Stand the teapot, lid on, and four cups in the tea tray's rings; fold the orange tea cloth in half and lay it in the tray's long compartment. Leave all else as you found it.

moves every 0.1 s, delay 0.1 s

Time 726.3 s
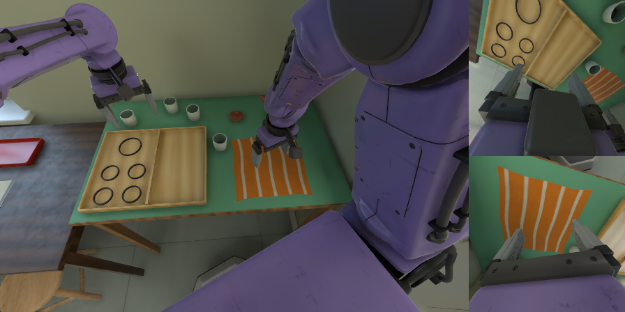C557 R528628334500600500412500453094e526507282 L434603349500600500588500547094e432531267

hold
B505500506
B518500521
B534501540
L495503503 B545502554
R495502504 B547502557
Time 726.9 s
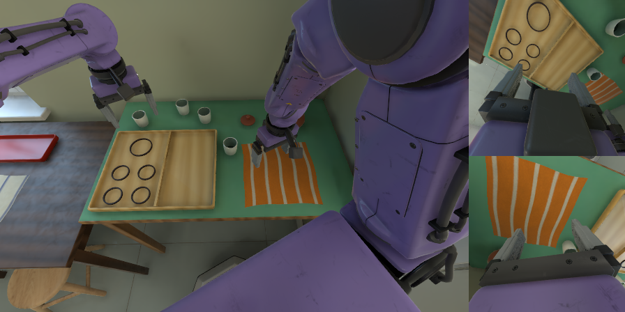C557 R527628335499600501412500453094e527507280 L433602350499600500588500547094e433531267

B540502547
B525501530
hold
R505498496 L506496496
hold
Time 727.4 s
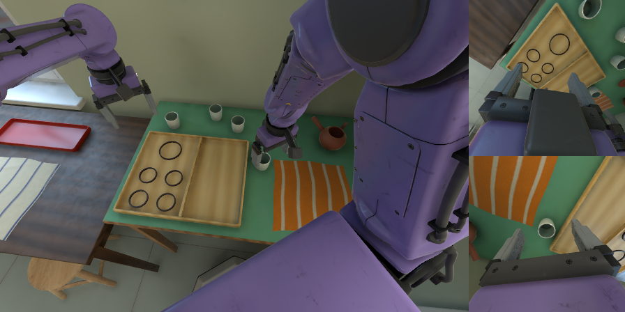C557 R528628334500600500412500453094e527507281 L434603349500600500588500547094e432531266

hold
hold
hold
hold
hold
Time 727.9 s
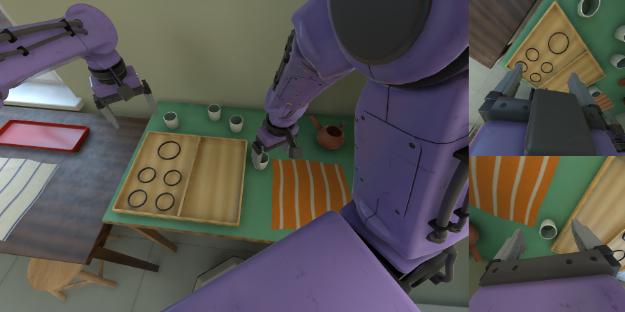C557 R528628334500600500412500453094e527507281 L434603349500600500588500547094e432531267

hold
hold
hold
hold
R506500507500498500484 L498499492
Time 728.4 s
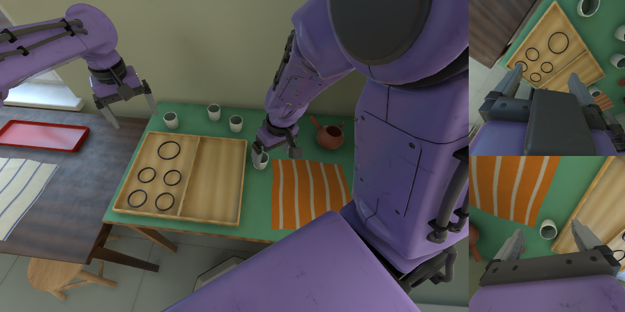C557 R528628334500600500412500453094e526507282 L434603349500600500588500547094e432531267

R513500516500495500460 L496500482
R523500529500491500469 L491500468
R533500537500488500466 L488500457
R542500543500485500500 L485499447
R549500543500483500488 L484499441
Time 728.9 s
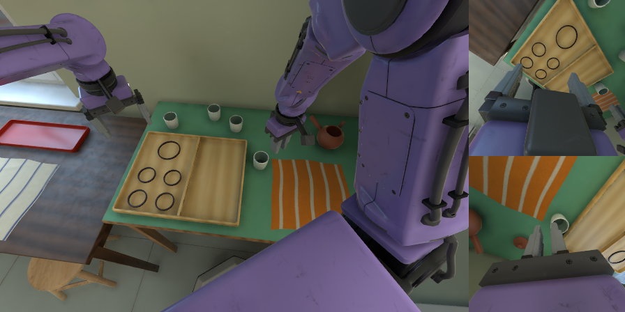C557 R536628344500600500417500444020e531508289 L431603338500600500588500547094e430524260

R555500541501481500500e534508533 L484501438
R558500537501480499495e536508529 L484507440
R562499531501479499500e539508524 L487522450
R563499527501478499500 L490538464
R565500523500478499500 L494550479
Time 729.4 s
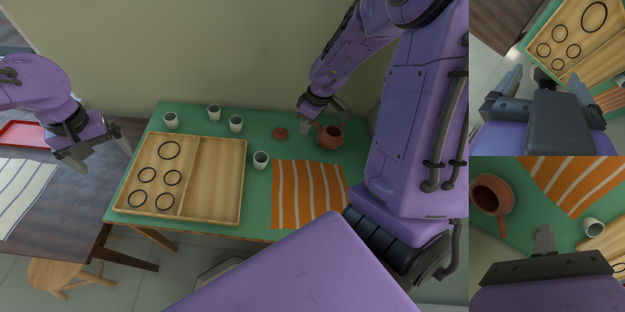C557 R563628362499600500439499421000e550512306 L424609313500600501588500547094e424511241

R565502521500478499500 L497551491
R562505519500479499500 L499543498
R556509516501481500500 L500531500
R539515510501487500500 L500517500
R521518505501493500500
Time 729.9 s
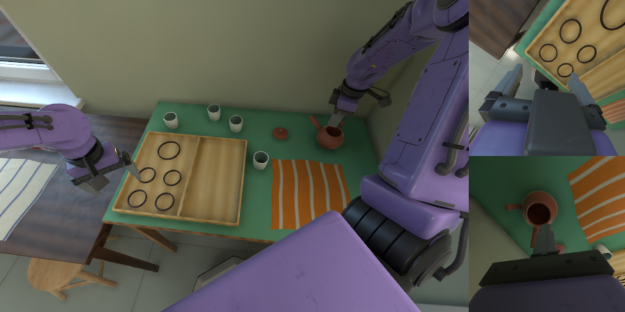C557 R586630369499600500463499407000e566517310 L423625311500600500588500547094e423515247

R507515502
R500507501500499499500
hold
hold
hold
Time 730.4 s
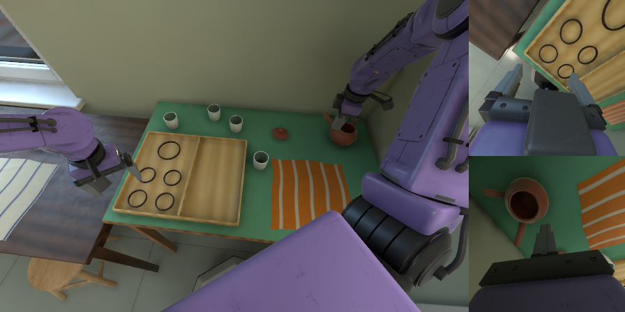C557 R589634370500600500467500406000e570520313 L423626311500600500588500547094e423516248

R502493500500499500500
R505486502500497500500
R515485505500492500500
R525491508500487500500
R532498509500483500500
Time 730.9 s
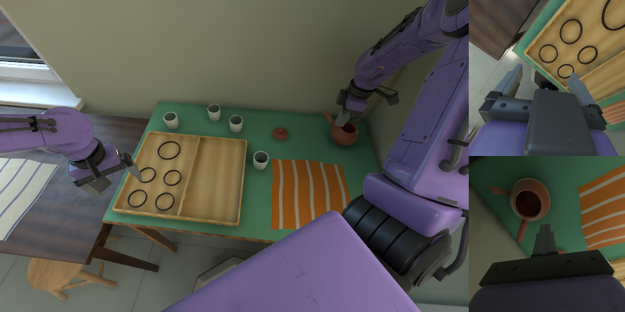C557 R594630371500600500474500403000e573520312 L423626311500600500588500547094e423516248

R534504510500483500500
R525510507500487500500
R514514504
R504511501500497500500
R500506501
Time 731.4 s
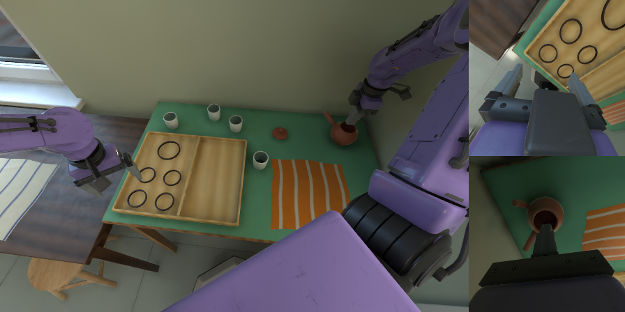C557 R603634374500600500491500400000e581525313 L423626311500600500588500547094e422516248

hold
hold
hold
R502508499
R503516499
R503522500
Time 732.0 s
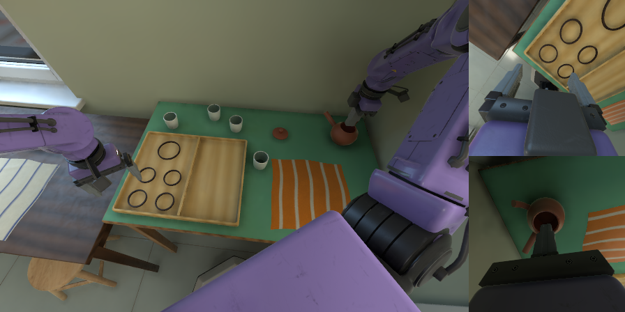C557 R603636374500600500491500400000e581526314 L423626311500600500588500547094e423516248

R502522500e500511509
R501515500
hold
hold
hold
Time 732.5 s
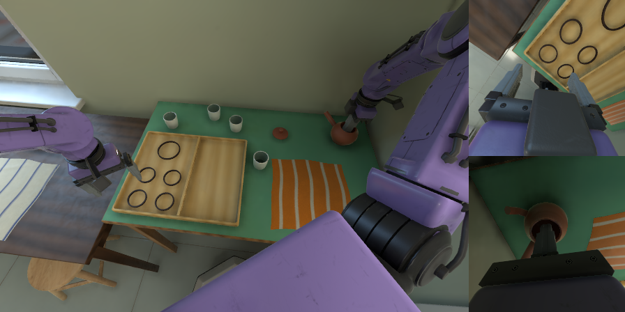C557 R604642374500600499491499400000e582530317 L423626311500600500588500547094e423516247

hold
R500500500501500500540
R500501500500500500540
R499501500500500500536
hold
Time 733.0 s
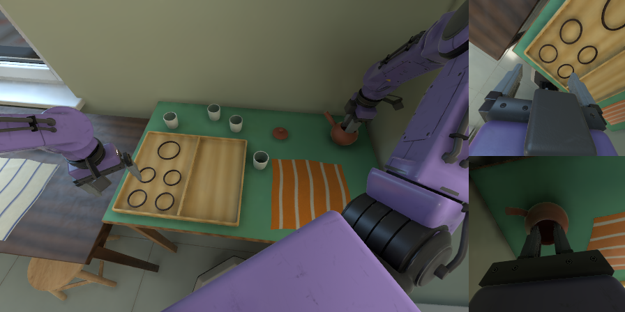C557 R604643374500600500491500400030e582530317 L423626311500600500588500547094e423516248

hold
R500500500
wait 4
R500491500
R500480500
R499464500
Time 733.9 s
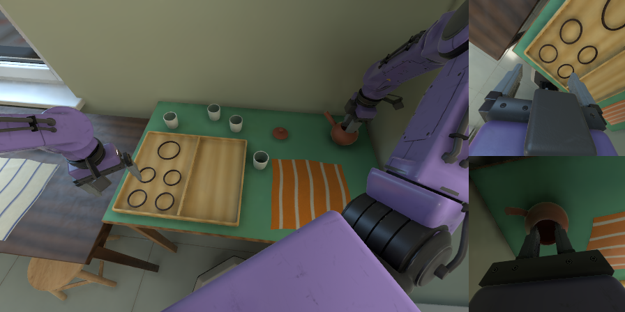C557 R604642374500600500491499400032e582530317 L423626311500600500588500547094e423516247

R494455499500499500500
R479457497500495500500
R460468496500491500500
R444482495500488500500
R436492495500486500500
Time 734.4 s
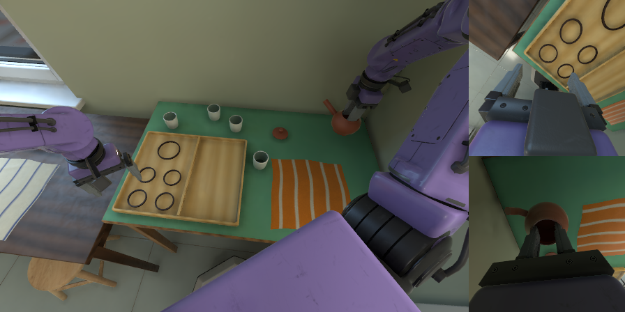C557 R595626373500600500498500400032e577521310 L423626311500600500588500547094e422516248

R432497494500485500500
R431499493500485500500
R431499493500485500500
R431499493500485500500
R431499493500485501500e470494499
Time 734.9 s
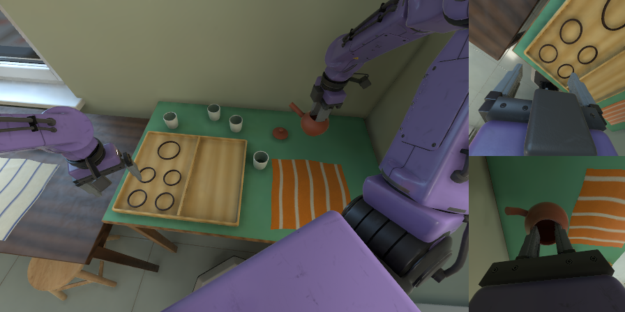C557 R564625370501600500522500402032e563514307 L423626311500600500588500547094e423516248

R431500493500485501500e470496500 Le496501499
R431500493500485501500
R431499494500485500500
R431499494500485500500
R431499494500485501500
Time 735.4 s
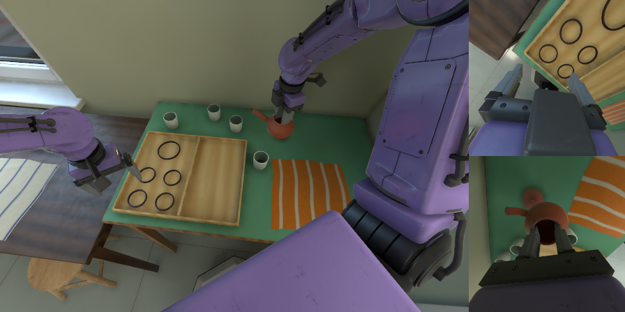C557 R534625368501600500543500410032e550513307 L423626311500600500588500547094e422516247

R431499494500485501500
R431499493500485501500
R431499494500485501500
R431499493500485501500e467510502
R431499494500485501500
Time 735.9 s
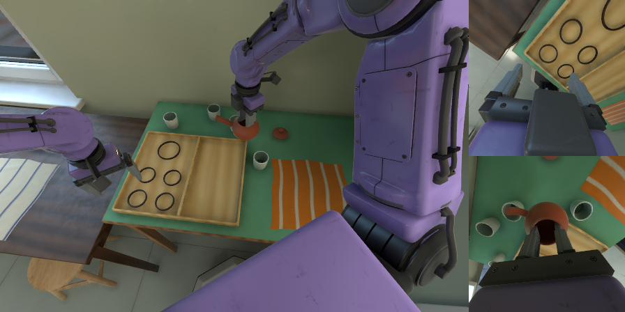C557 R504625365500600500562500422032e537517309 L423626311500600500588500547094e422516247

R431499493500485500500
R431499494500485501500
R432499494500485501500
R432499494500485501500
R432499494501485500500
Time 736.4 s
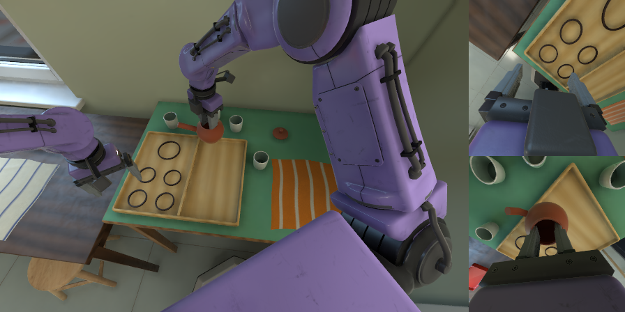C557 R477625362500600499577499436032e525522310 L423626311500600500588500547094e422516247

R431500494501485501500
R432500493500485501500
R435503493500485501500
R442506494500487501500
R459513497501491501500e479536505
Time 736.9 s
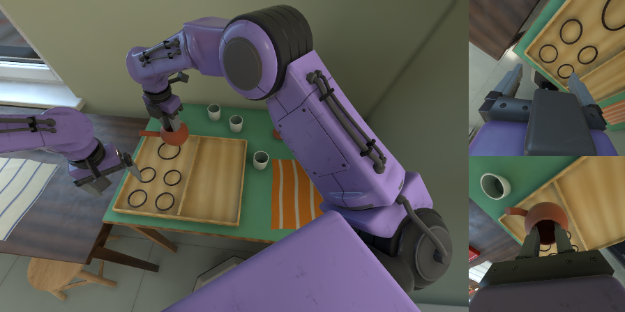C557 R446626359501600500590499457032e508540312 L423626311500600500588500547094e422516247

R478517499
R493514501
hold
R501501500500500500500
hold
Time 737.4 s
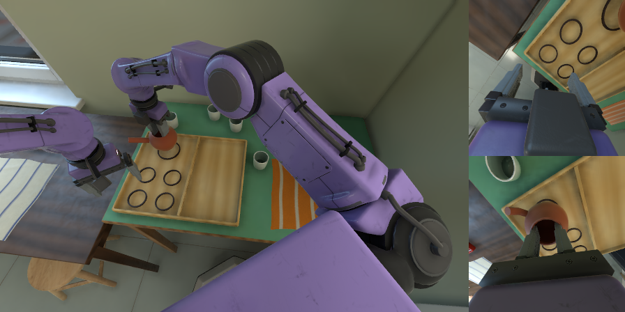C557 R440631359500600500592500460032e504546313 L423626311500600500588500547094e422516247

R500499500
hold
hold
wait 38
R500506500
R500513500
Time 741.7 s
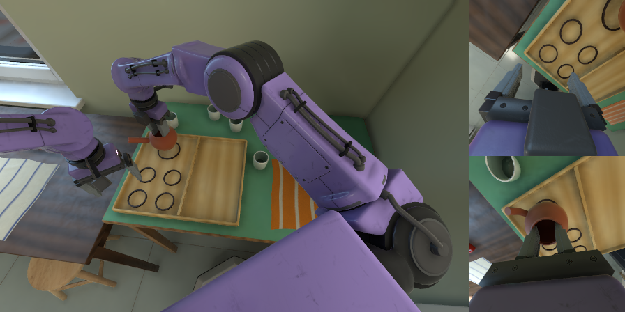C557 R440631359500600500592500460033e504547313 L423626311500600500588500547094e422516247

R501521499
R501524499e501512507
R501521499e502512508
R500515500500500501490
R500507500500500500490
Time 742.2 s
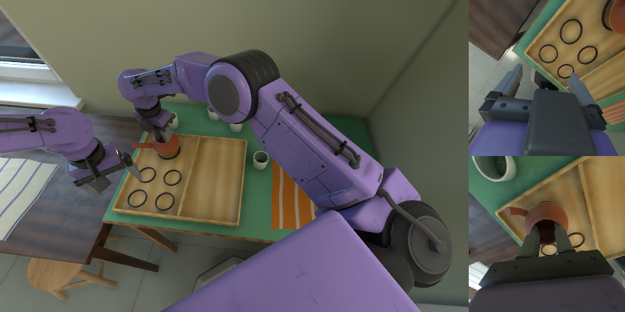C557 R441639359500600500592500460033e504551315 L423626311500600500588500547094e422516247

R500502500500500500490
R500499499500500500490
hold
hold
hold
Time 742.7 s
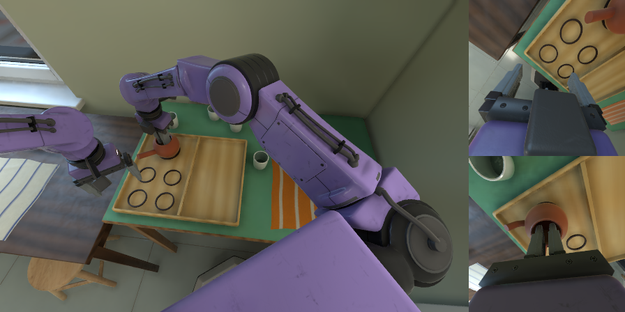C557 R440640359500600500592500460013e504552316 L423626311500600500588500547094e422516247

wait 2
R500490500
R502480501500500500503
R513468503500499500500
R528465505500498500500
R546473508500497500500
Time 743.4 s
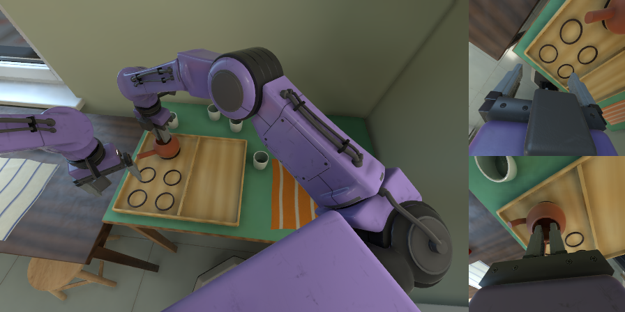C557 R442635359500600500592500461016e506548316 L423626311500600500588500547094e422516247

R559485511500496500505
R568496513500495500500
R570500514499495500503
R571500514499495499500
R571500513500495499503
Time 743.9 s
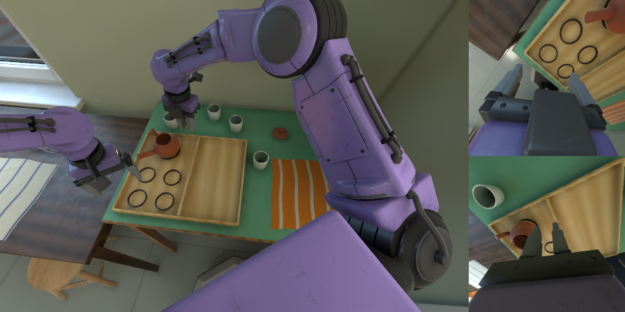C557 R468628364499600500594501467024e527530319 L423626311500600500588500547094e422516247

R571500513500495499500
R571500513500495500503
R570500514500496500500
R570500514500496500503
R570500514500495499500
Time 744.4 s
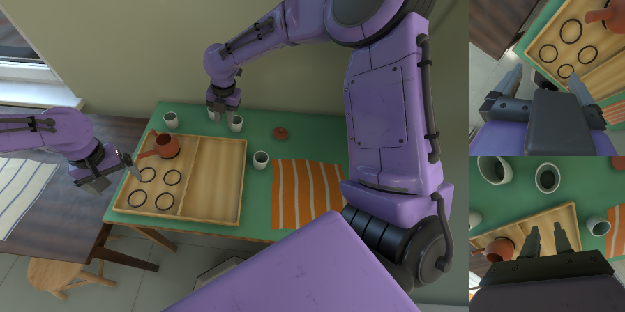C557 R496628370499600500596501473030e545525320 L423626311500600500588500547094e422516247

R570500514500495499503e544497497
R570500514500495499500
R570501513500496499503
R569505513500496499500
R565513512500496499500
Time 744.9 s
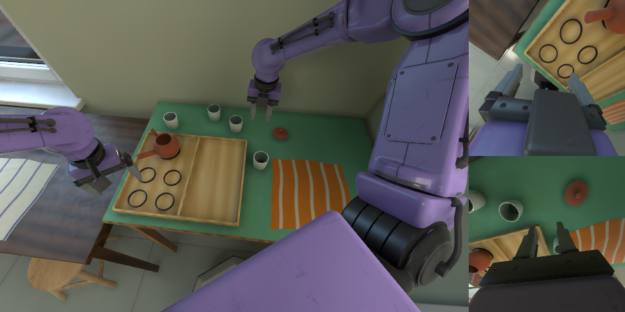C557 R529629376499600500598501480039e569525319 L423626311500600500588500547094e422516247

R549529510500496499500
R531543506
R514545503
R504536502500500500500
R500520501
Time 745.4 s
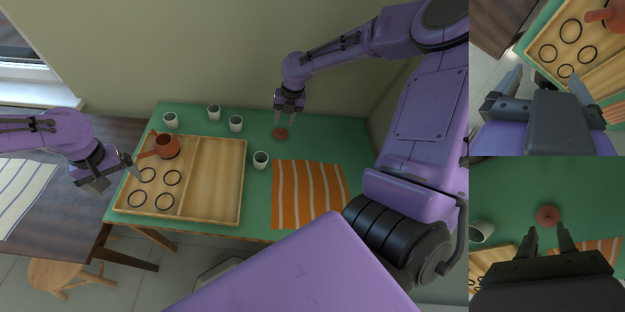C557 R546641379500600500599500485039e575532322 L423626311500600500588500547094e421516247

R500509500
hold
hold
hold
R501506499500500500497
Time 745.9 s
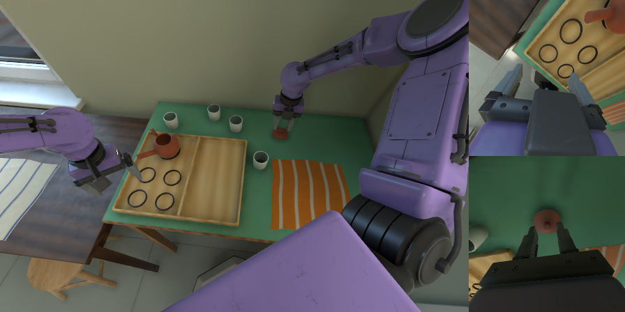C557 R546646380500600500599500485039e574535324 L423626311500600500588500547094e422516247

R502512498500500500495
R502516498
R501515499
R500510500
hold
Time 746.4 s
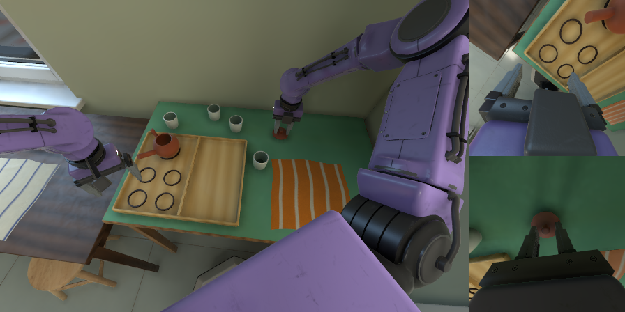C557 R546651379500600500599500484034e574537326 L423626311500600500588500547094e422516247

R500501500
hold
hold
R500500500500500500466
hold
hold
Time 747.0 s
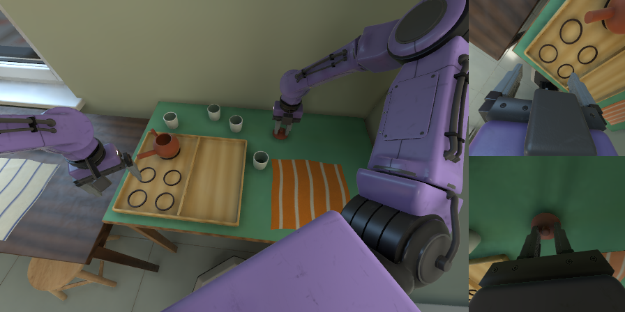C557 R546652379500600500599500484015e574538326 L423626311500600500588500547094e422516247

hold
R500495499
R500486500
R500473500
R500460500
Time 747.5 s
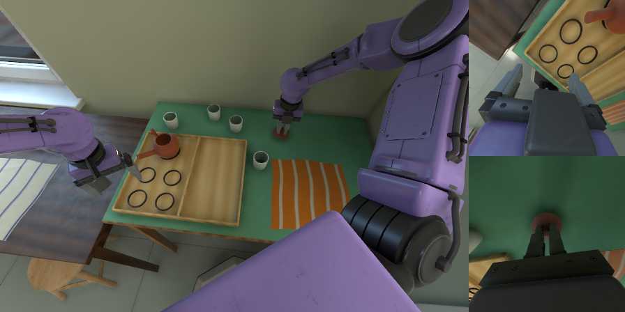C557 R546650379500600500599500485014e574537326 L423626311500600500588500547094e422516247

R499450499
R497445499
R486451497
R469463494
R451478490
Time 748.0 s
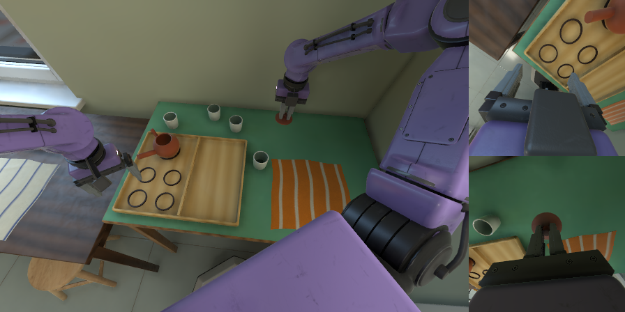C557 R544629379500600500599501484014e576528318 L423626311500600500588500547094e421516248

R439490488
R434497487
R433500487
R433500487
R433500487
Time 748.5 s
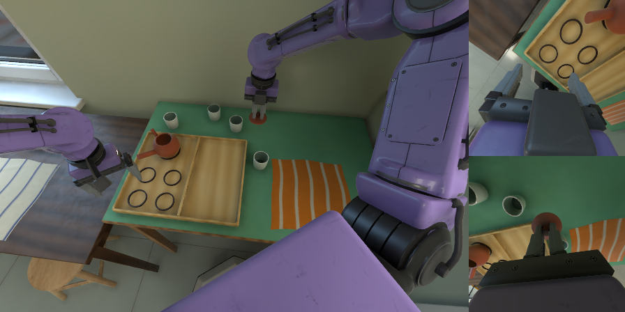C557 R515625373500600500599500484014e558523319 L423626311500600500588500547094e422516247

R433499487
R433500487
R433500487
R433500487
R433500487
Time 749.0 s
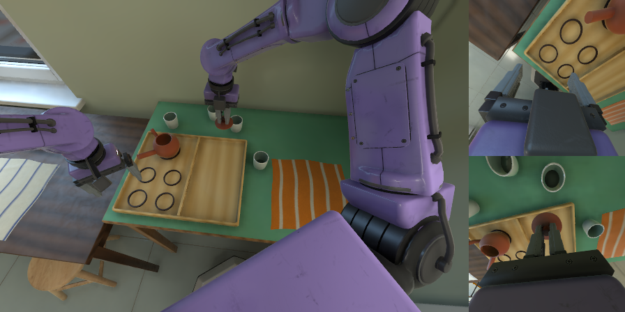C557 R486625368500600500599500484014e539526320 L423626311500600500588500547094e422516247

R433500487
R433500487
R433499487
R435499487
R437499488
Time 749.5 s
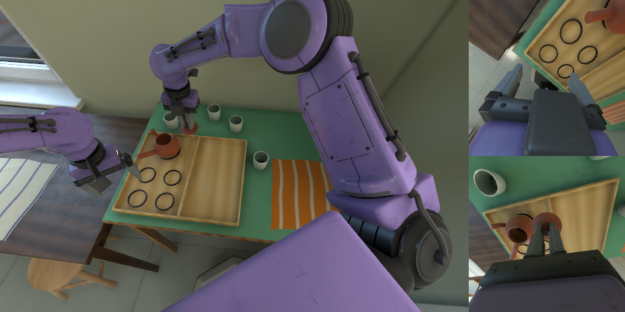C557 R460625363500600500599500485014e523533319 L423626311500600500588500547094e422516247

R446500490
R459500492
R474500495
hold
R496499499
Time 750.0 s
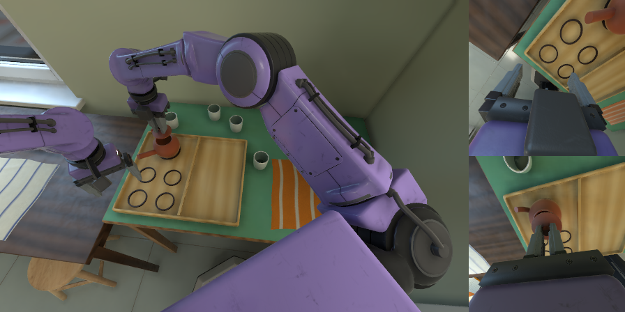C557 R441625359500600500599500485014e508545316 L423626311500600500588500547094e422516247

hold
R500500500
hold
R500503500
R500509500
R500515499
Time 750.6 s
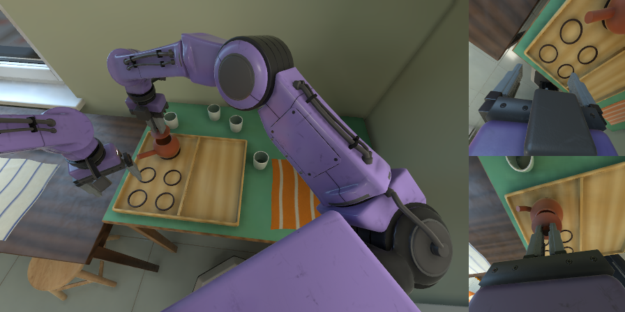C557 R440626359500600500599500484014e508545316 L423626311500600500588500547094e422516247

R499520499
R499519500
R500516500
R500510500500500500518
hold
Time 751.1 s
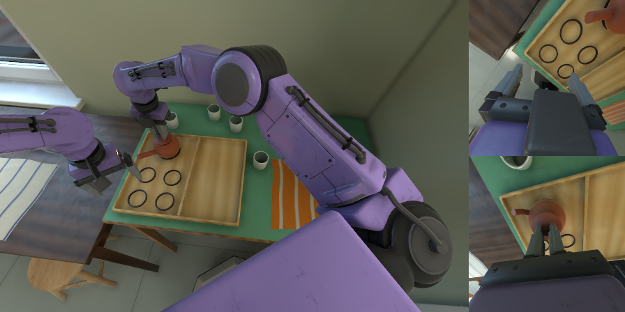C557 R440634359500600500599500485032e507549317 L423626311500600500588500547094e422516247

R500502500
hold
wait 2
R500491500 L494500496
R502482501500502500503 L486500492
R506475506498507500500 L473499485
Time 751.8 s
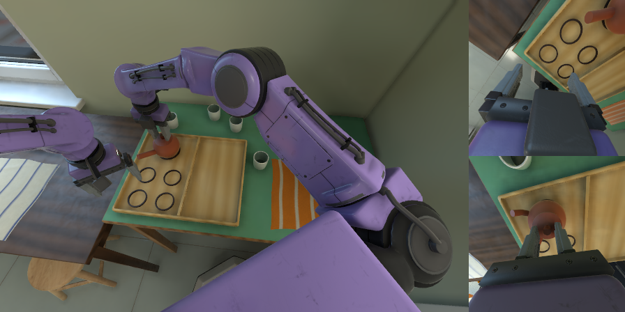C557 R440633359500600500599500484032e507548316 L422626310500600500588500547094e421516246

R512475511496512501507 L463499480
R516483517494517501500 L455499476
R519492520494520502504 L450499474
R520498522493522502500 L448499472
R520500522493523503504 L448499472
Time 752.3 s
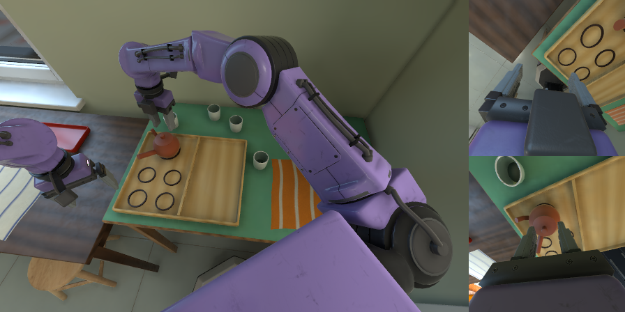C557 R445625364498600494594500467043e511546319 L407626302500600500588500547094e414515240

R520500522493523504500 L451499473e476504474
R520500522494522504504 L456499476
R520499523494522504500 L465499481
R520499523494522505505 L475499487
R519500523495522505500 L486499493
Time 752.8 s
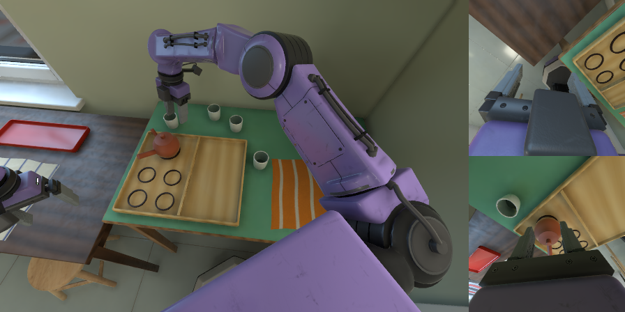C557 R454625373489599487578500437051e518548325 L387625291500600500588499547094e404516229

R519500523495522506504
R519500523496522506500
R520499524496522506504
R519499524496522506500
R519499524497522506504
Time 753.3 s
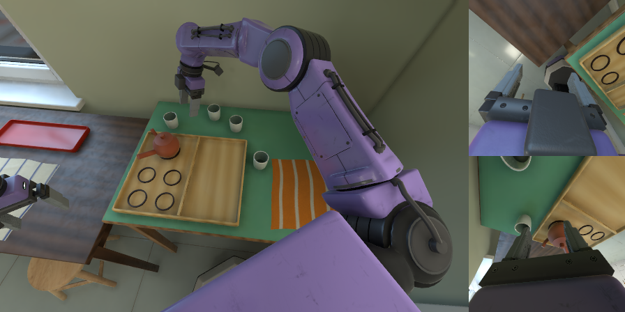C557 R462625383476596485553500415064e526549329 L383625290500600500588500547094e403517228

R519499524497523507500
R519499524498523507504
R519499525498522507500
R519499525499522507504
R519502526499522508500
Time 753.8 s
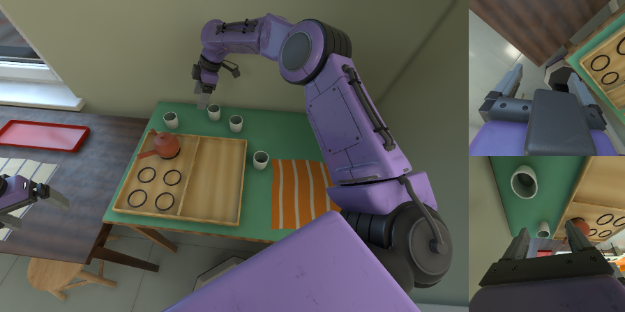C557 R470625394462592491522500402072e534548332 L383625290500600500588500547094e403517228

R519508525500521507500
R515524520500517506500
R511539513500512504500
R505542507
R502534503
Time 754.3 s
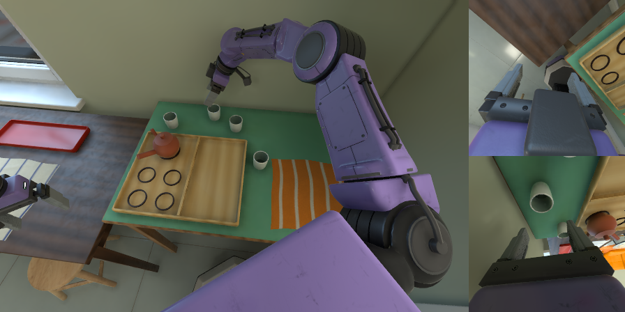C557 R477631403453588503494500400076e541551334 L383625290500600500588500547094e402517228

R500519501
hold
hold
hold
hold
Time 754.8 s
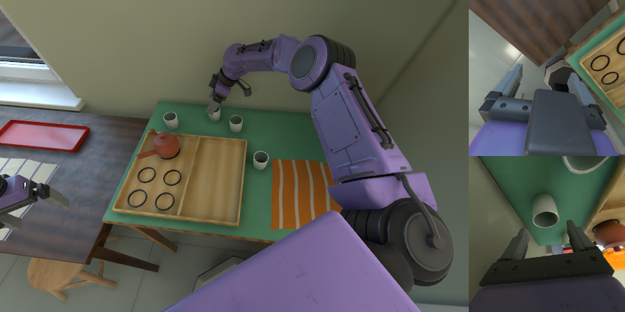C557 R477640404452588504492500400076e540556336 L383625290500600500588500547094e403517228

R499509499500500500495
R498517498500500500491
R498523498
R499521500
R500514500
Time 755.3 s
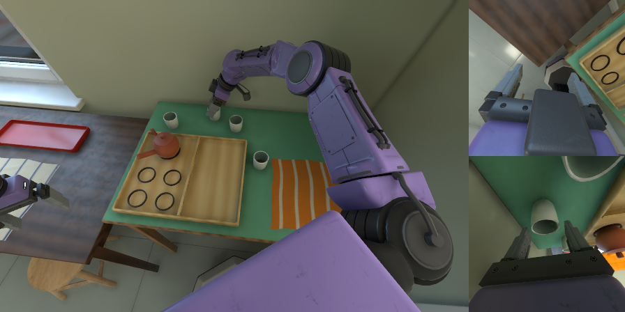C557 R477645404452588504492500400067e540558336 L383625290500600500588500547094e403517228

R500507500
hold
hold
hold
R500500500500500500460
R500499500500500500460
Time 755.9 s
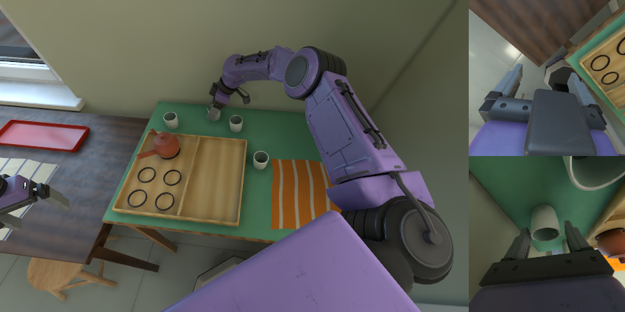C557 R477648404452588504492500400067e539561337 L383625290500600500588500547094e403517228

R500499500500500500460
R500500500500500500490
R500494500500500500490
R500485500500500500490
R500471500
R500459499
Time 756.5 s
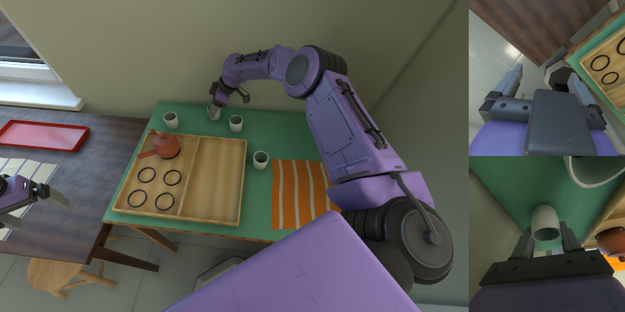C557 R477647404452588504492500400051e539560336 L383625290500600500588500547094e403517228

R500448499e504466490
R500443499
R495447492500498500500
R487456478500495500500
R477469462500491500500
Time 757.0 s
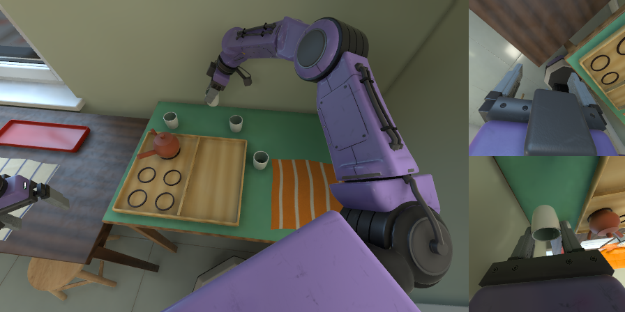C557 R476626403452588504492500400051e541547333 L383625290500600500588500547094e403517228

R470483449500488500500
R465493441500486500500
R464499438499486500500
R463500438499486500500
R464500438499486500500
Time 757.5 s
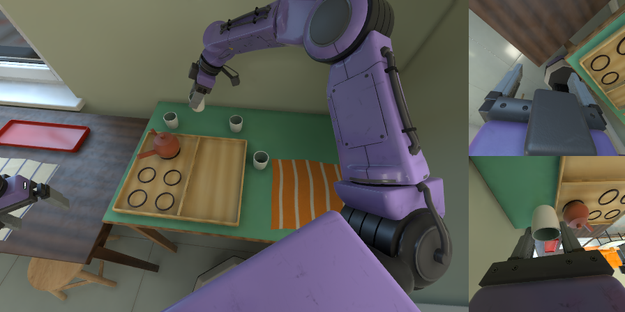C557 R463618380452588495510500401051e539533325 L383625290500600500588500547094e403517228

R464500438500485500500
R464500438500485500500
R464499438500486500500
R464499438500486500500e478492485
R464499439500486500500e476494484
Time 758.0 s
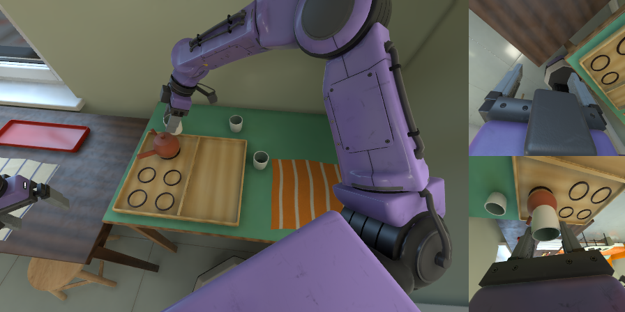C557 R448618356454588486529500404051e533529321 L383625290500600500588500547094e403517228

R464500439499485500500e475497485
R464500438499485500500
R464500438499486500500
R465503439500486501500
R466509441500487501500
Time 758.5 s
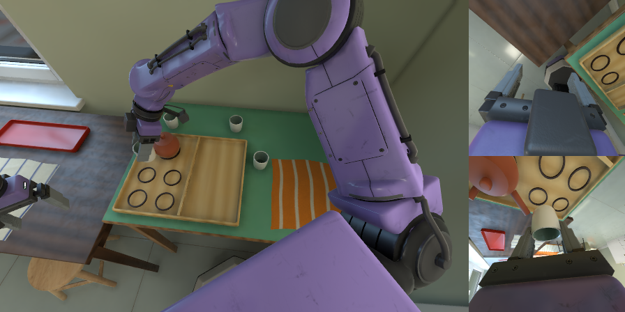C557 R433618329459588476549500413051e522528314 L383625290500600500588500547094e403517228

R472522451500489501500
R481538468500493500500
R491545485500496500500
R497541495
R500528500
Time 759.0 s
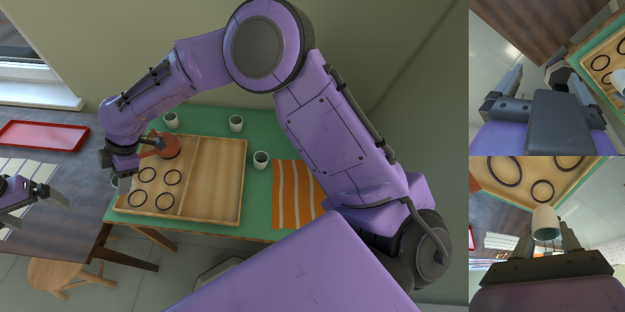C557 R422629311463588471561500421051e511535311 L383625290500600500588500547094e403517228

hold
hold
hold
R501500500
hold
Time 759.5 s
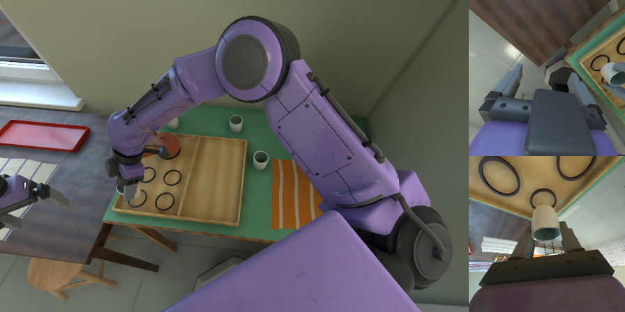C557 R422636310462588471562500421051e509539313 L383625290500600500588500547094e403517228

R500503500
R498510499
R497517498
R496523497
R497523498
R498519498
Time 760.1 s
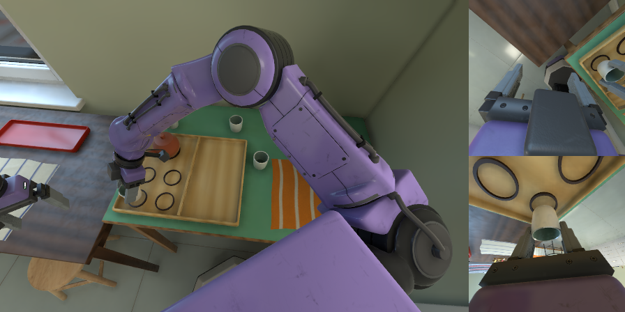C557 R421642310463588471562500421051e506544313 L383625290500600500588500547094e403517228

R500512499500500500513
R500506500
hold
hold
hold
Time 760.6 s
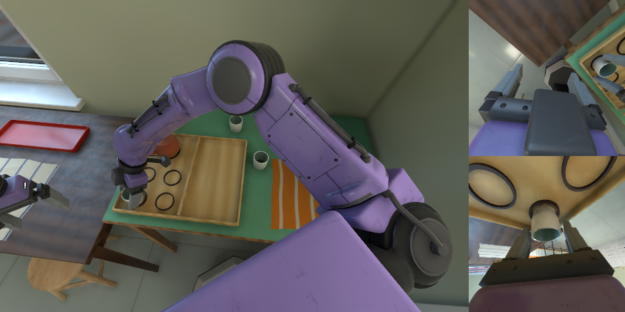C557 R420647310463588470562500421064e505546314 L383625290500600500588500547094e403517228

hold
R500491499
R500481499
R500466500
R501456501e511472491
R507451506500498500500e515470492
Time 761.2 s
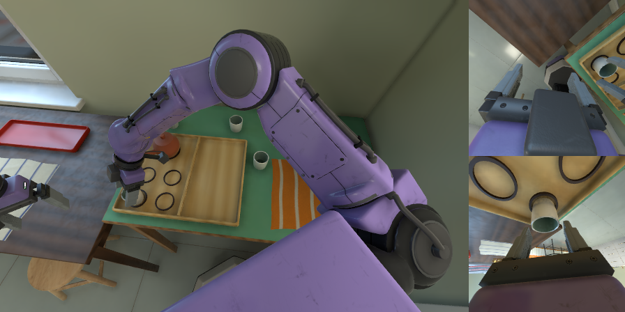C557 R420640309463588471562500421064e507542313 L383625290500600500588500547094e403517228

R515453513501495498503e519472495
R528467525503490496500
R540482536504486495500
R548495544505484494500
R551500547506483494500
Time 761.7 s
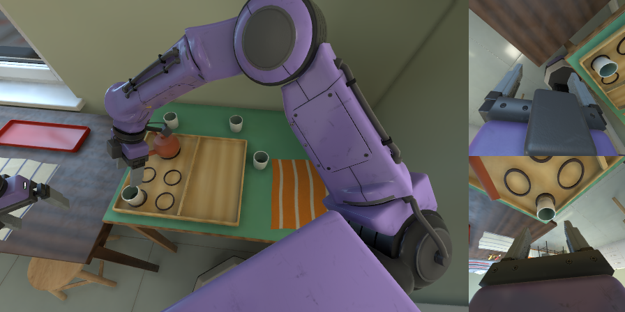C557 R430624319470590470571500429067e515532312 L383625290500600500588500547094e403517228

R551502547507482494500
R551502548507482494503
R551502548508482495500
R552502549508482495500
R551501548508483496500
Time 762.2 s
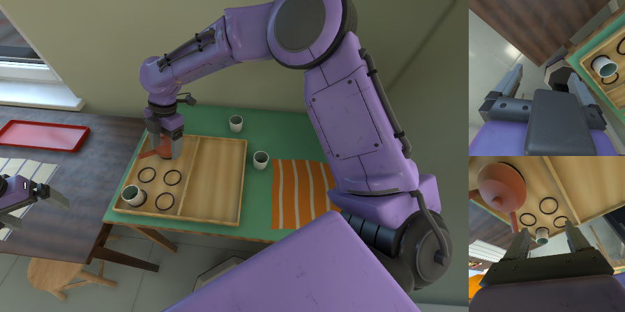C557 R452625339484595474587501450070e525532319 L383625290500600500588500547094e403517228

R551501548508483496503
R550501548508483496500
R550501549509482496500
R550501549509482497500
R549501549509482498503
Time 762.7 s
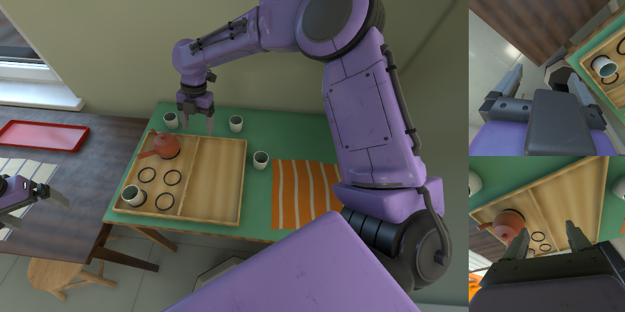C557 R474625360495598483597500474073e535533324 L383625290500600500588500547094e403517228

R549500549509483498500
R549501548509483499500
R548505547509483499500
R545512545508484500500
R534526534507488500500
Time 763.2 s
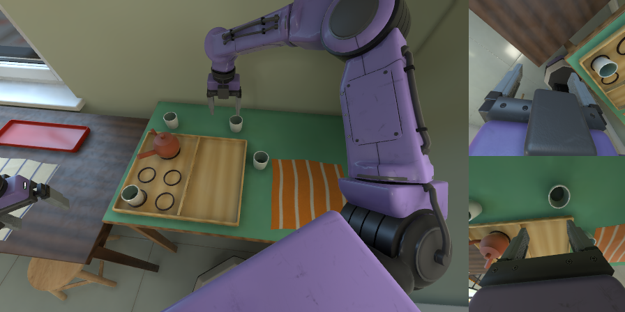C557 R495626381500600495600500500076e546535328 L383625290500600500588500547094e403517228

R522539522504492500500
R510541510
R503533504
R500518500501500500500
R499508499
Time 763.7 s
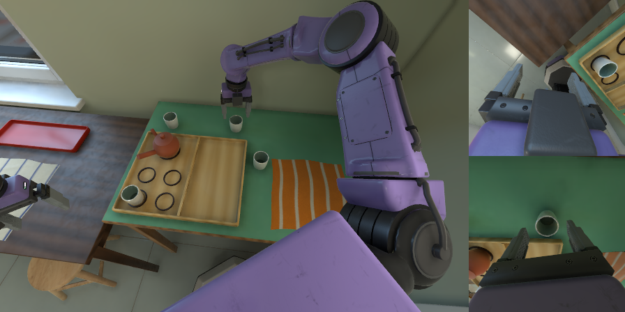C557 R503640388500600499600500510076e550543332 L383625290500600500588500547094e403517228

hold
hold
hold
R501508499500500500496
R502516497500500500492
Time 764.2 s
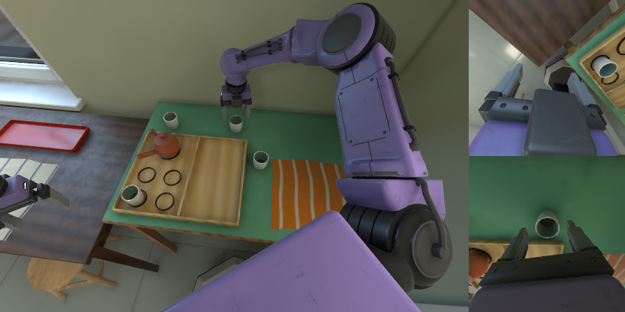C557 R502641388500600500600500510075e549544333 L383625290500600500588500547094e403517228

R503523497
R502522498
R501515500
hold
hold
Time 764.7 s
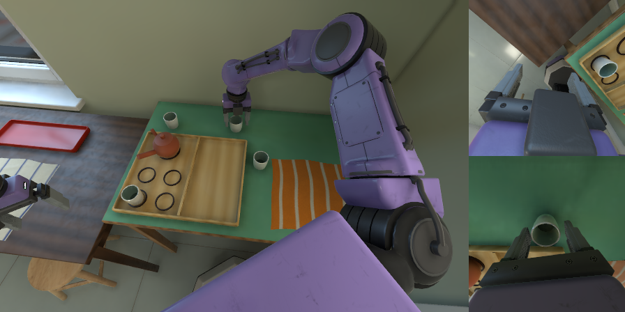C557 R503649388500600500600500510068e548548334 L383625290500600500588500547094e403517228

hold
R500500500500500500460
R500500500500500500460
R500500500500500500460
R500500500500500500490
R500499500500500500490
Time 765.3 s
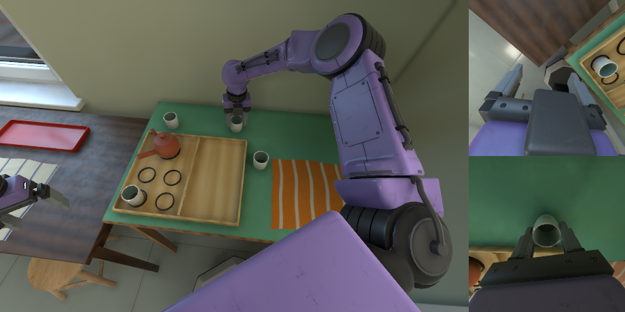C557 R503649388500600500600500510051e548548334 L383625290500600500588500547094e403517228

R500491500500500500490
R500480500
R500465500
R500454499
R500447499
R498445498
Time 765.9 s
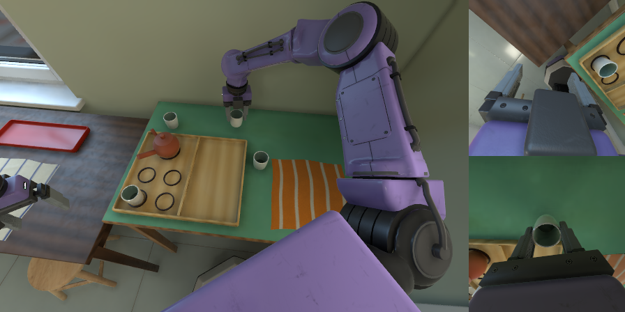C557 R503637388500600500600500510051e551540331 L383625290500600500588500547094e403517228

R490451489
R479459478
R467475465
R459487457
R454497452
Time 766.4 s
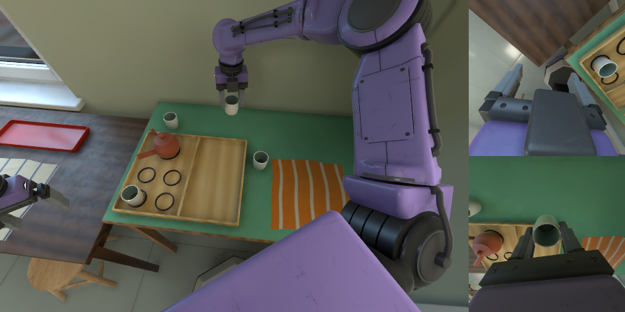C557 R497620382500600500600500510051e550532326 L383625290500600500588500547094e402517228

R452499451
R452500450
R453500450
R453500450
R453500450
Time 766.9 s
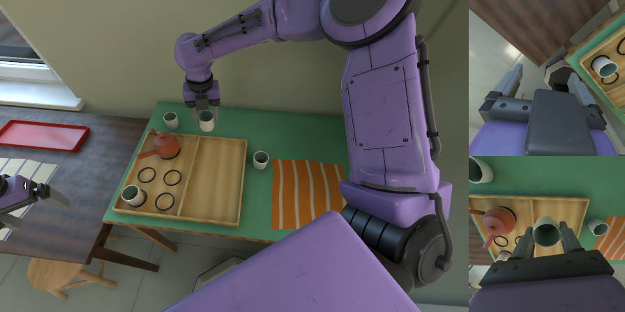C557 R477619361501600500600499510051e539526319 L383625290500600500588500547094e403517228

R453500451
R453501451
R454506452
R458515455
R469531468
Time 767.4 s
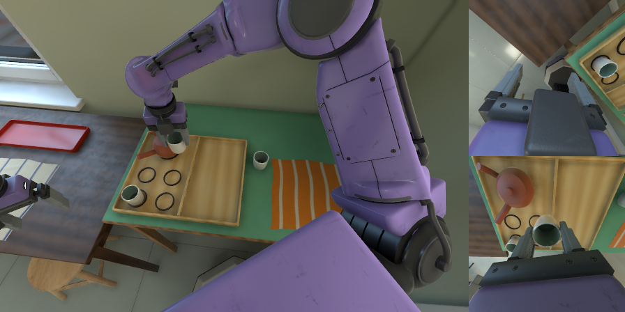C557 R457620339501600500600499510051e525524312 L383625290500600500588500547094e403517228

R482544482
R493544494
R499535499
R501519501
R501508500
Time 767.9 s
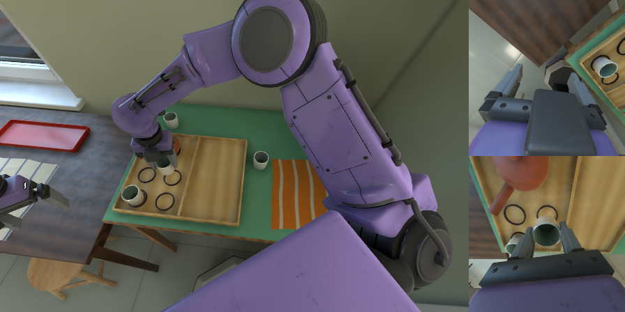C557 R448635331500600500600500510051e514532311 L383625290500600500588500547094e403517228

hold
hold
hold
R501507499
R501514498
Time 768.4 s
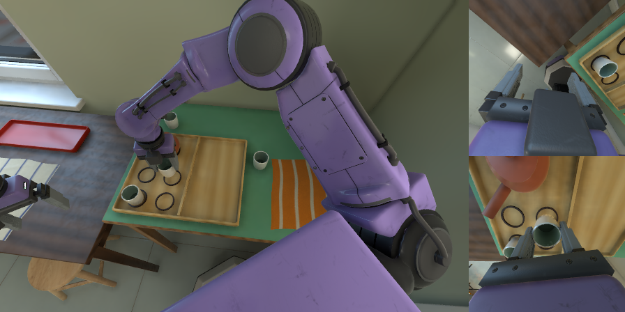C557 R448637331500600500600500510051e513533311 L383625290500600500588500547094e403517228

R501521497
R500523498
R500521498
R500516499500500500513
R501509499
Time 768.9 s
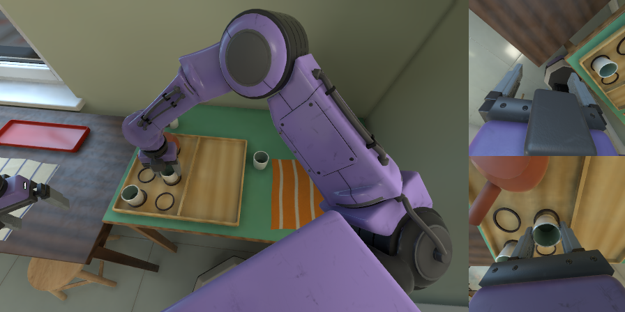C557 R448647330500600500600500510062e510537312 L383625290500600500588500547094e403517228

R501504500
hold
hold
hold
R500490500
R500479500
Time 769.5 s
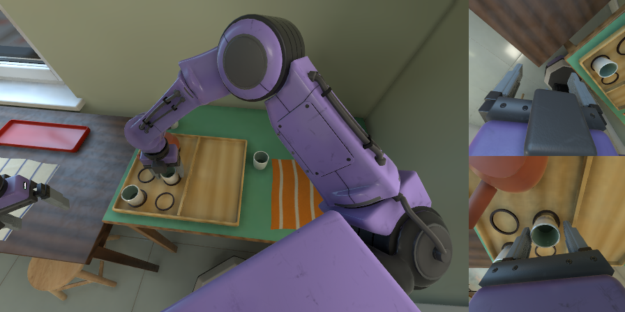C557 R449648330500600500600500510064e510538313 L383625290500600500588500547094e403517228

R501463500
R505455501500500500503
R519455506499500500500
R536465511497500500503e537473502
R552479516495500500500
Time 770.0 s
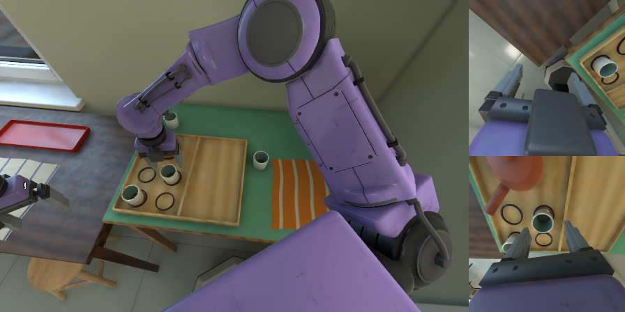C557 R452632331500600500600500510070e516530311 L383625290500600500588500547094e403517228

R562491519494500499503
R566498521494500499500
R567500521494500499503
R568501520494500499500
R569501518494500499500
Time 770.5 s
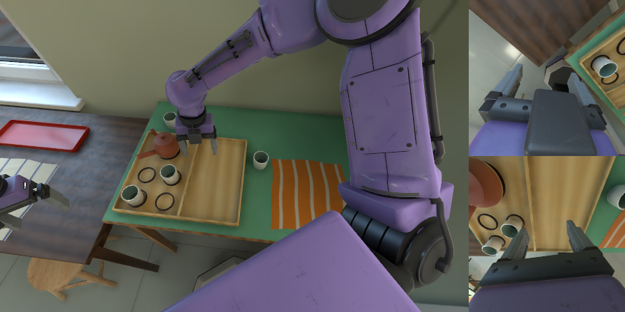C557 R478628339500600492600501509076e537523316 L383625290500600500588500547094e403517228

R570501515495500498500
R570501511495500498500
R571501506495500498500
R570504501495500499503
R561516499496500499500
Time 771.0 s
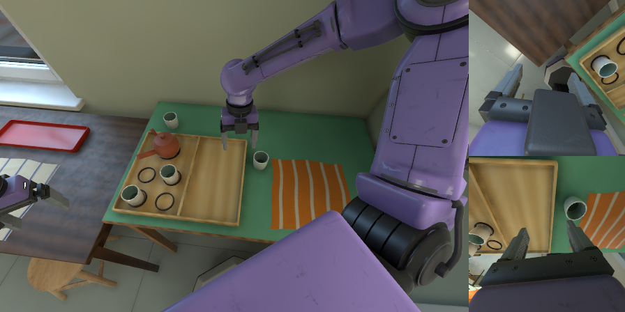C557 R508628345501599484600500509076e560522318 L383625290500600500588500547094e403517228

R548530498496500499500
R530535498
R515531499
R505519500
R501509500
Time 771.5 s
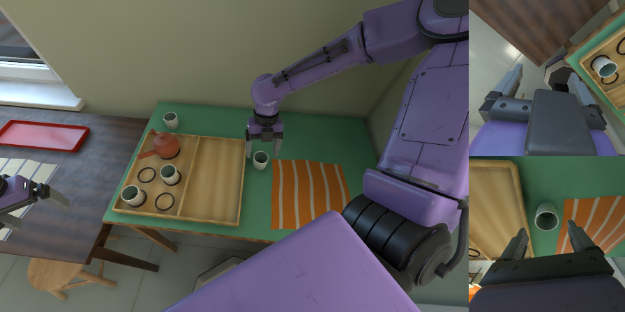C557 R523639344502598480600500509079e572527319 L383625289500600500588500547094e403517227

R500502500
hold
hold
R501509499500500500493
R502517498500500500489
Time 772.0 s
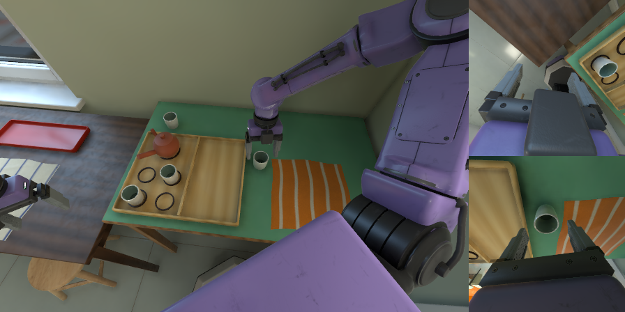C557 R524641344502598480600500509079e571528320 L383625290500600500588500547094e403517228

R502523497
R501522499
R500515500
hold
hold
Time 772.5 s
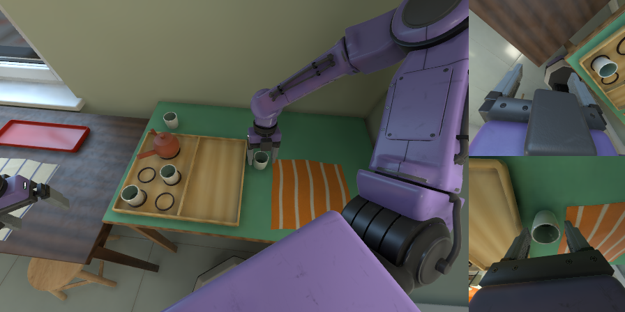C557 R524649343502598480600500509068e569531324 L383625290500600500588500547094e403517228

R500500499
hold
R500500500500500500460
R500500500500500500460
R500500500500500500460
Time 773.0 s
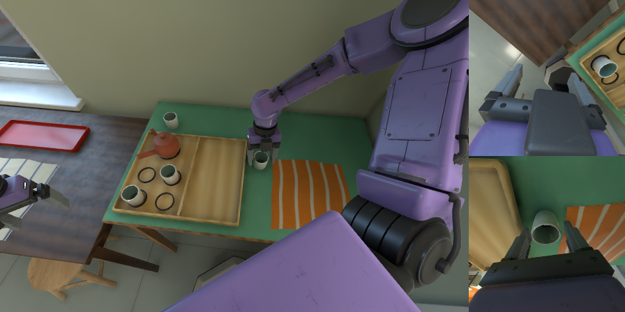C557 R524649343502598480600500509052e569532324 L383625290500600500588500547094e403517228

R500500500500500500490
R500498500500500500490
R500491500500500500490
R500480500
R500465500
R500453500
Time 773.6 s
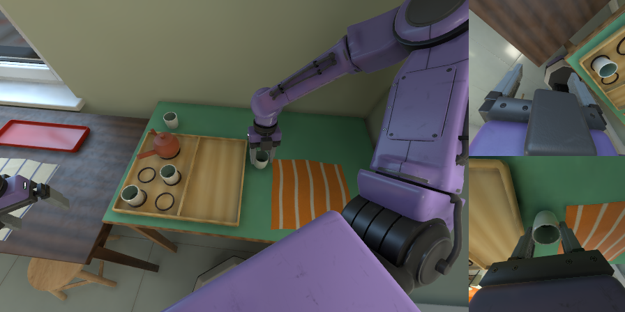C557 R524647343502598480600500509050e570530322 L383625290500600500588500547094e403517228

R498446499
R493446499
R475457498
R456472498
R440487496
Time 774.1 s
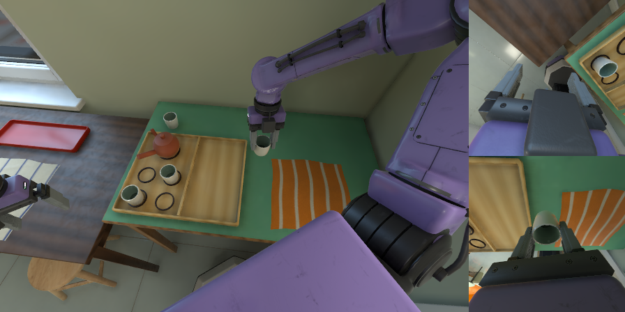C557 R519624343502598480600500509050e570521314 L383625290500600500588500547094e402517228

R433495494
R432499488
R433500481
R436501473
R438500468
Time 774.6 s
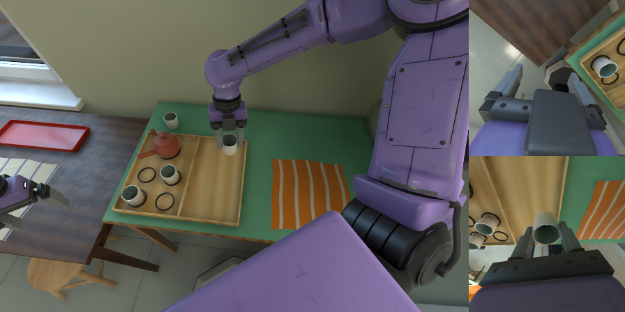C557 R492622339503598480600499509050e549521317 L383625290500600500588500547094e403517228

R440500464
R441500461
R442501460
R443501460
R443502460
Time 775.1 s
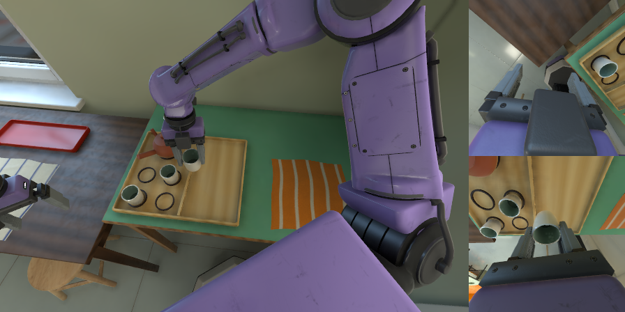C557 R469622325503598480600499509050e534522314 L383625290500600500588500547094e403517228

R445507461
R456522469e458517487
R469536478e463522493
R484540489
R493533496
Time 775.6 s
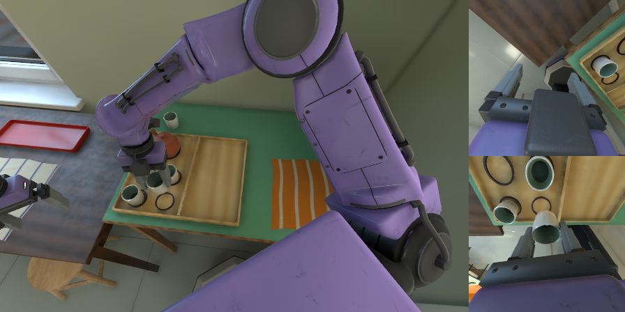C557 R447630309503598480600499509050e513530309 L383625290500600500588500547094e403517228

R499520500
hold
hold
hold
hold
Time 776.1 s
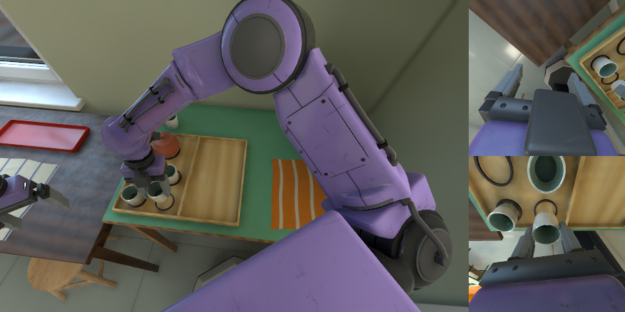C557 R446637308502598480600500509050e511532309 L383625290500600500588500547094e403517228

R501507500
R501514498
R501522497
R500524497
R500522498
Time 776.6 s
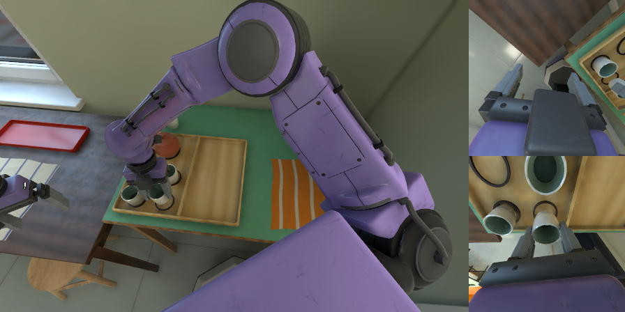C557 R446641308502598480600500509050e510534310 L383625290500600500588500547094e403517228

R500516499501500500513
R500509500
hold
hold
hold
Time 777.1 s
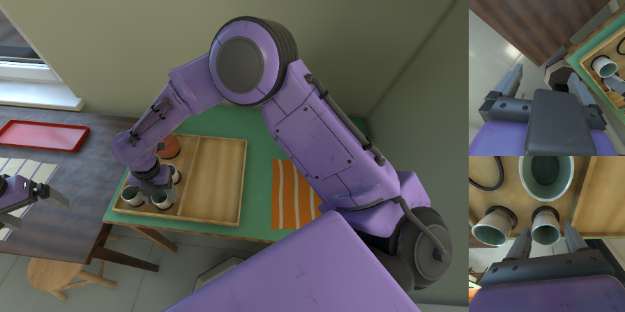C557 R446647308502598481600500509063e507538310 L383625290500600500588500547094e403517228

hold
R500490500
R500479500
R500464500
R501455500
R501456499
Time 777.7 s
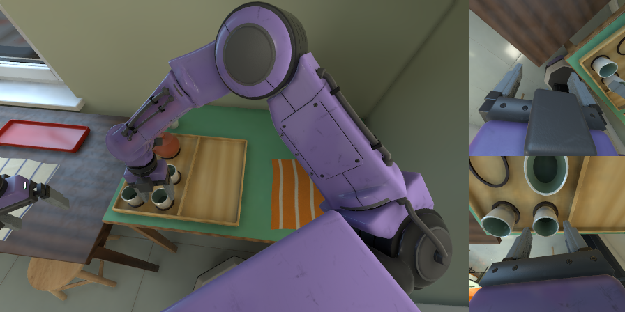C557 R446640308502598481600500509063e509534309 L383625290500600500588500547094e403517228

R500466500
R500480499
hold
hold
R500500500
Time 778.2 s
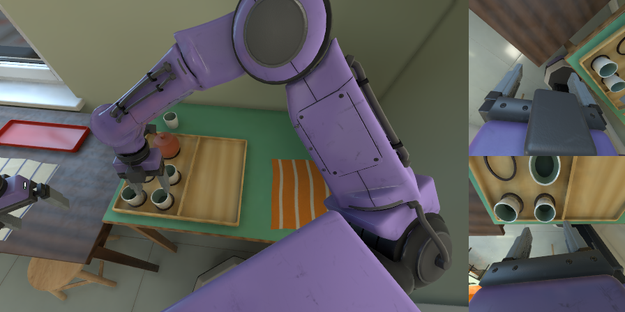C557 R446628308502598481600500509063e514528307 L383625290500600500588500547094e403517228

hold
B500500499
B500500492
B500500477
R501500501 B500500460
L502500502 B500500445
B500500435
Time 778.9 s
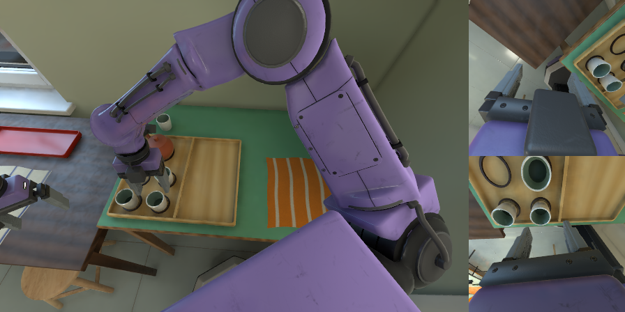C557 R446628308502598481600499509063e515528308 L384625290500600500588500547094e403517228

B500500428
R501500500 L501499500 B500500427
B501500429
B501500435
L500500500 B501500444
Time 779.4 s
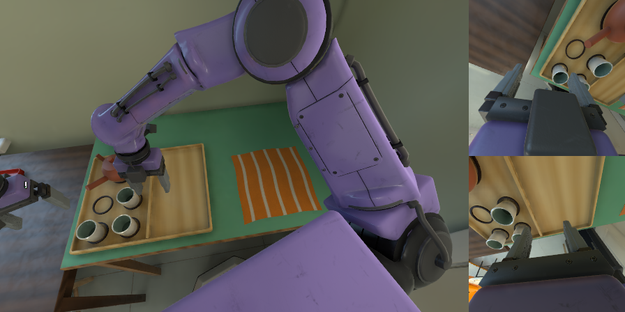C557 R446628308502598481600500509063e516528308 L384625290500600500588500547094e403517230

B501500458
L499500499 B501500475
R499499499 L499500498
R498499498 L498500497
L499500498
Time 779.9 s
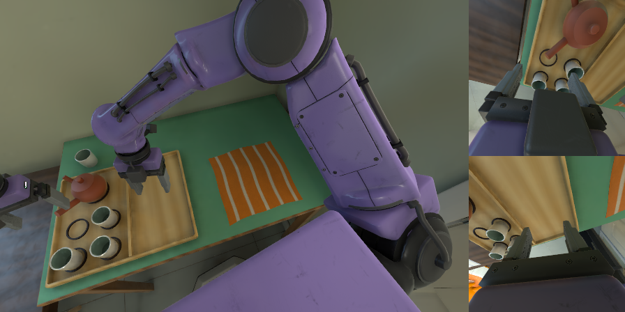C557 R446628308502598481600500509063e514528307 L383625290500600500588500547094e403517228

hold
hold
hold
L499500508501502500500
L496500518502504501496
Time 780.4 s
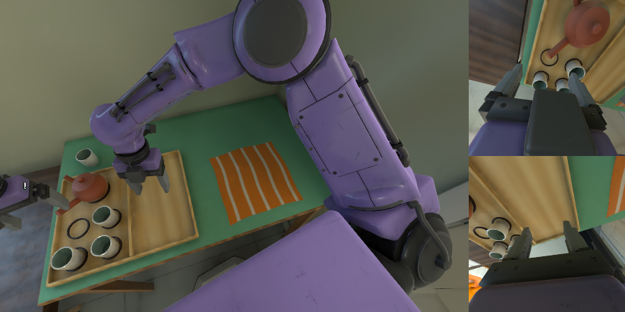C557 R446628307502598481600500509063e514528307 L383625289500600500588500547094e403517228

L493500533503508501500
L491500546504511502493
L490500556505514502500
L489500561506515502497
L488499563506515502500
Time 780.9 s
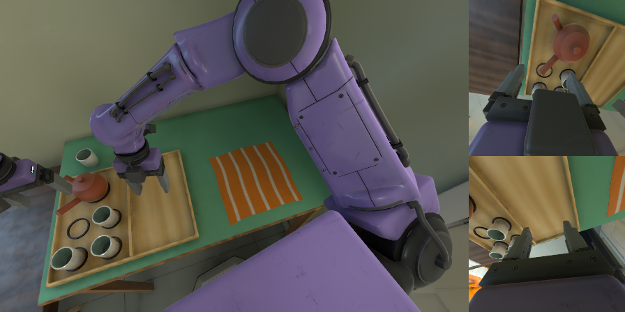C557 R446628308502598481600500509063e514528307 L380625306498600505594500534084e400524238

L488499564507515502497
L488499565507516502500
L488501565507516501497
L489506563507515501500
L489514558507514501500
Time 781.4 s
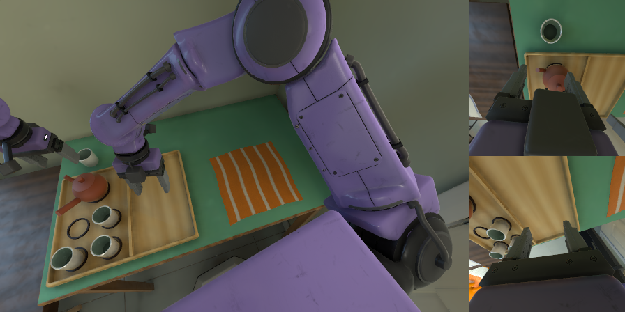C557 R446628308502598481600500509063e514528307 L375625331499599513599500513078e398536251

L492528544506511501500
L495538527
L498538512
L499529505
L500517501
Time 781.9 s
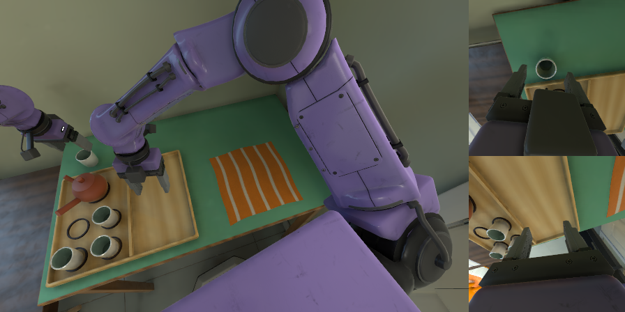C557 R446628307502598481600500509063e514528307 L372636348501598519600500499078e399555263

hold
L500502500
hold
hold
L501508499500501500494
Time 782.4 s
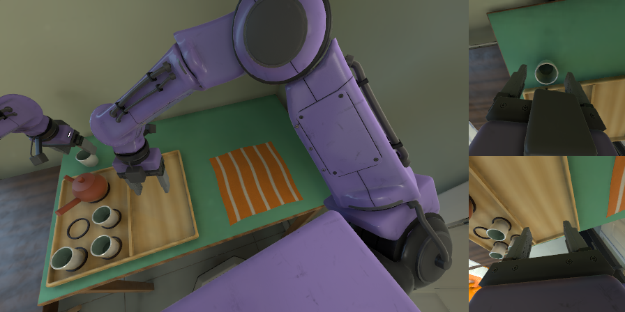C557 R446628308502598481600500509063e514528308 L372641349500598520600500499078e399558264

L502517498500501500490
L502523498
L501522499
L500515500
hold
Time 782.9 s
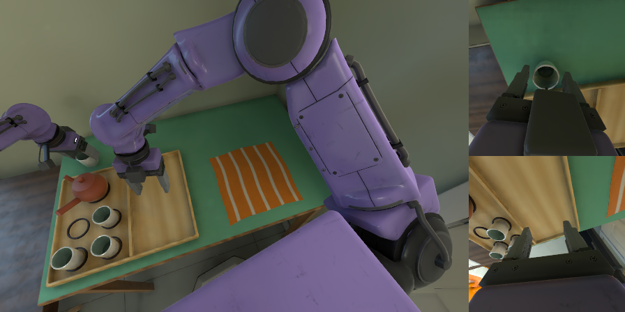C557 R446628308502598481600500509063e514528307 L373648348500598520600500498068e399561264

hold
hold
L500500500500500500460
L500500500500500500460
L500500500500500500460
L500500499500500500490
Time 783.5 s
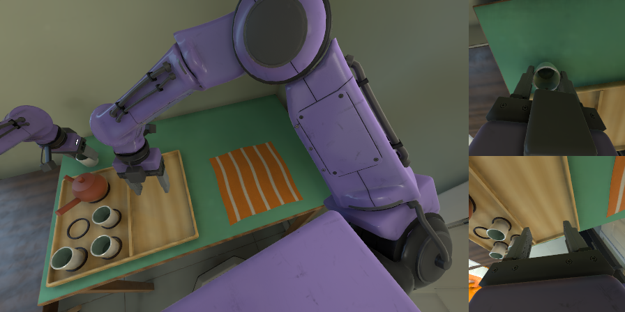C557 R446628308502598481600500509063e514528308 L373649348500598520600500498051e400562265

L500498499500500500490
L500491499500500500490
L500481500e497490495
L500467500
L500456500
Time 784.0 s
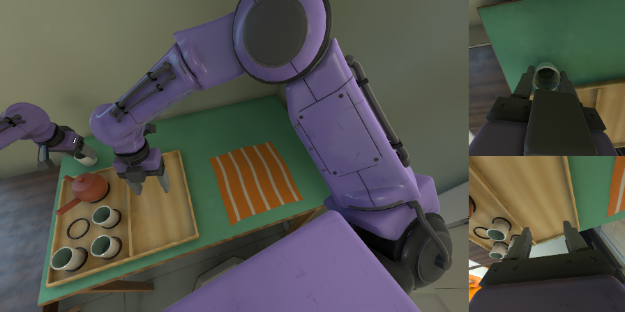C557 R446628307502598481600500509063e514528307 L373644348500598520600500499051e399559263

L501448500
L501446498
L504450489500504500500
L506457477500508500500
L509472461499514500500
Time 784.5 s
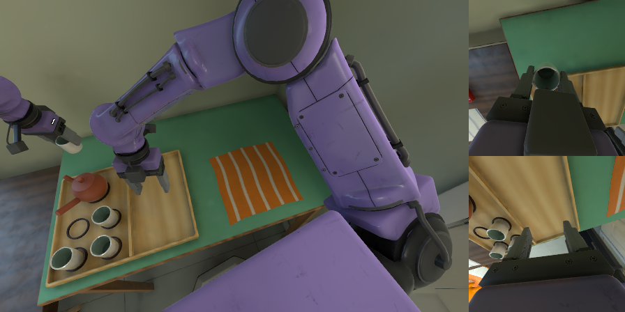C557 R446628307502598481600500509063e514528307 L373624346500598520600500496051e399548259

L512486448499519500500
L515496440499522499500e477472445
L517500438500523499500e477479442
L517500438500523499500e479486442
L517501438499524500500e483490442
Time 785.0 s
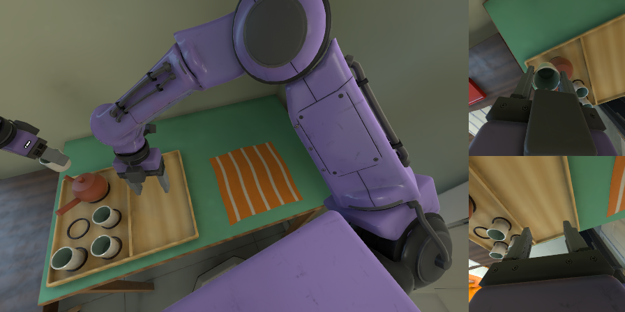C557 R446628308502598481600500509063e514528308 L379619324506598520595501469051e391534239

L517500437499524500500e485495442
L517502437499523500500e486500442
L516509440499522499500e487507445
L514519445499520499500e487513453
L510534461499515500500e488517474
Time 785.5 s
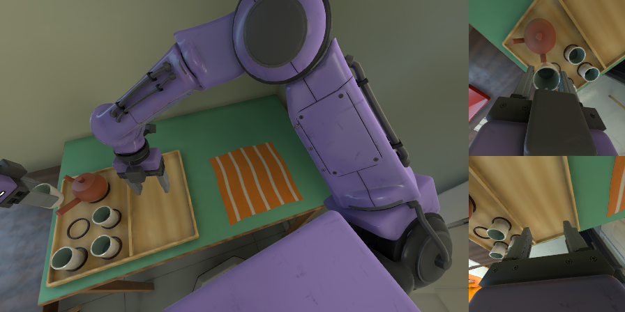C557 R446628308502598481600500509063e514528308 L385620298512598517579501439051e385532214

L506545478499509500500
L503544492
L501534498
L501519499
hold
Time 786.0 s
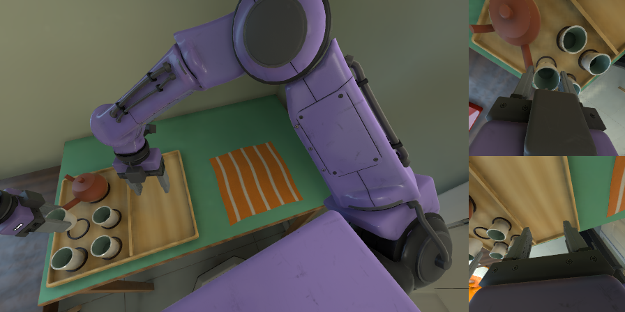C557 R446628307502598481600500509063e514528307 L387636290514598514572500431051e381538210

hold
L500500500
hold
L500501501
L500507500
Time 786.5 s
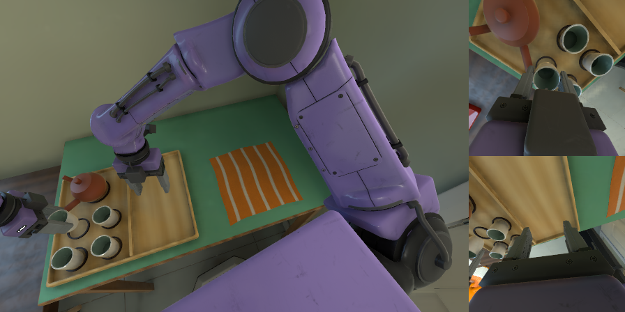C557 R446628308502598481600500509063e514528308 L387637290514598514572500431051e380539211

L500514499
L500521499
L500524499
L500521499
L500516499500500500513
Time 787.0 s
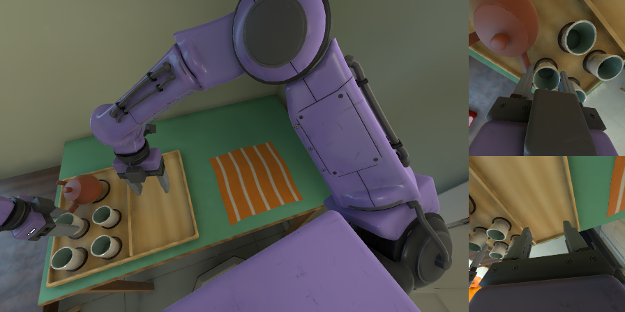C557 R446628307502598481600500509063e514528307 L388645289514598514572500431051e379541213

L500508500
hold
hold
hold
hold
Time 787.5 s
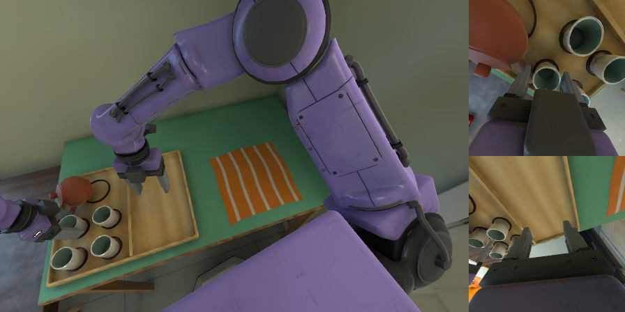C557 R446628308502598481600500509063e514528308 L387647289514598514572500431064e379542215

hold
hold
hold
R500491500500500500495 L500491500e500499493
R500482500500500500491 L500479500500500500495
R500475500 L500461500
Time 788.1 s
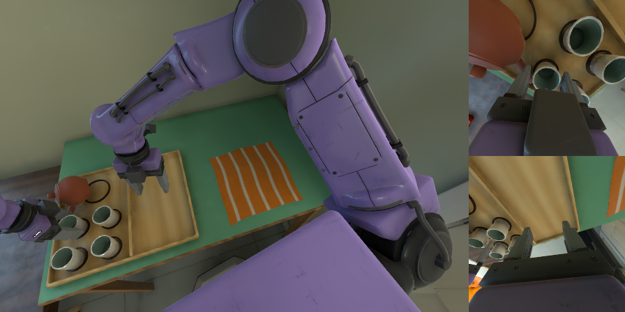C557 R446628307502598481600500509058e514528307 L387647289514598514572500431064e379542215

R501476499 L501447500500500500497
R501483500 L501439500
L501439500500500500500e510483477
L500450500
L500463500
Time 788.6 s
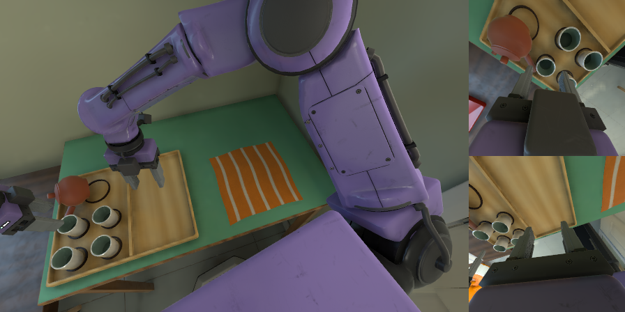C557 R446619308502598481600500509054e517524306 L387626289514598515572500431055e382535206

L500479500
hold
hold
hold
hold
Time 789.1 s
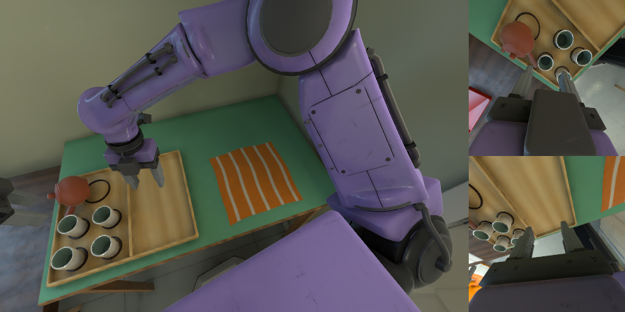C557 R446619308502598481600500509054e517524306 L387616289514598514572500431055e384533203

L501500500
L504497502499499501500
L509492504498498502500
L517485507497496503500e509487510
L527480509496495504500e514482513
L537477510495493506500e520476518
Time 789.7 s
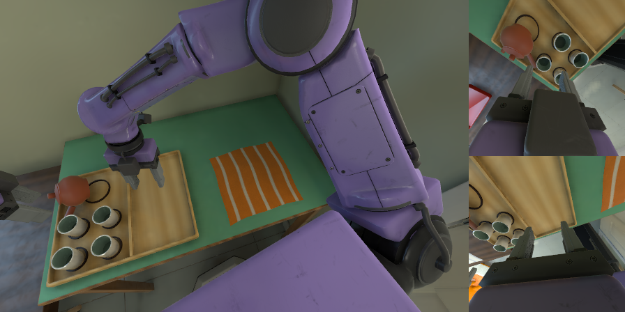C557 R446619308502598481600500509054e517524306 L391613291511599512574500433055e386530205

L546476509493492508500e527470524
L556477506492490510500e534467529
L565481501490489512500e542466532
L572488494489488514500e549467535
L575497485489487517500e556470537
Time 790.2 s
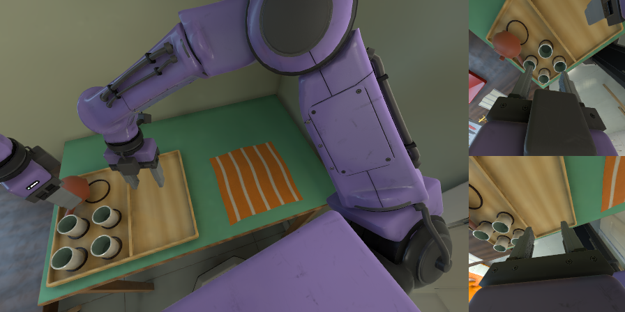C557 R446619308502598481600500509054e517524306 L413603293496600502583504444055e398517215

L576506477490485519500e561475539
L573515477493483520500e560484542
L570521488498481517500e550497547
L570524505505480511500e534510552
L572524520511478503500e519521553
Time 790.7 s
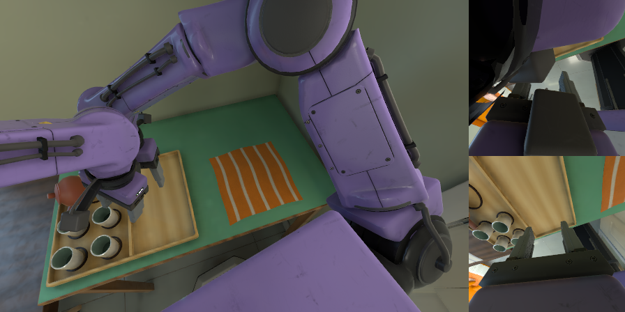C557 R446619308502598481600500509054e517524306 L444608287470594487590524464055e423508233

L576522526515477496500e509527552
L578518525515476491500e504531548
L579514521513476488500e503531543
L576509516511477486500e503531537
L570505512508478485500e503530531
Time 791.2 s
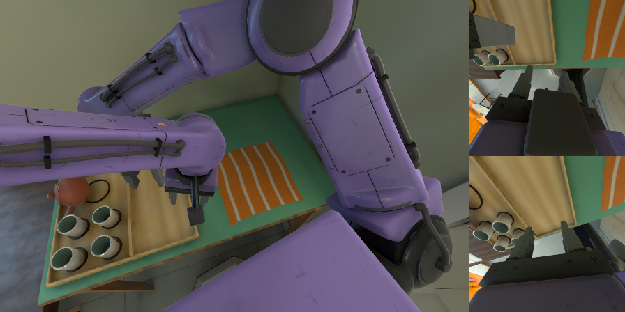C557 R446619308502598481600500509054e517524306 L477616296478598496598522501055e430518254

L562501509506479485500e502527526
L552499506504482487500e502523521
L541498504503485489500e502518516
L528498503502490492500e501514511
L516498502501494495500e499509506
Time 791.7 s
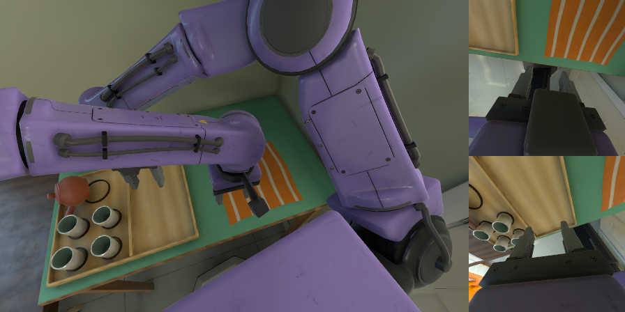C557 R446619308502598481600500509054e517524306 L501617298497600499596503529055e432529265

L507499501
hold
L500500500
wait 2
R501500501
R505499509501499500500
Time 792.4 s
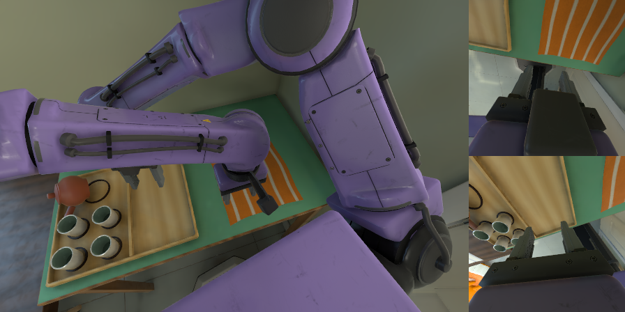C557 R446619308502598481600500509054e517524306 L504616299500600500595500532055e432531267

R515497524503497501500
R529494544506495502500e529495516
R544493561508493503500e544495523
R558495570509491502500e555497527
R566498570509490502500e561500526
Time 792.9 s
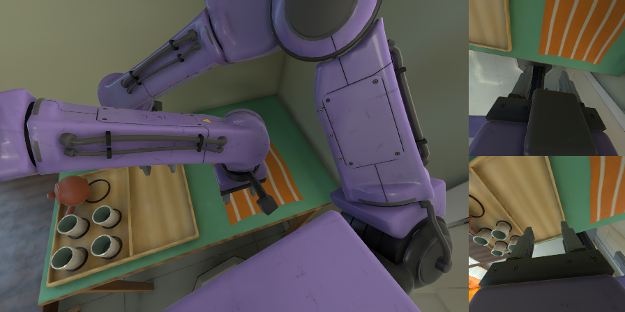C557 R454618320501599486599501514054e526523311 L504616299500600500595500532055e432531267

R569502563509489501500e562503522
R564505551508489500500e558507517
R553507537506491500500e548508512
R537506524504493500500e534507508
R521504513
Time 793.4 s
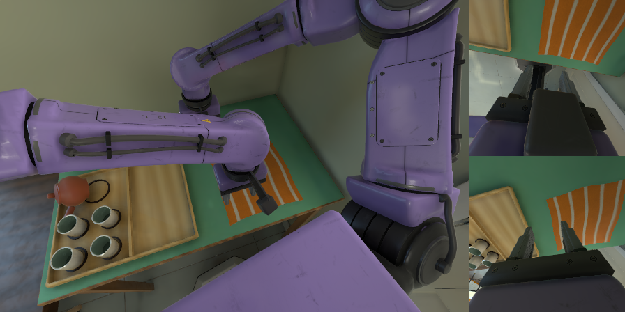C557 R481618345500600498596501529054e551524320 L504616299500600500595500532055e432531267

hold
hold
hold
hold
R500501500 L500501500
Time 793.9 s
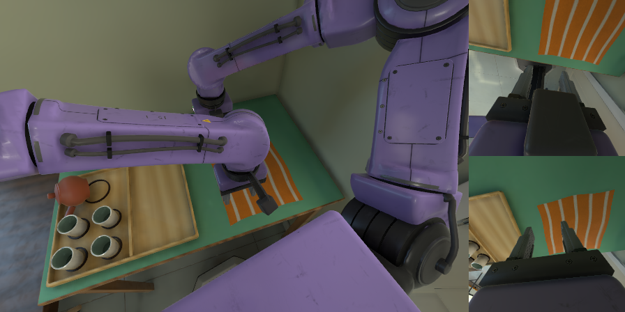C557 R487620349500600500595500532054e556525321 L504616299500600500595500532055e432531267

R500508499 L501508500
R500517499 L501518500
R501530499 L501532499
R501540500 L501543499e507518513
R502547499 L501551499e508523515
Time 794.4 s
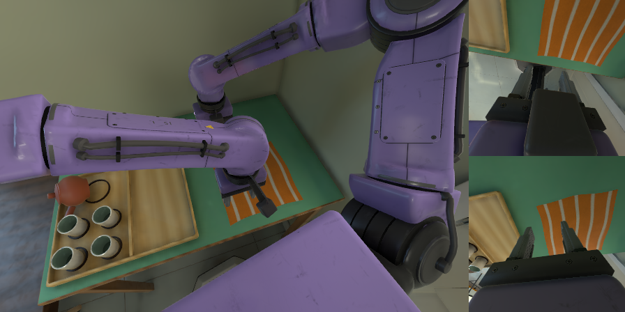C557 R487624349500600500595500532054e554527322 L504621299500600500595500532055e433533268

R502549499 L501553500e509525515
R501550499 L501553500e512525514
R501549499 L501552499e513525513
R501544499 L501547499e509527513
R501537499501500500500 L500541499e502531512
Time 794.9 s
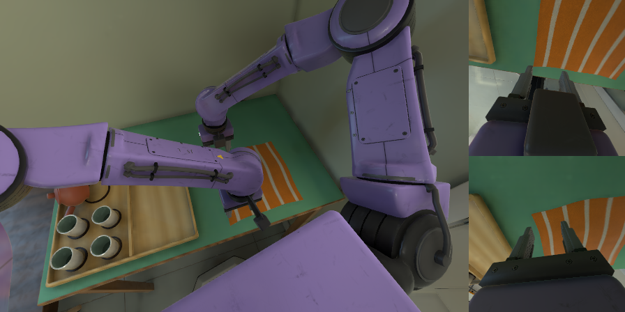C557 R487645348500600500595500532054e547535328 L504644299500600500595500532055e438543275

R500526499 L500529500e497529510
R500517499 L500520499e494521506
R500508500 L500509500e496511503
hold
L500502500500500500497
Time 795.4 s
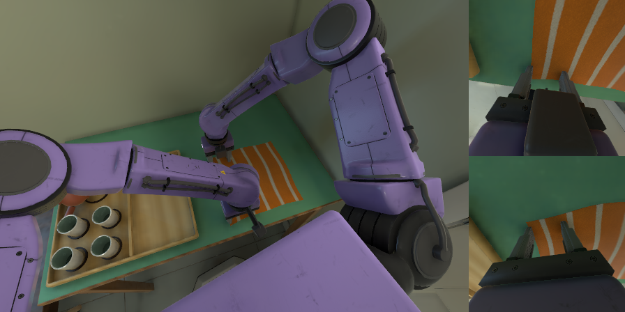C557 R488656348500600501595500532054e543541331 L505656299500600500595500532055e438554279

hold
hold
hold
hold
R500503501499500499490 L500502501500500500490
R500503501499500499490 L499503501500500500490
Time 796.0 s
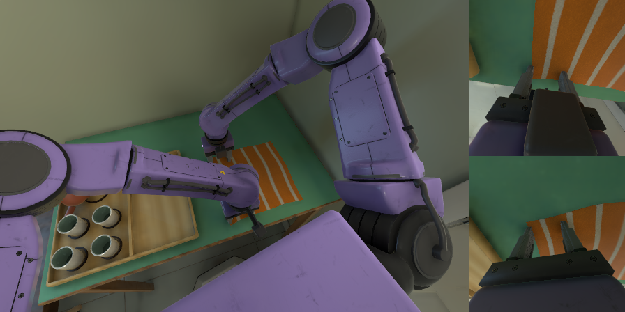C557 R488656348500600501595500532054e543541331 L505656299500600500595500532053e438554279

R500503502500500499490 L499503502500500500490
R500503502500500500490 L499503502499500500490
R500503503500500500490 L499503503499500500490
R500503503500500500490 L499503503500500500490
R500503503500500500490 L499503503500500500490
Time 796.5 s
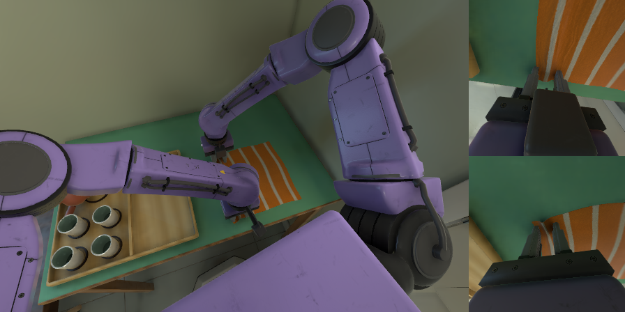C557 R487656349500600500595500532026e543541331 L505656299500600500595500532025e438554279

R500503503500500500490 L498502503500500500490
R500499503500500500492 L499499502500500500492
R500494503500500499492 L499494502500500500492
R500485502500500499495 L499484502
R500477500 L500476501500500500495
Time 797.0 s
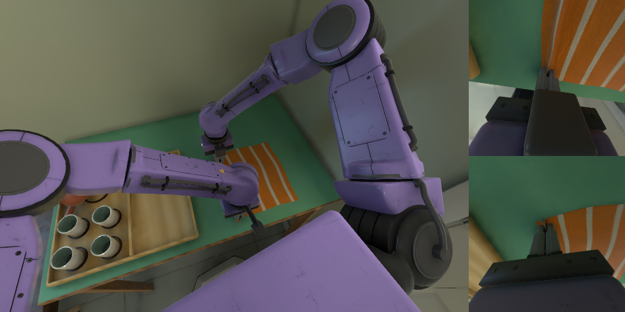C557 R487656349500600500595500532006e543541331 L504656299500600500595500532005e438554278

R500479499 L500480499e494489496
L500489499e496495498
Le497501500
hold
hold
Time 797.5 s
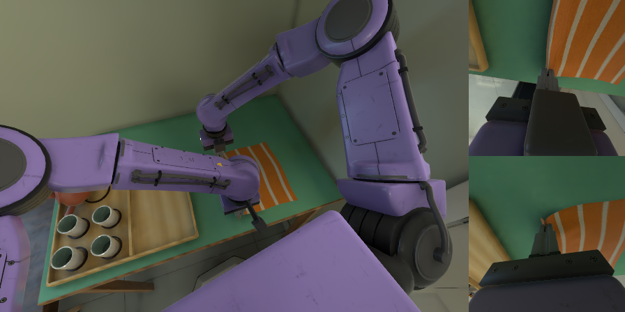C557 R487649349501600500595499532003e545537329 L504649299500600500595500532003e436550277

hold
R504492500 L504492500
R508483502 L508483501
R513469503 L513469503
R516458503 L516458503e505483494
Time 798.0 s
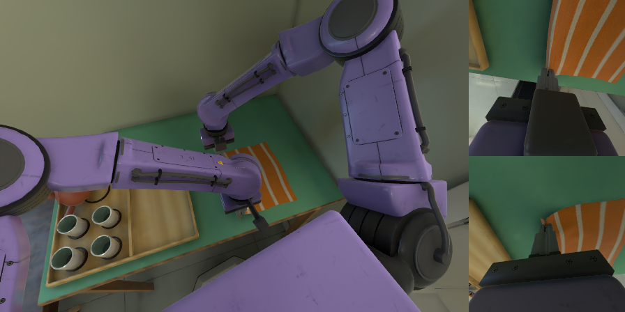C557 R488647349501600500595499532003e547536328 L505647300500600500595500532003e437549277

R512449502 L512449502e499480492
R503445500 L503445500e492477489
R487445497 L487445497e480474484
R473447493 L473448494e469473480
R460452490 L460453490e459475475
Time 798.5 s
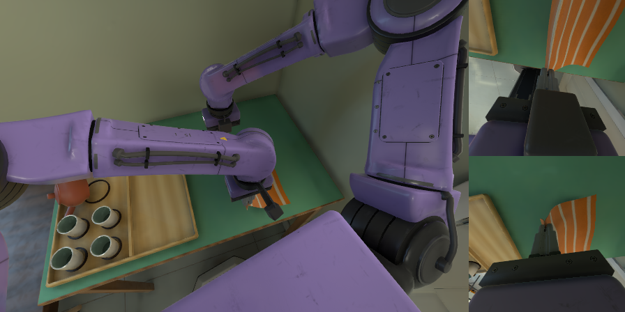C557 R491626350500600501595500532003e556527322 L508626300500600501595500532003e434540273

R451457488 L452457488e453478471
R447461488 L447461487e451482467
R445463487 L444463487e450486464
R443468487 L442468486e450490461
R441473485500501501500 L440473485e451496459
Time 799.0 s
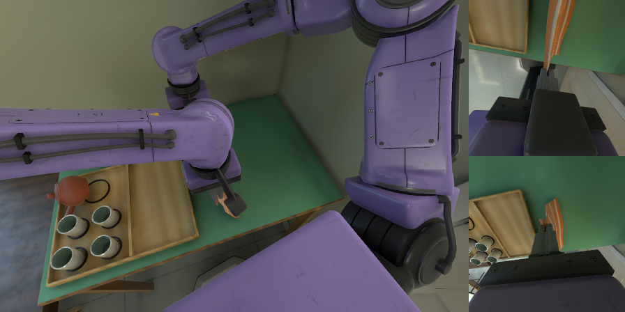C557 R472607346501600500595499532003e544522317 L489607296501600501595499532003e415531260

R438481485 L437481485e452501456
R436487485 L435488485e453508455
R435494485 L434494485e454513453
R435498485 L434498484e457518451
R436500485 L435501484e462521450
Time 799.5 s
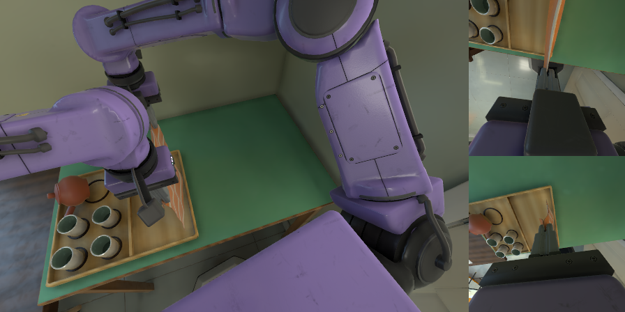C557 R445599339501600500595499531003e522526313 L462599290501600501595499532003e394532241

R440503486 L439504485e468523453
R455512489 L454513488
R474522493 L473522493
R497528501 L495530500
R514530507 L513530505
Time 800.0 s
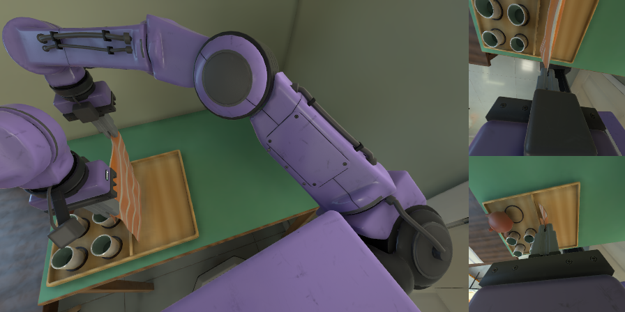C557 R423602334501600500595499531003e502541307 L440602284501600500595499532003e382541224

R524529510 L524530508
R528528510 L528528509e509504533
R529527509 L529528509e511507536
R530527509 L529527510
R530527510 L530527510
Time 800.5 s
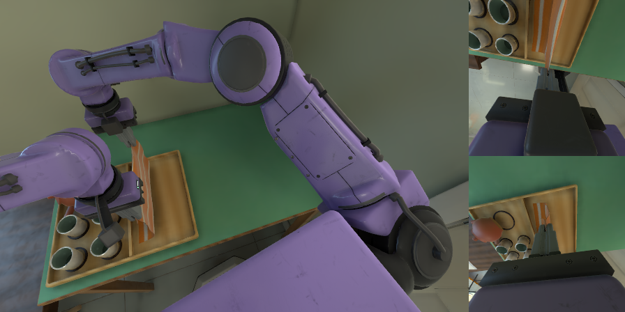C557 R431615337500600500595500531003e508539311 L447615287500600500595501532003e384543235

R530527510 L530527510
R530527510 L530527510
R529526509 L529527509e519511533
R525523508 L525524508
R520519507 L520519506
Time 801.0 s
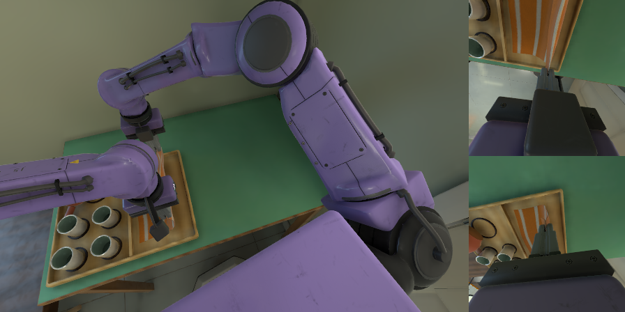C557 R443627341500600500595500531003e516537317 L460626291500600500595500532003e392545250

R512511504 L513512504
hold
hold
hold
R500500500
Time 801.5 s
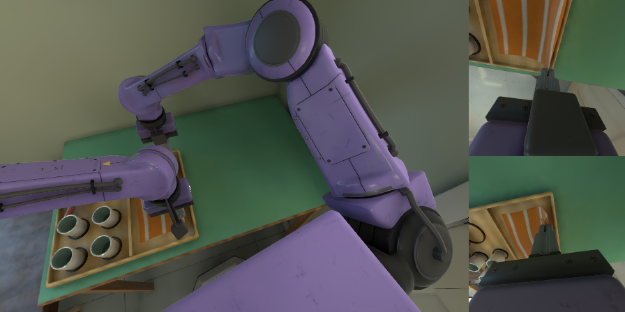C557 R449632343500600500595500531003e519537319 L466632293500600500595500532003e396548256

hold
R498501499 L497500499
R490502497 L489502497500501500500
R480504494500501500500 L479504494e484506485
R470507491 L468507491500502500500e475510476
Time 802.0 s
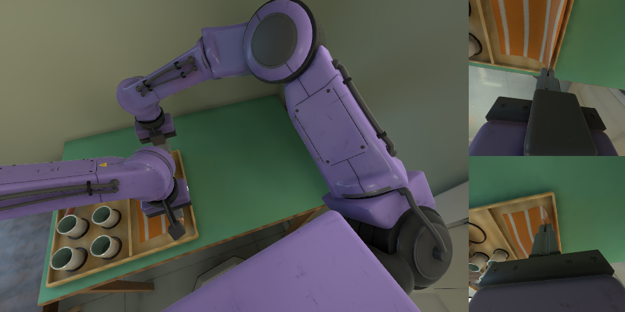C557 R447632342500600500595500531003e518537319 L463632292500600500595500532003e394548255

R464511489500502500500 L461511489e472514471
R463517489 L459516488500502500500
R465522489 L462522488
R469527491500501501500 L467528490
R474531493 L472531492499501501500
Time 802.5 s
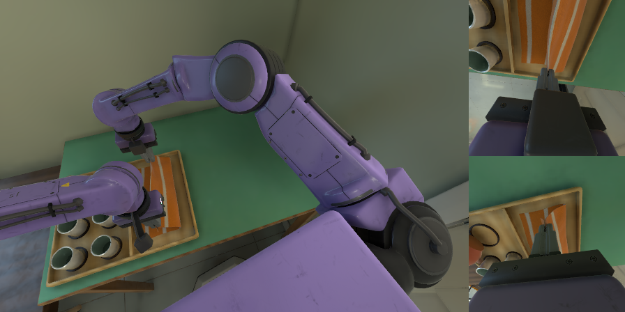C557 R433638338501600500596499529003e506547315 L448638288501600500596499529003e384553244

R480532495e484536497 L479531494e489520489
R486530496e488534500 L485530496
R491526498501501500500e494528500 L491526497
R495520499e495519498 L495520498
R498512500 L498511499
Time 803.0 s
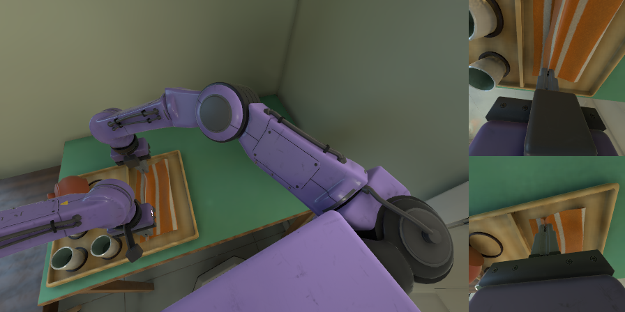C557 R425651336501600500596499528003e499562313 L440651285500600499596500529003e379562239

hold
L500501500
hold
hold
R500499500500500500526 L500499500501500500526
hold
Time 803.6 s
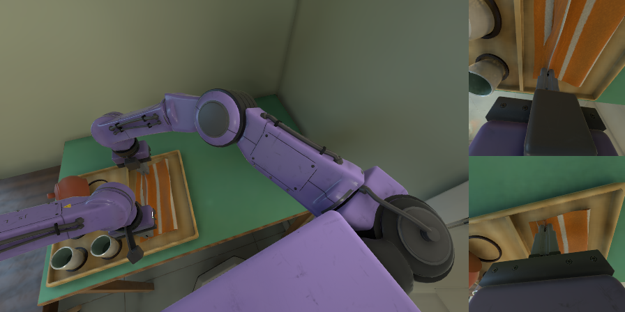C557 R425653336501600500596499528005e498565313 L440653285500600500596500529003e379563239

L500498500
R500497499 L500497500
R500489500 L500489500
R500478500500500500504 L500478500500500500504
R501462500 L501462500
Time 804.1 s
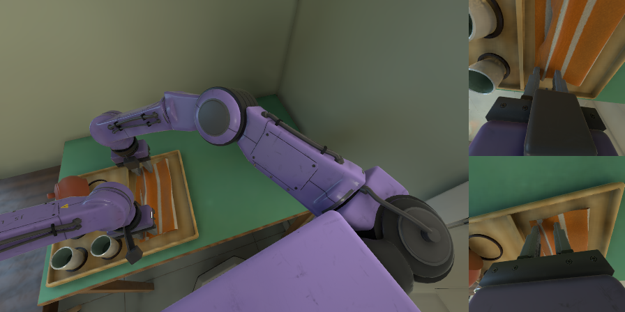C557 R425651336501600500596499528033e498564313 L440651285500600501596500529033e379562238

R501448500500500500540 L501448500500500500540e500474485
R501439500500500500540 L501439500499500500540e501473484
R500437500499500500532 L501438499499501500532
R500447500 L500448499
R500462500 L500462500
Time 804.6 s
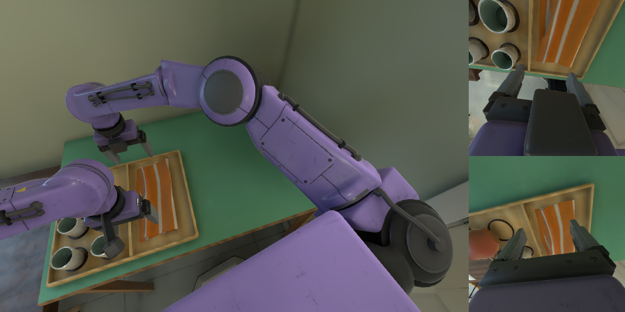C557 R425628336500600500596500528094e502551313 L440628285500600500596500528094e379552232

R500479499 L500479500
R500491500 L500490501
hold
hold
L500500500
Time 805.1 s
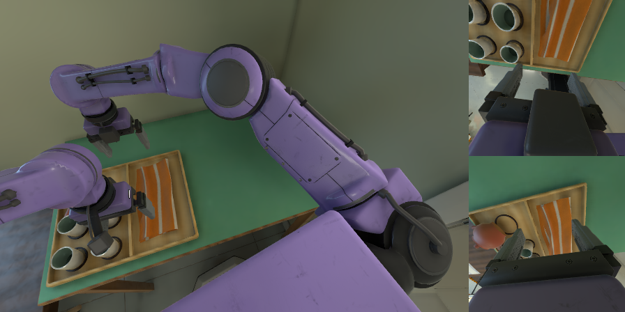C557 R425621336500600500596500528094e503547312 L440621285500600500596500528094e380547229

L499500500
L494500501502502500500
L486501502504505501494
L475501503508509502500
L465501504510513502489e485523464
L458501505513516502500
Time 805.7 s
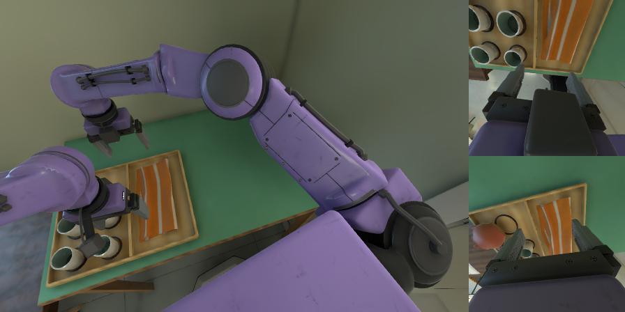C557 R425621336500600500596500528094e503547312 L436621286499600504597500523088e378549225

L455502506514517502495
L454502506514517502500
L455502506514518501495
L454501506514518500500
L455501506515518499496
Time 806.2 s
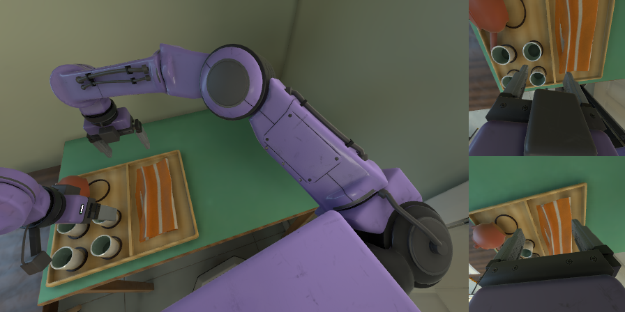C557 R425621336500600500596500528094e503547312 L417621289501597524600499498073e373561204

L455500506515518498500
L456500506515518498495
L456500506514518497500
L456500505514518496495
L456500505514518495500
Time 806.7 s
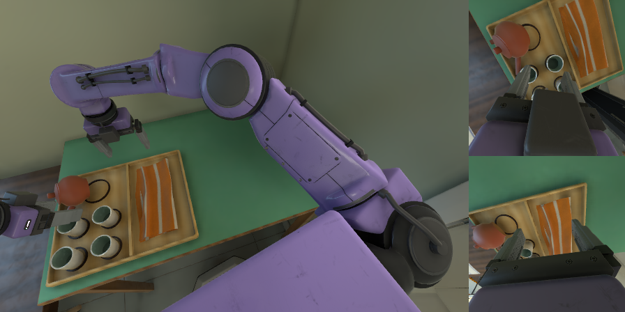C557 R425620336500600500596500528094e503547312 L396622291515588544595499469059e376572183

L456500505514518495495
L457500504513518494500
L457500504513518493495
L458499504512518493500
L457499504512518492496
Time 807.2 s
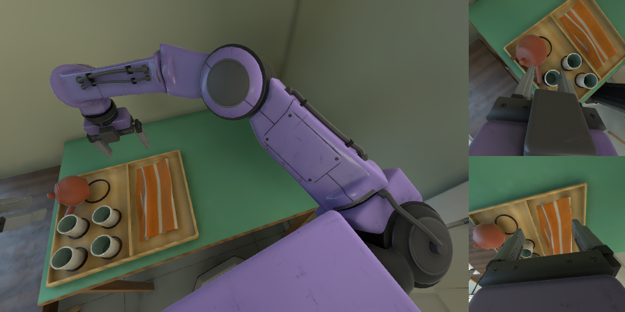C557 R425620336500600500596500528094e503547312 L379622293535578553585499447049e377573182

L458499503512518491500
L459500503511518490495
L464503507511517490500
L474507511510516491500
L493515518507511493500
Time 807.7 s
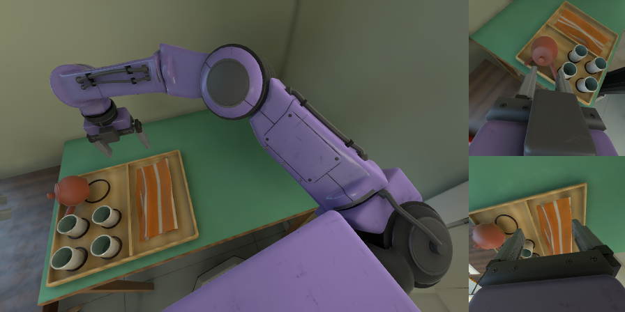C557 R425620336500600500596500528094e503547312 L361622294559562552567499426040e373570197

L511521522504507496500
L521521520
Re499500500 L520517515e500508506
L513510509e500505501
hold
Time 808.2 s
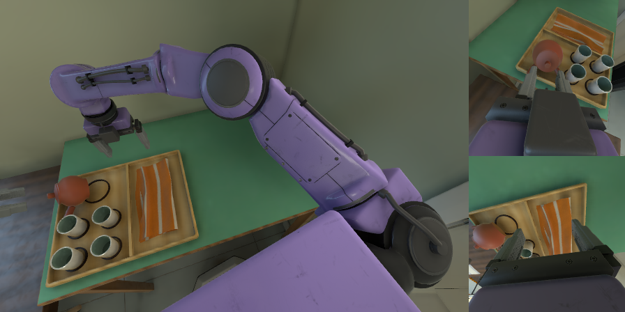C557 R425621336500600500596500528094e503547312 L363630302568555548558499418040e372573210

hold
hold
hold
L504504502502500498500
L509509506503500496495
L514513509503500495500
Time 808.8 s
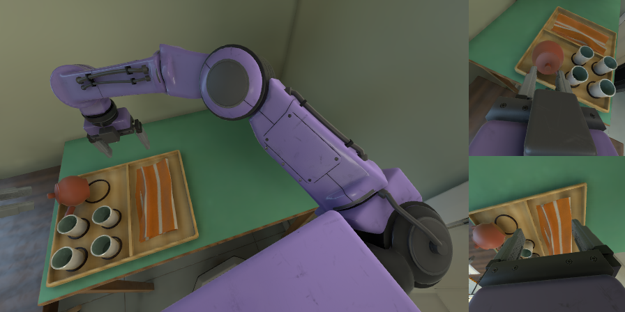C557 R425621336501600500596500528094e503547312 L365631304569554549558500419038e372575211

L516513511503500496500
L516511510
L513509509
L508505506
hold
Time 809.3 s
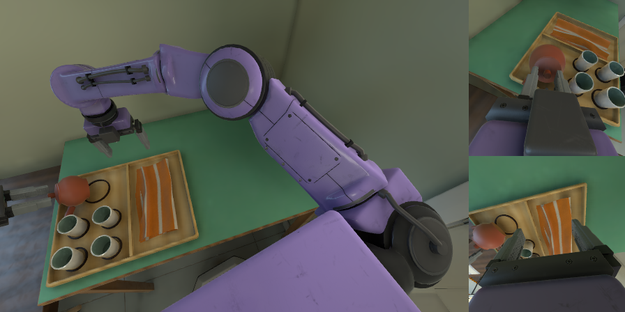C557 R425621336501600500596500528094e503547312 L371636307571549551558500419035e372577213

hold
hold
L500500500500500500465
hold
hold
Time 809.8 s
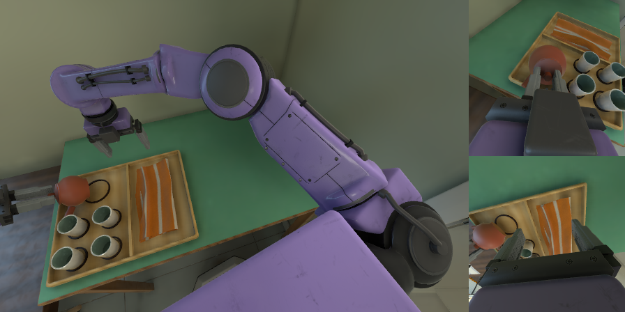C557 R425621336501600500596500528094e503547312 L372637308571549551558500419015e372577214

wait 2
L501499500499499502500
L502499501498499503500
L503499501497500504500
L503499502497500504500
L503499502497500504500
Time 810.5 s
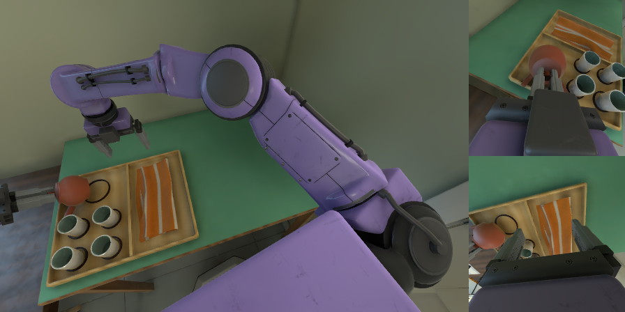C557 R425621336501600500596500528094e503547312 L372637309569553550559500419014e372575213

L502499502497500504500
L502499502497501504500
L502499502497501504500
L503499502497502504500
L503499502497502504500
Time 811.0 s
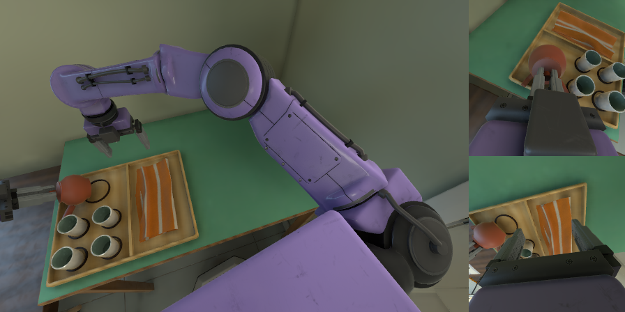C557 R425621336501600500596500528094e503547312 L373636309566558547558500419014e372574213

L503499503497502504500
L503499503497502505500
L503499503497502504500
L503499503497502504500
L502499503498502504500
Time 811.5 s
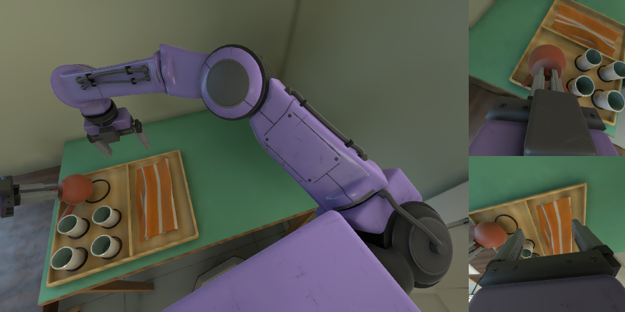C557 R425621336501600500596500528094e503547312 L374636310563565542556500417014e372572215

L502499502498503504500
L502499502498503504500
L503499502498503504500
L503498503498503504500
L503498502498503504500
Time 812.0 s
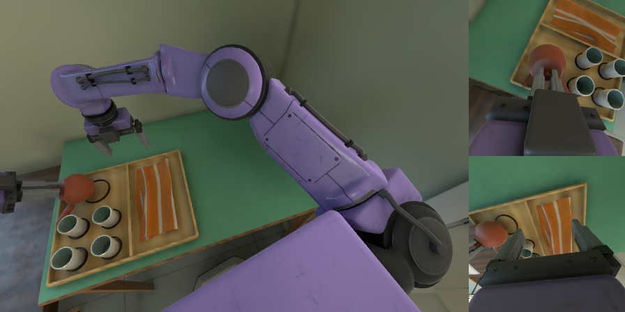C557 R425621336501600500596500528094e503547312 L375635311561570537552500415014e372570217

L502498503497503504500
L502498502497503504500
L503498503498503504500
L503499502498503504500
L503499502498503504500
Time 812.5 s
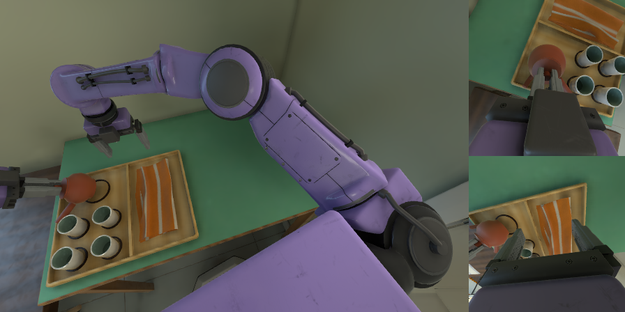C557 R425621336501600500596500528094e503547312 L376635312558575532548500412014e373568220

L503498502498502504500
L503498502498502504500
L503499502498502504500
L503499502497502504500
L503499502497501505500
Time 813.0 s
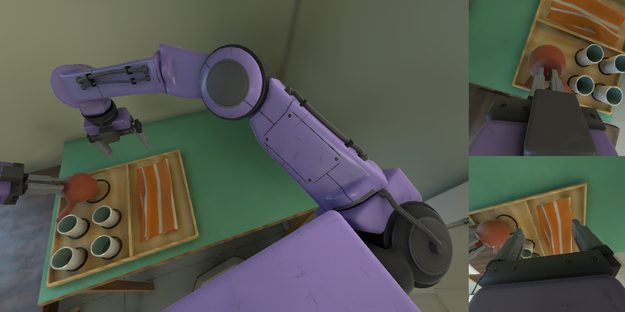C557 R425621336501600500596500528094e503547312 L377634313554579527545500411014e373566222

L504499502498501505500
L504499502498500505500
L504499501498500505500
L504499501498500505500
L504499501498501504500
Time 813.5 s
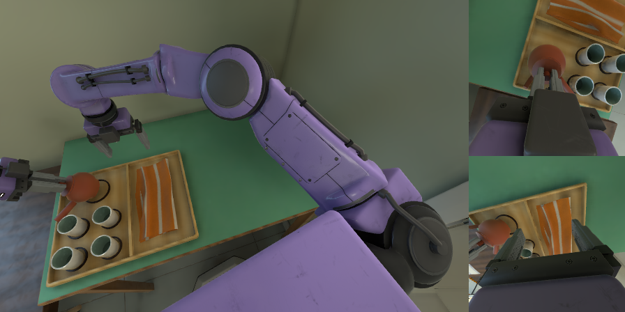C557 R425621336501600500596500528094e503547312 L379634314549584524544500410014e374564223

L503499502498501504500
hold
L501499501
hold
hold
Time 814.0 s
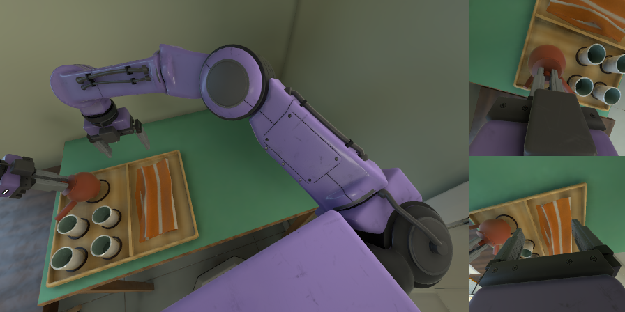C557 R425621336501600500596500528094e503547312 L380633314545587522544500410014e374562224

hold
L501500500499500502500
L502500501498500503500
L503500501498500504500
L503499502498500504500e501498503
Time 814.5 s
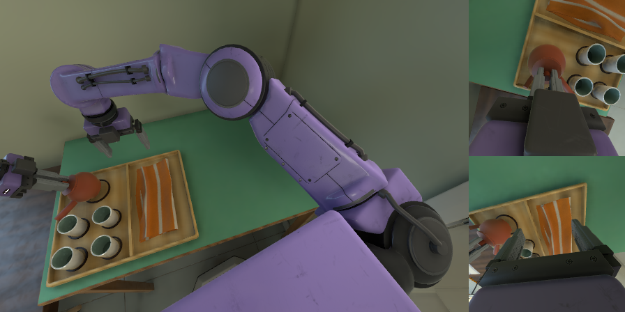C557 R425621336501600500596500528094e503547312 L380634315543588520544500410014e374561225

L503499501498500504500
L503499502498500504500
L503500501498500505500
L503500502498500505500
L504500501498500505500
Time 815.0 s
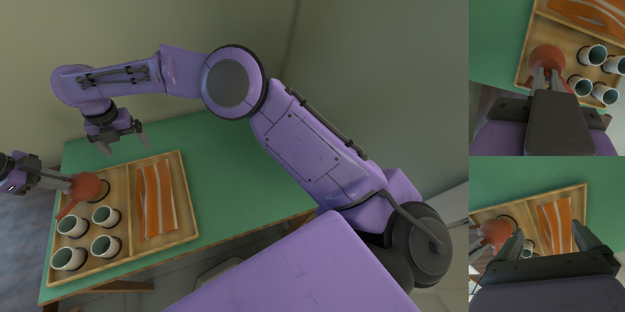C557 R425621336501600500596500528094e503547312 L381633315536591518544500410014e375560226

L503500501498500504500
L503500501498500504500
L503500501498500504500
L503500501497500505500
L503500500497500505500
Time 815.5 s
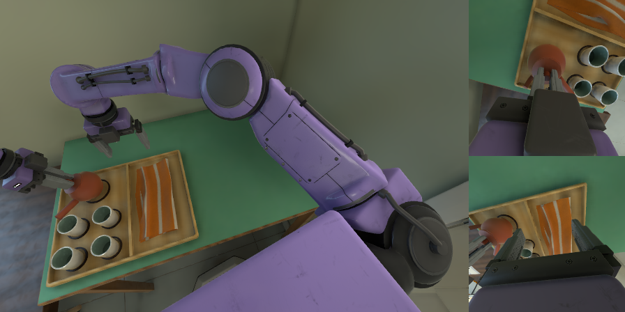C557 R425621336501600500596500528094e503547312 L382634316531594515544500410014e376558228

L503500500498500505500
L503501500498500504500
L503501501498500504500
L503501501498500504500
L502501501498500504500
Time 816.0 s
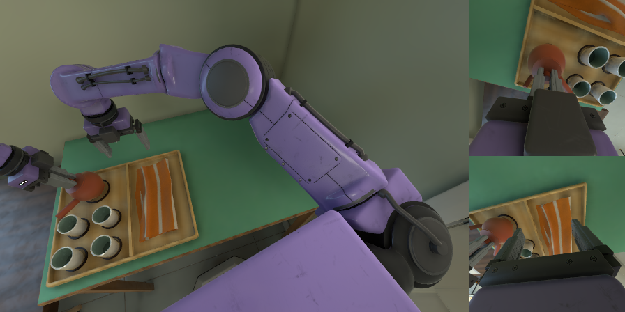C557 R425621336500600500596500528094e503547312 L384634316525596512544500410014e377556230

L502501500498500504500
L502501500498500504500
L502501500498500504500
L502501500498500504500
L502502500497500503500
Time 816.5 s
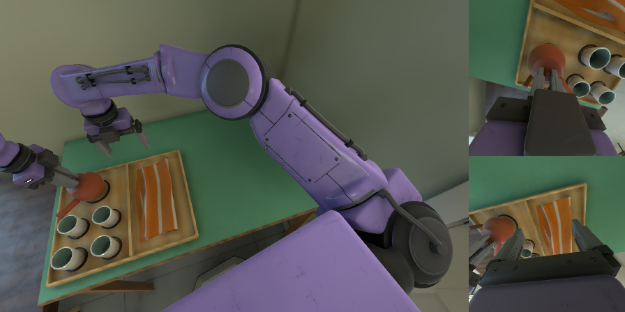C557 R425621336500600500596500528094e503547312 L385634316519598510544501410014e378554231

L502502500497500503500
L502502500497500503500
L502502500498500504500
L502502500498500504500
hold
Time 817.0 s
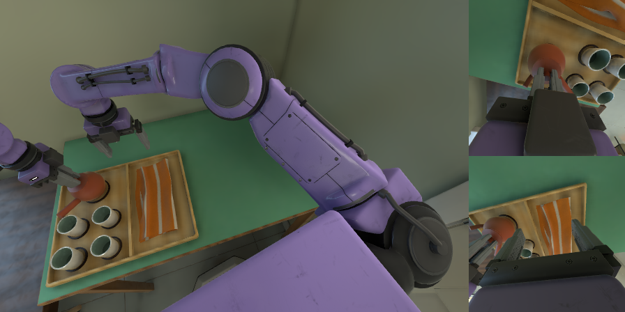C557 R425621336500600500596500528094e503547312 L386634317514599507544500410014e379552234

L502502500498500503500
hold
L502502500498500503500
L501502500498500503500
L502502500498500503500e502500505
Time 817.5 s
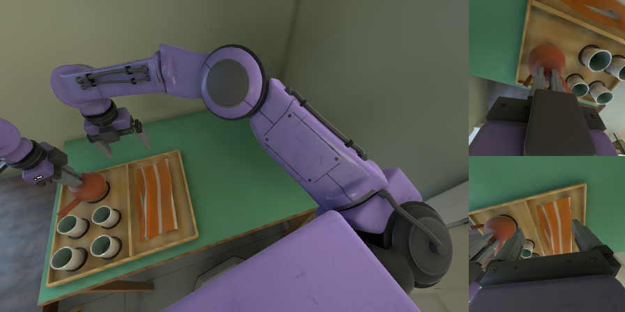C557 R425621336500600500596500528094e503547312 L387634317510599505544500410014e381550236

L502501501498500502500e501502504
L502501501499500502500e501501504
L501501501499500502500
L502501501499500502500
L502501501499500502500
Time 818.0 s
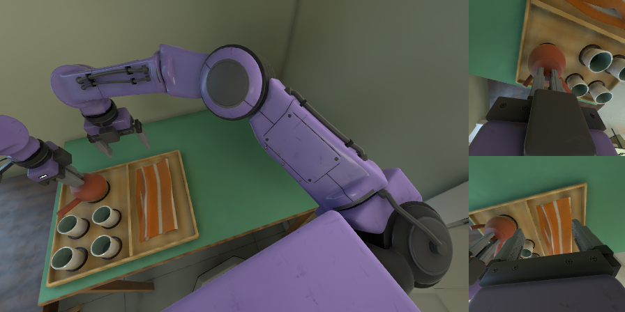C557 R425621336501600500596500528094e503547312 L387635317506600503544500410014e381551237

L502501501499500502500
L501501501499500502500
L501501501499500502500
L502501501499500502500
L502501501499500502500
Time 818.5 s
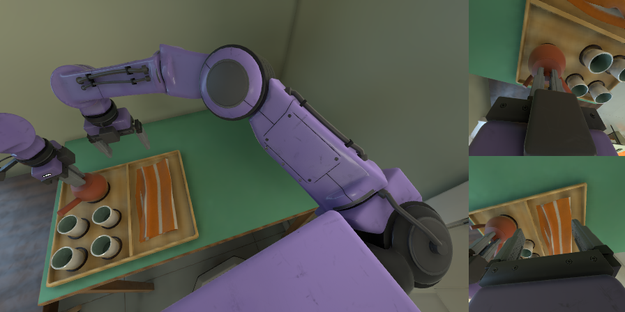C557 R425621336501600500596500528094e503547312 L388635318503600501544500410014e382550239

L502501501499500502500
L502500501499500502500
L501500501
hold
hold
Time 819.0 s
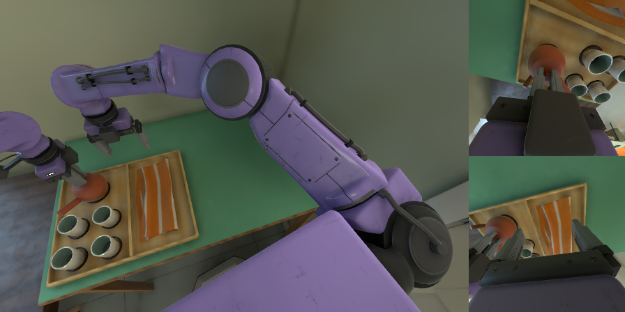C557 R425621336501600500596500528094e503547312 L389635318501600500544500410014e384549240

L500501500500500501520
hold
L500500500
L500499501500500500500
hold
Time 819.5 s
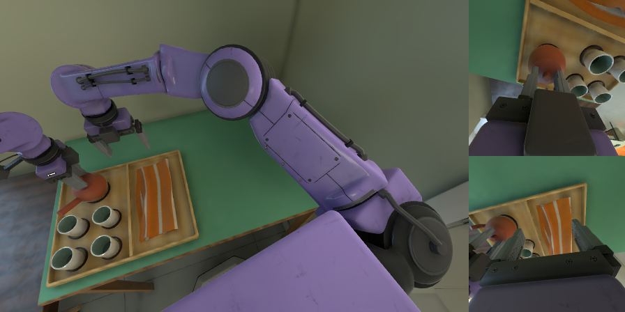C557 R425621336501600500596500528094e503547312 L389635318500600500544500410034e384549241

L500499500
L500498500
L500492500
L500485500500500500512
L499474498
L496467495500500500533
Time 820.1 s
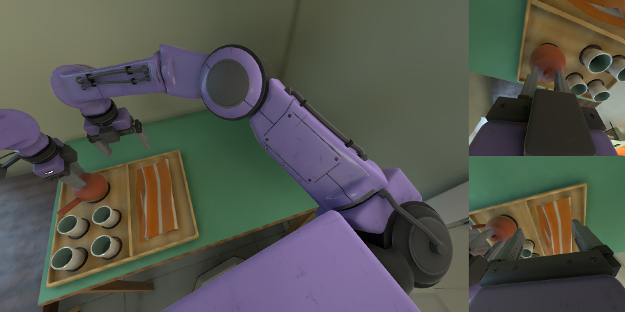C557 R425621336501600500596500528094e503547312 L388632318500600500544500410046e384547240

L492461492
L489460489500500500518e498488482
L489466490e497492484
L491475492
L495486496
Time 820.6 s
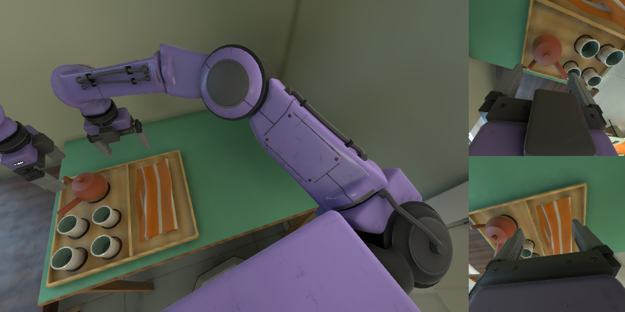C557 R425621336501600500596500528094e503547312 L385617315500600500544501410094e384542234

hold
hold
hold
hold
hold
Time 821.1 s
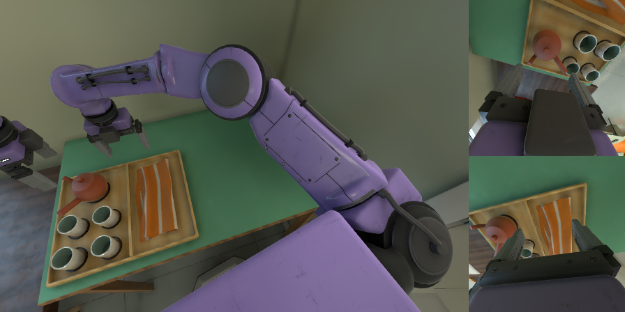C557 R425621336501600500596500528094e503547312 L384614314500600500544500410094e383541232

hold
hold
hold
hold
hold
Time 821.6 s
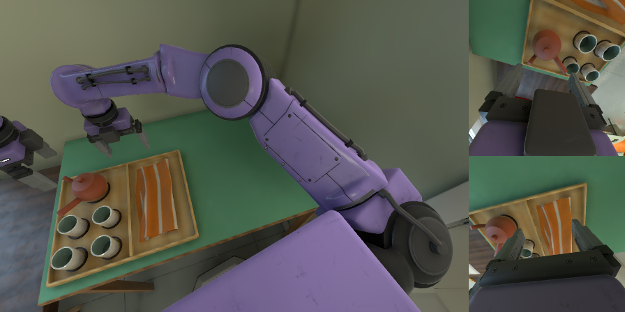C557 R425621336501600500596500528094e503547312 L384614314500600500544500410094e383541232

done
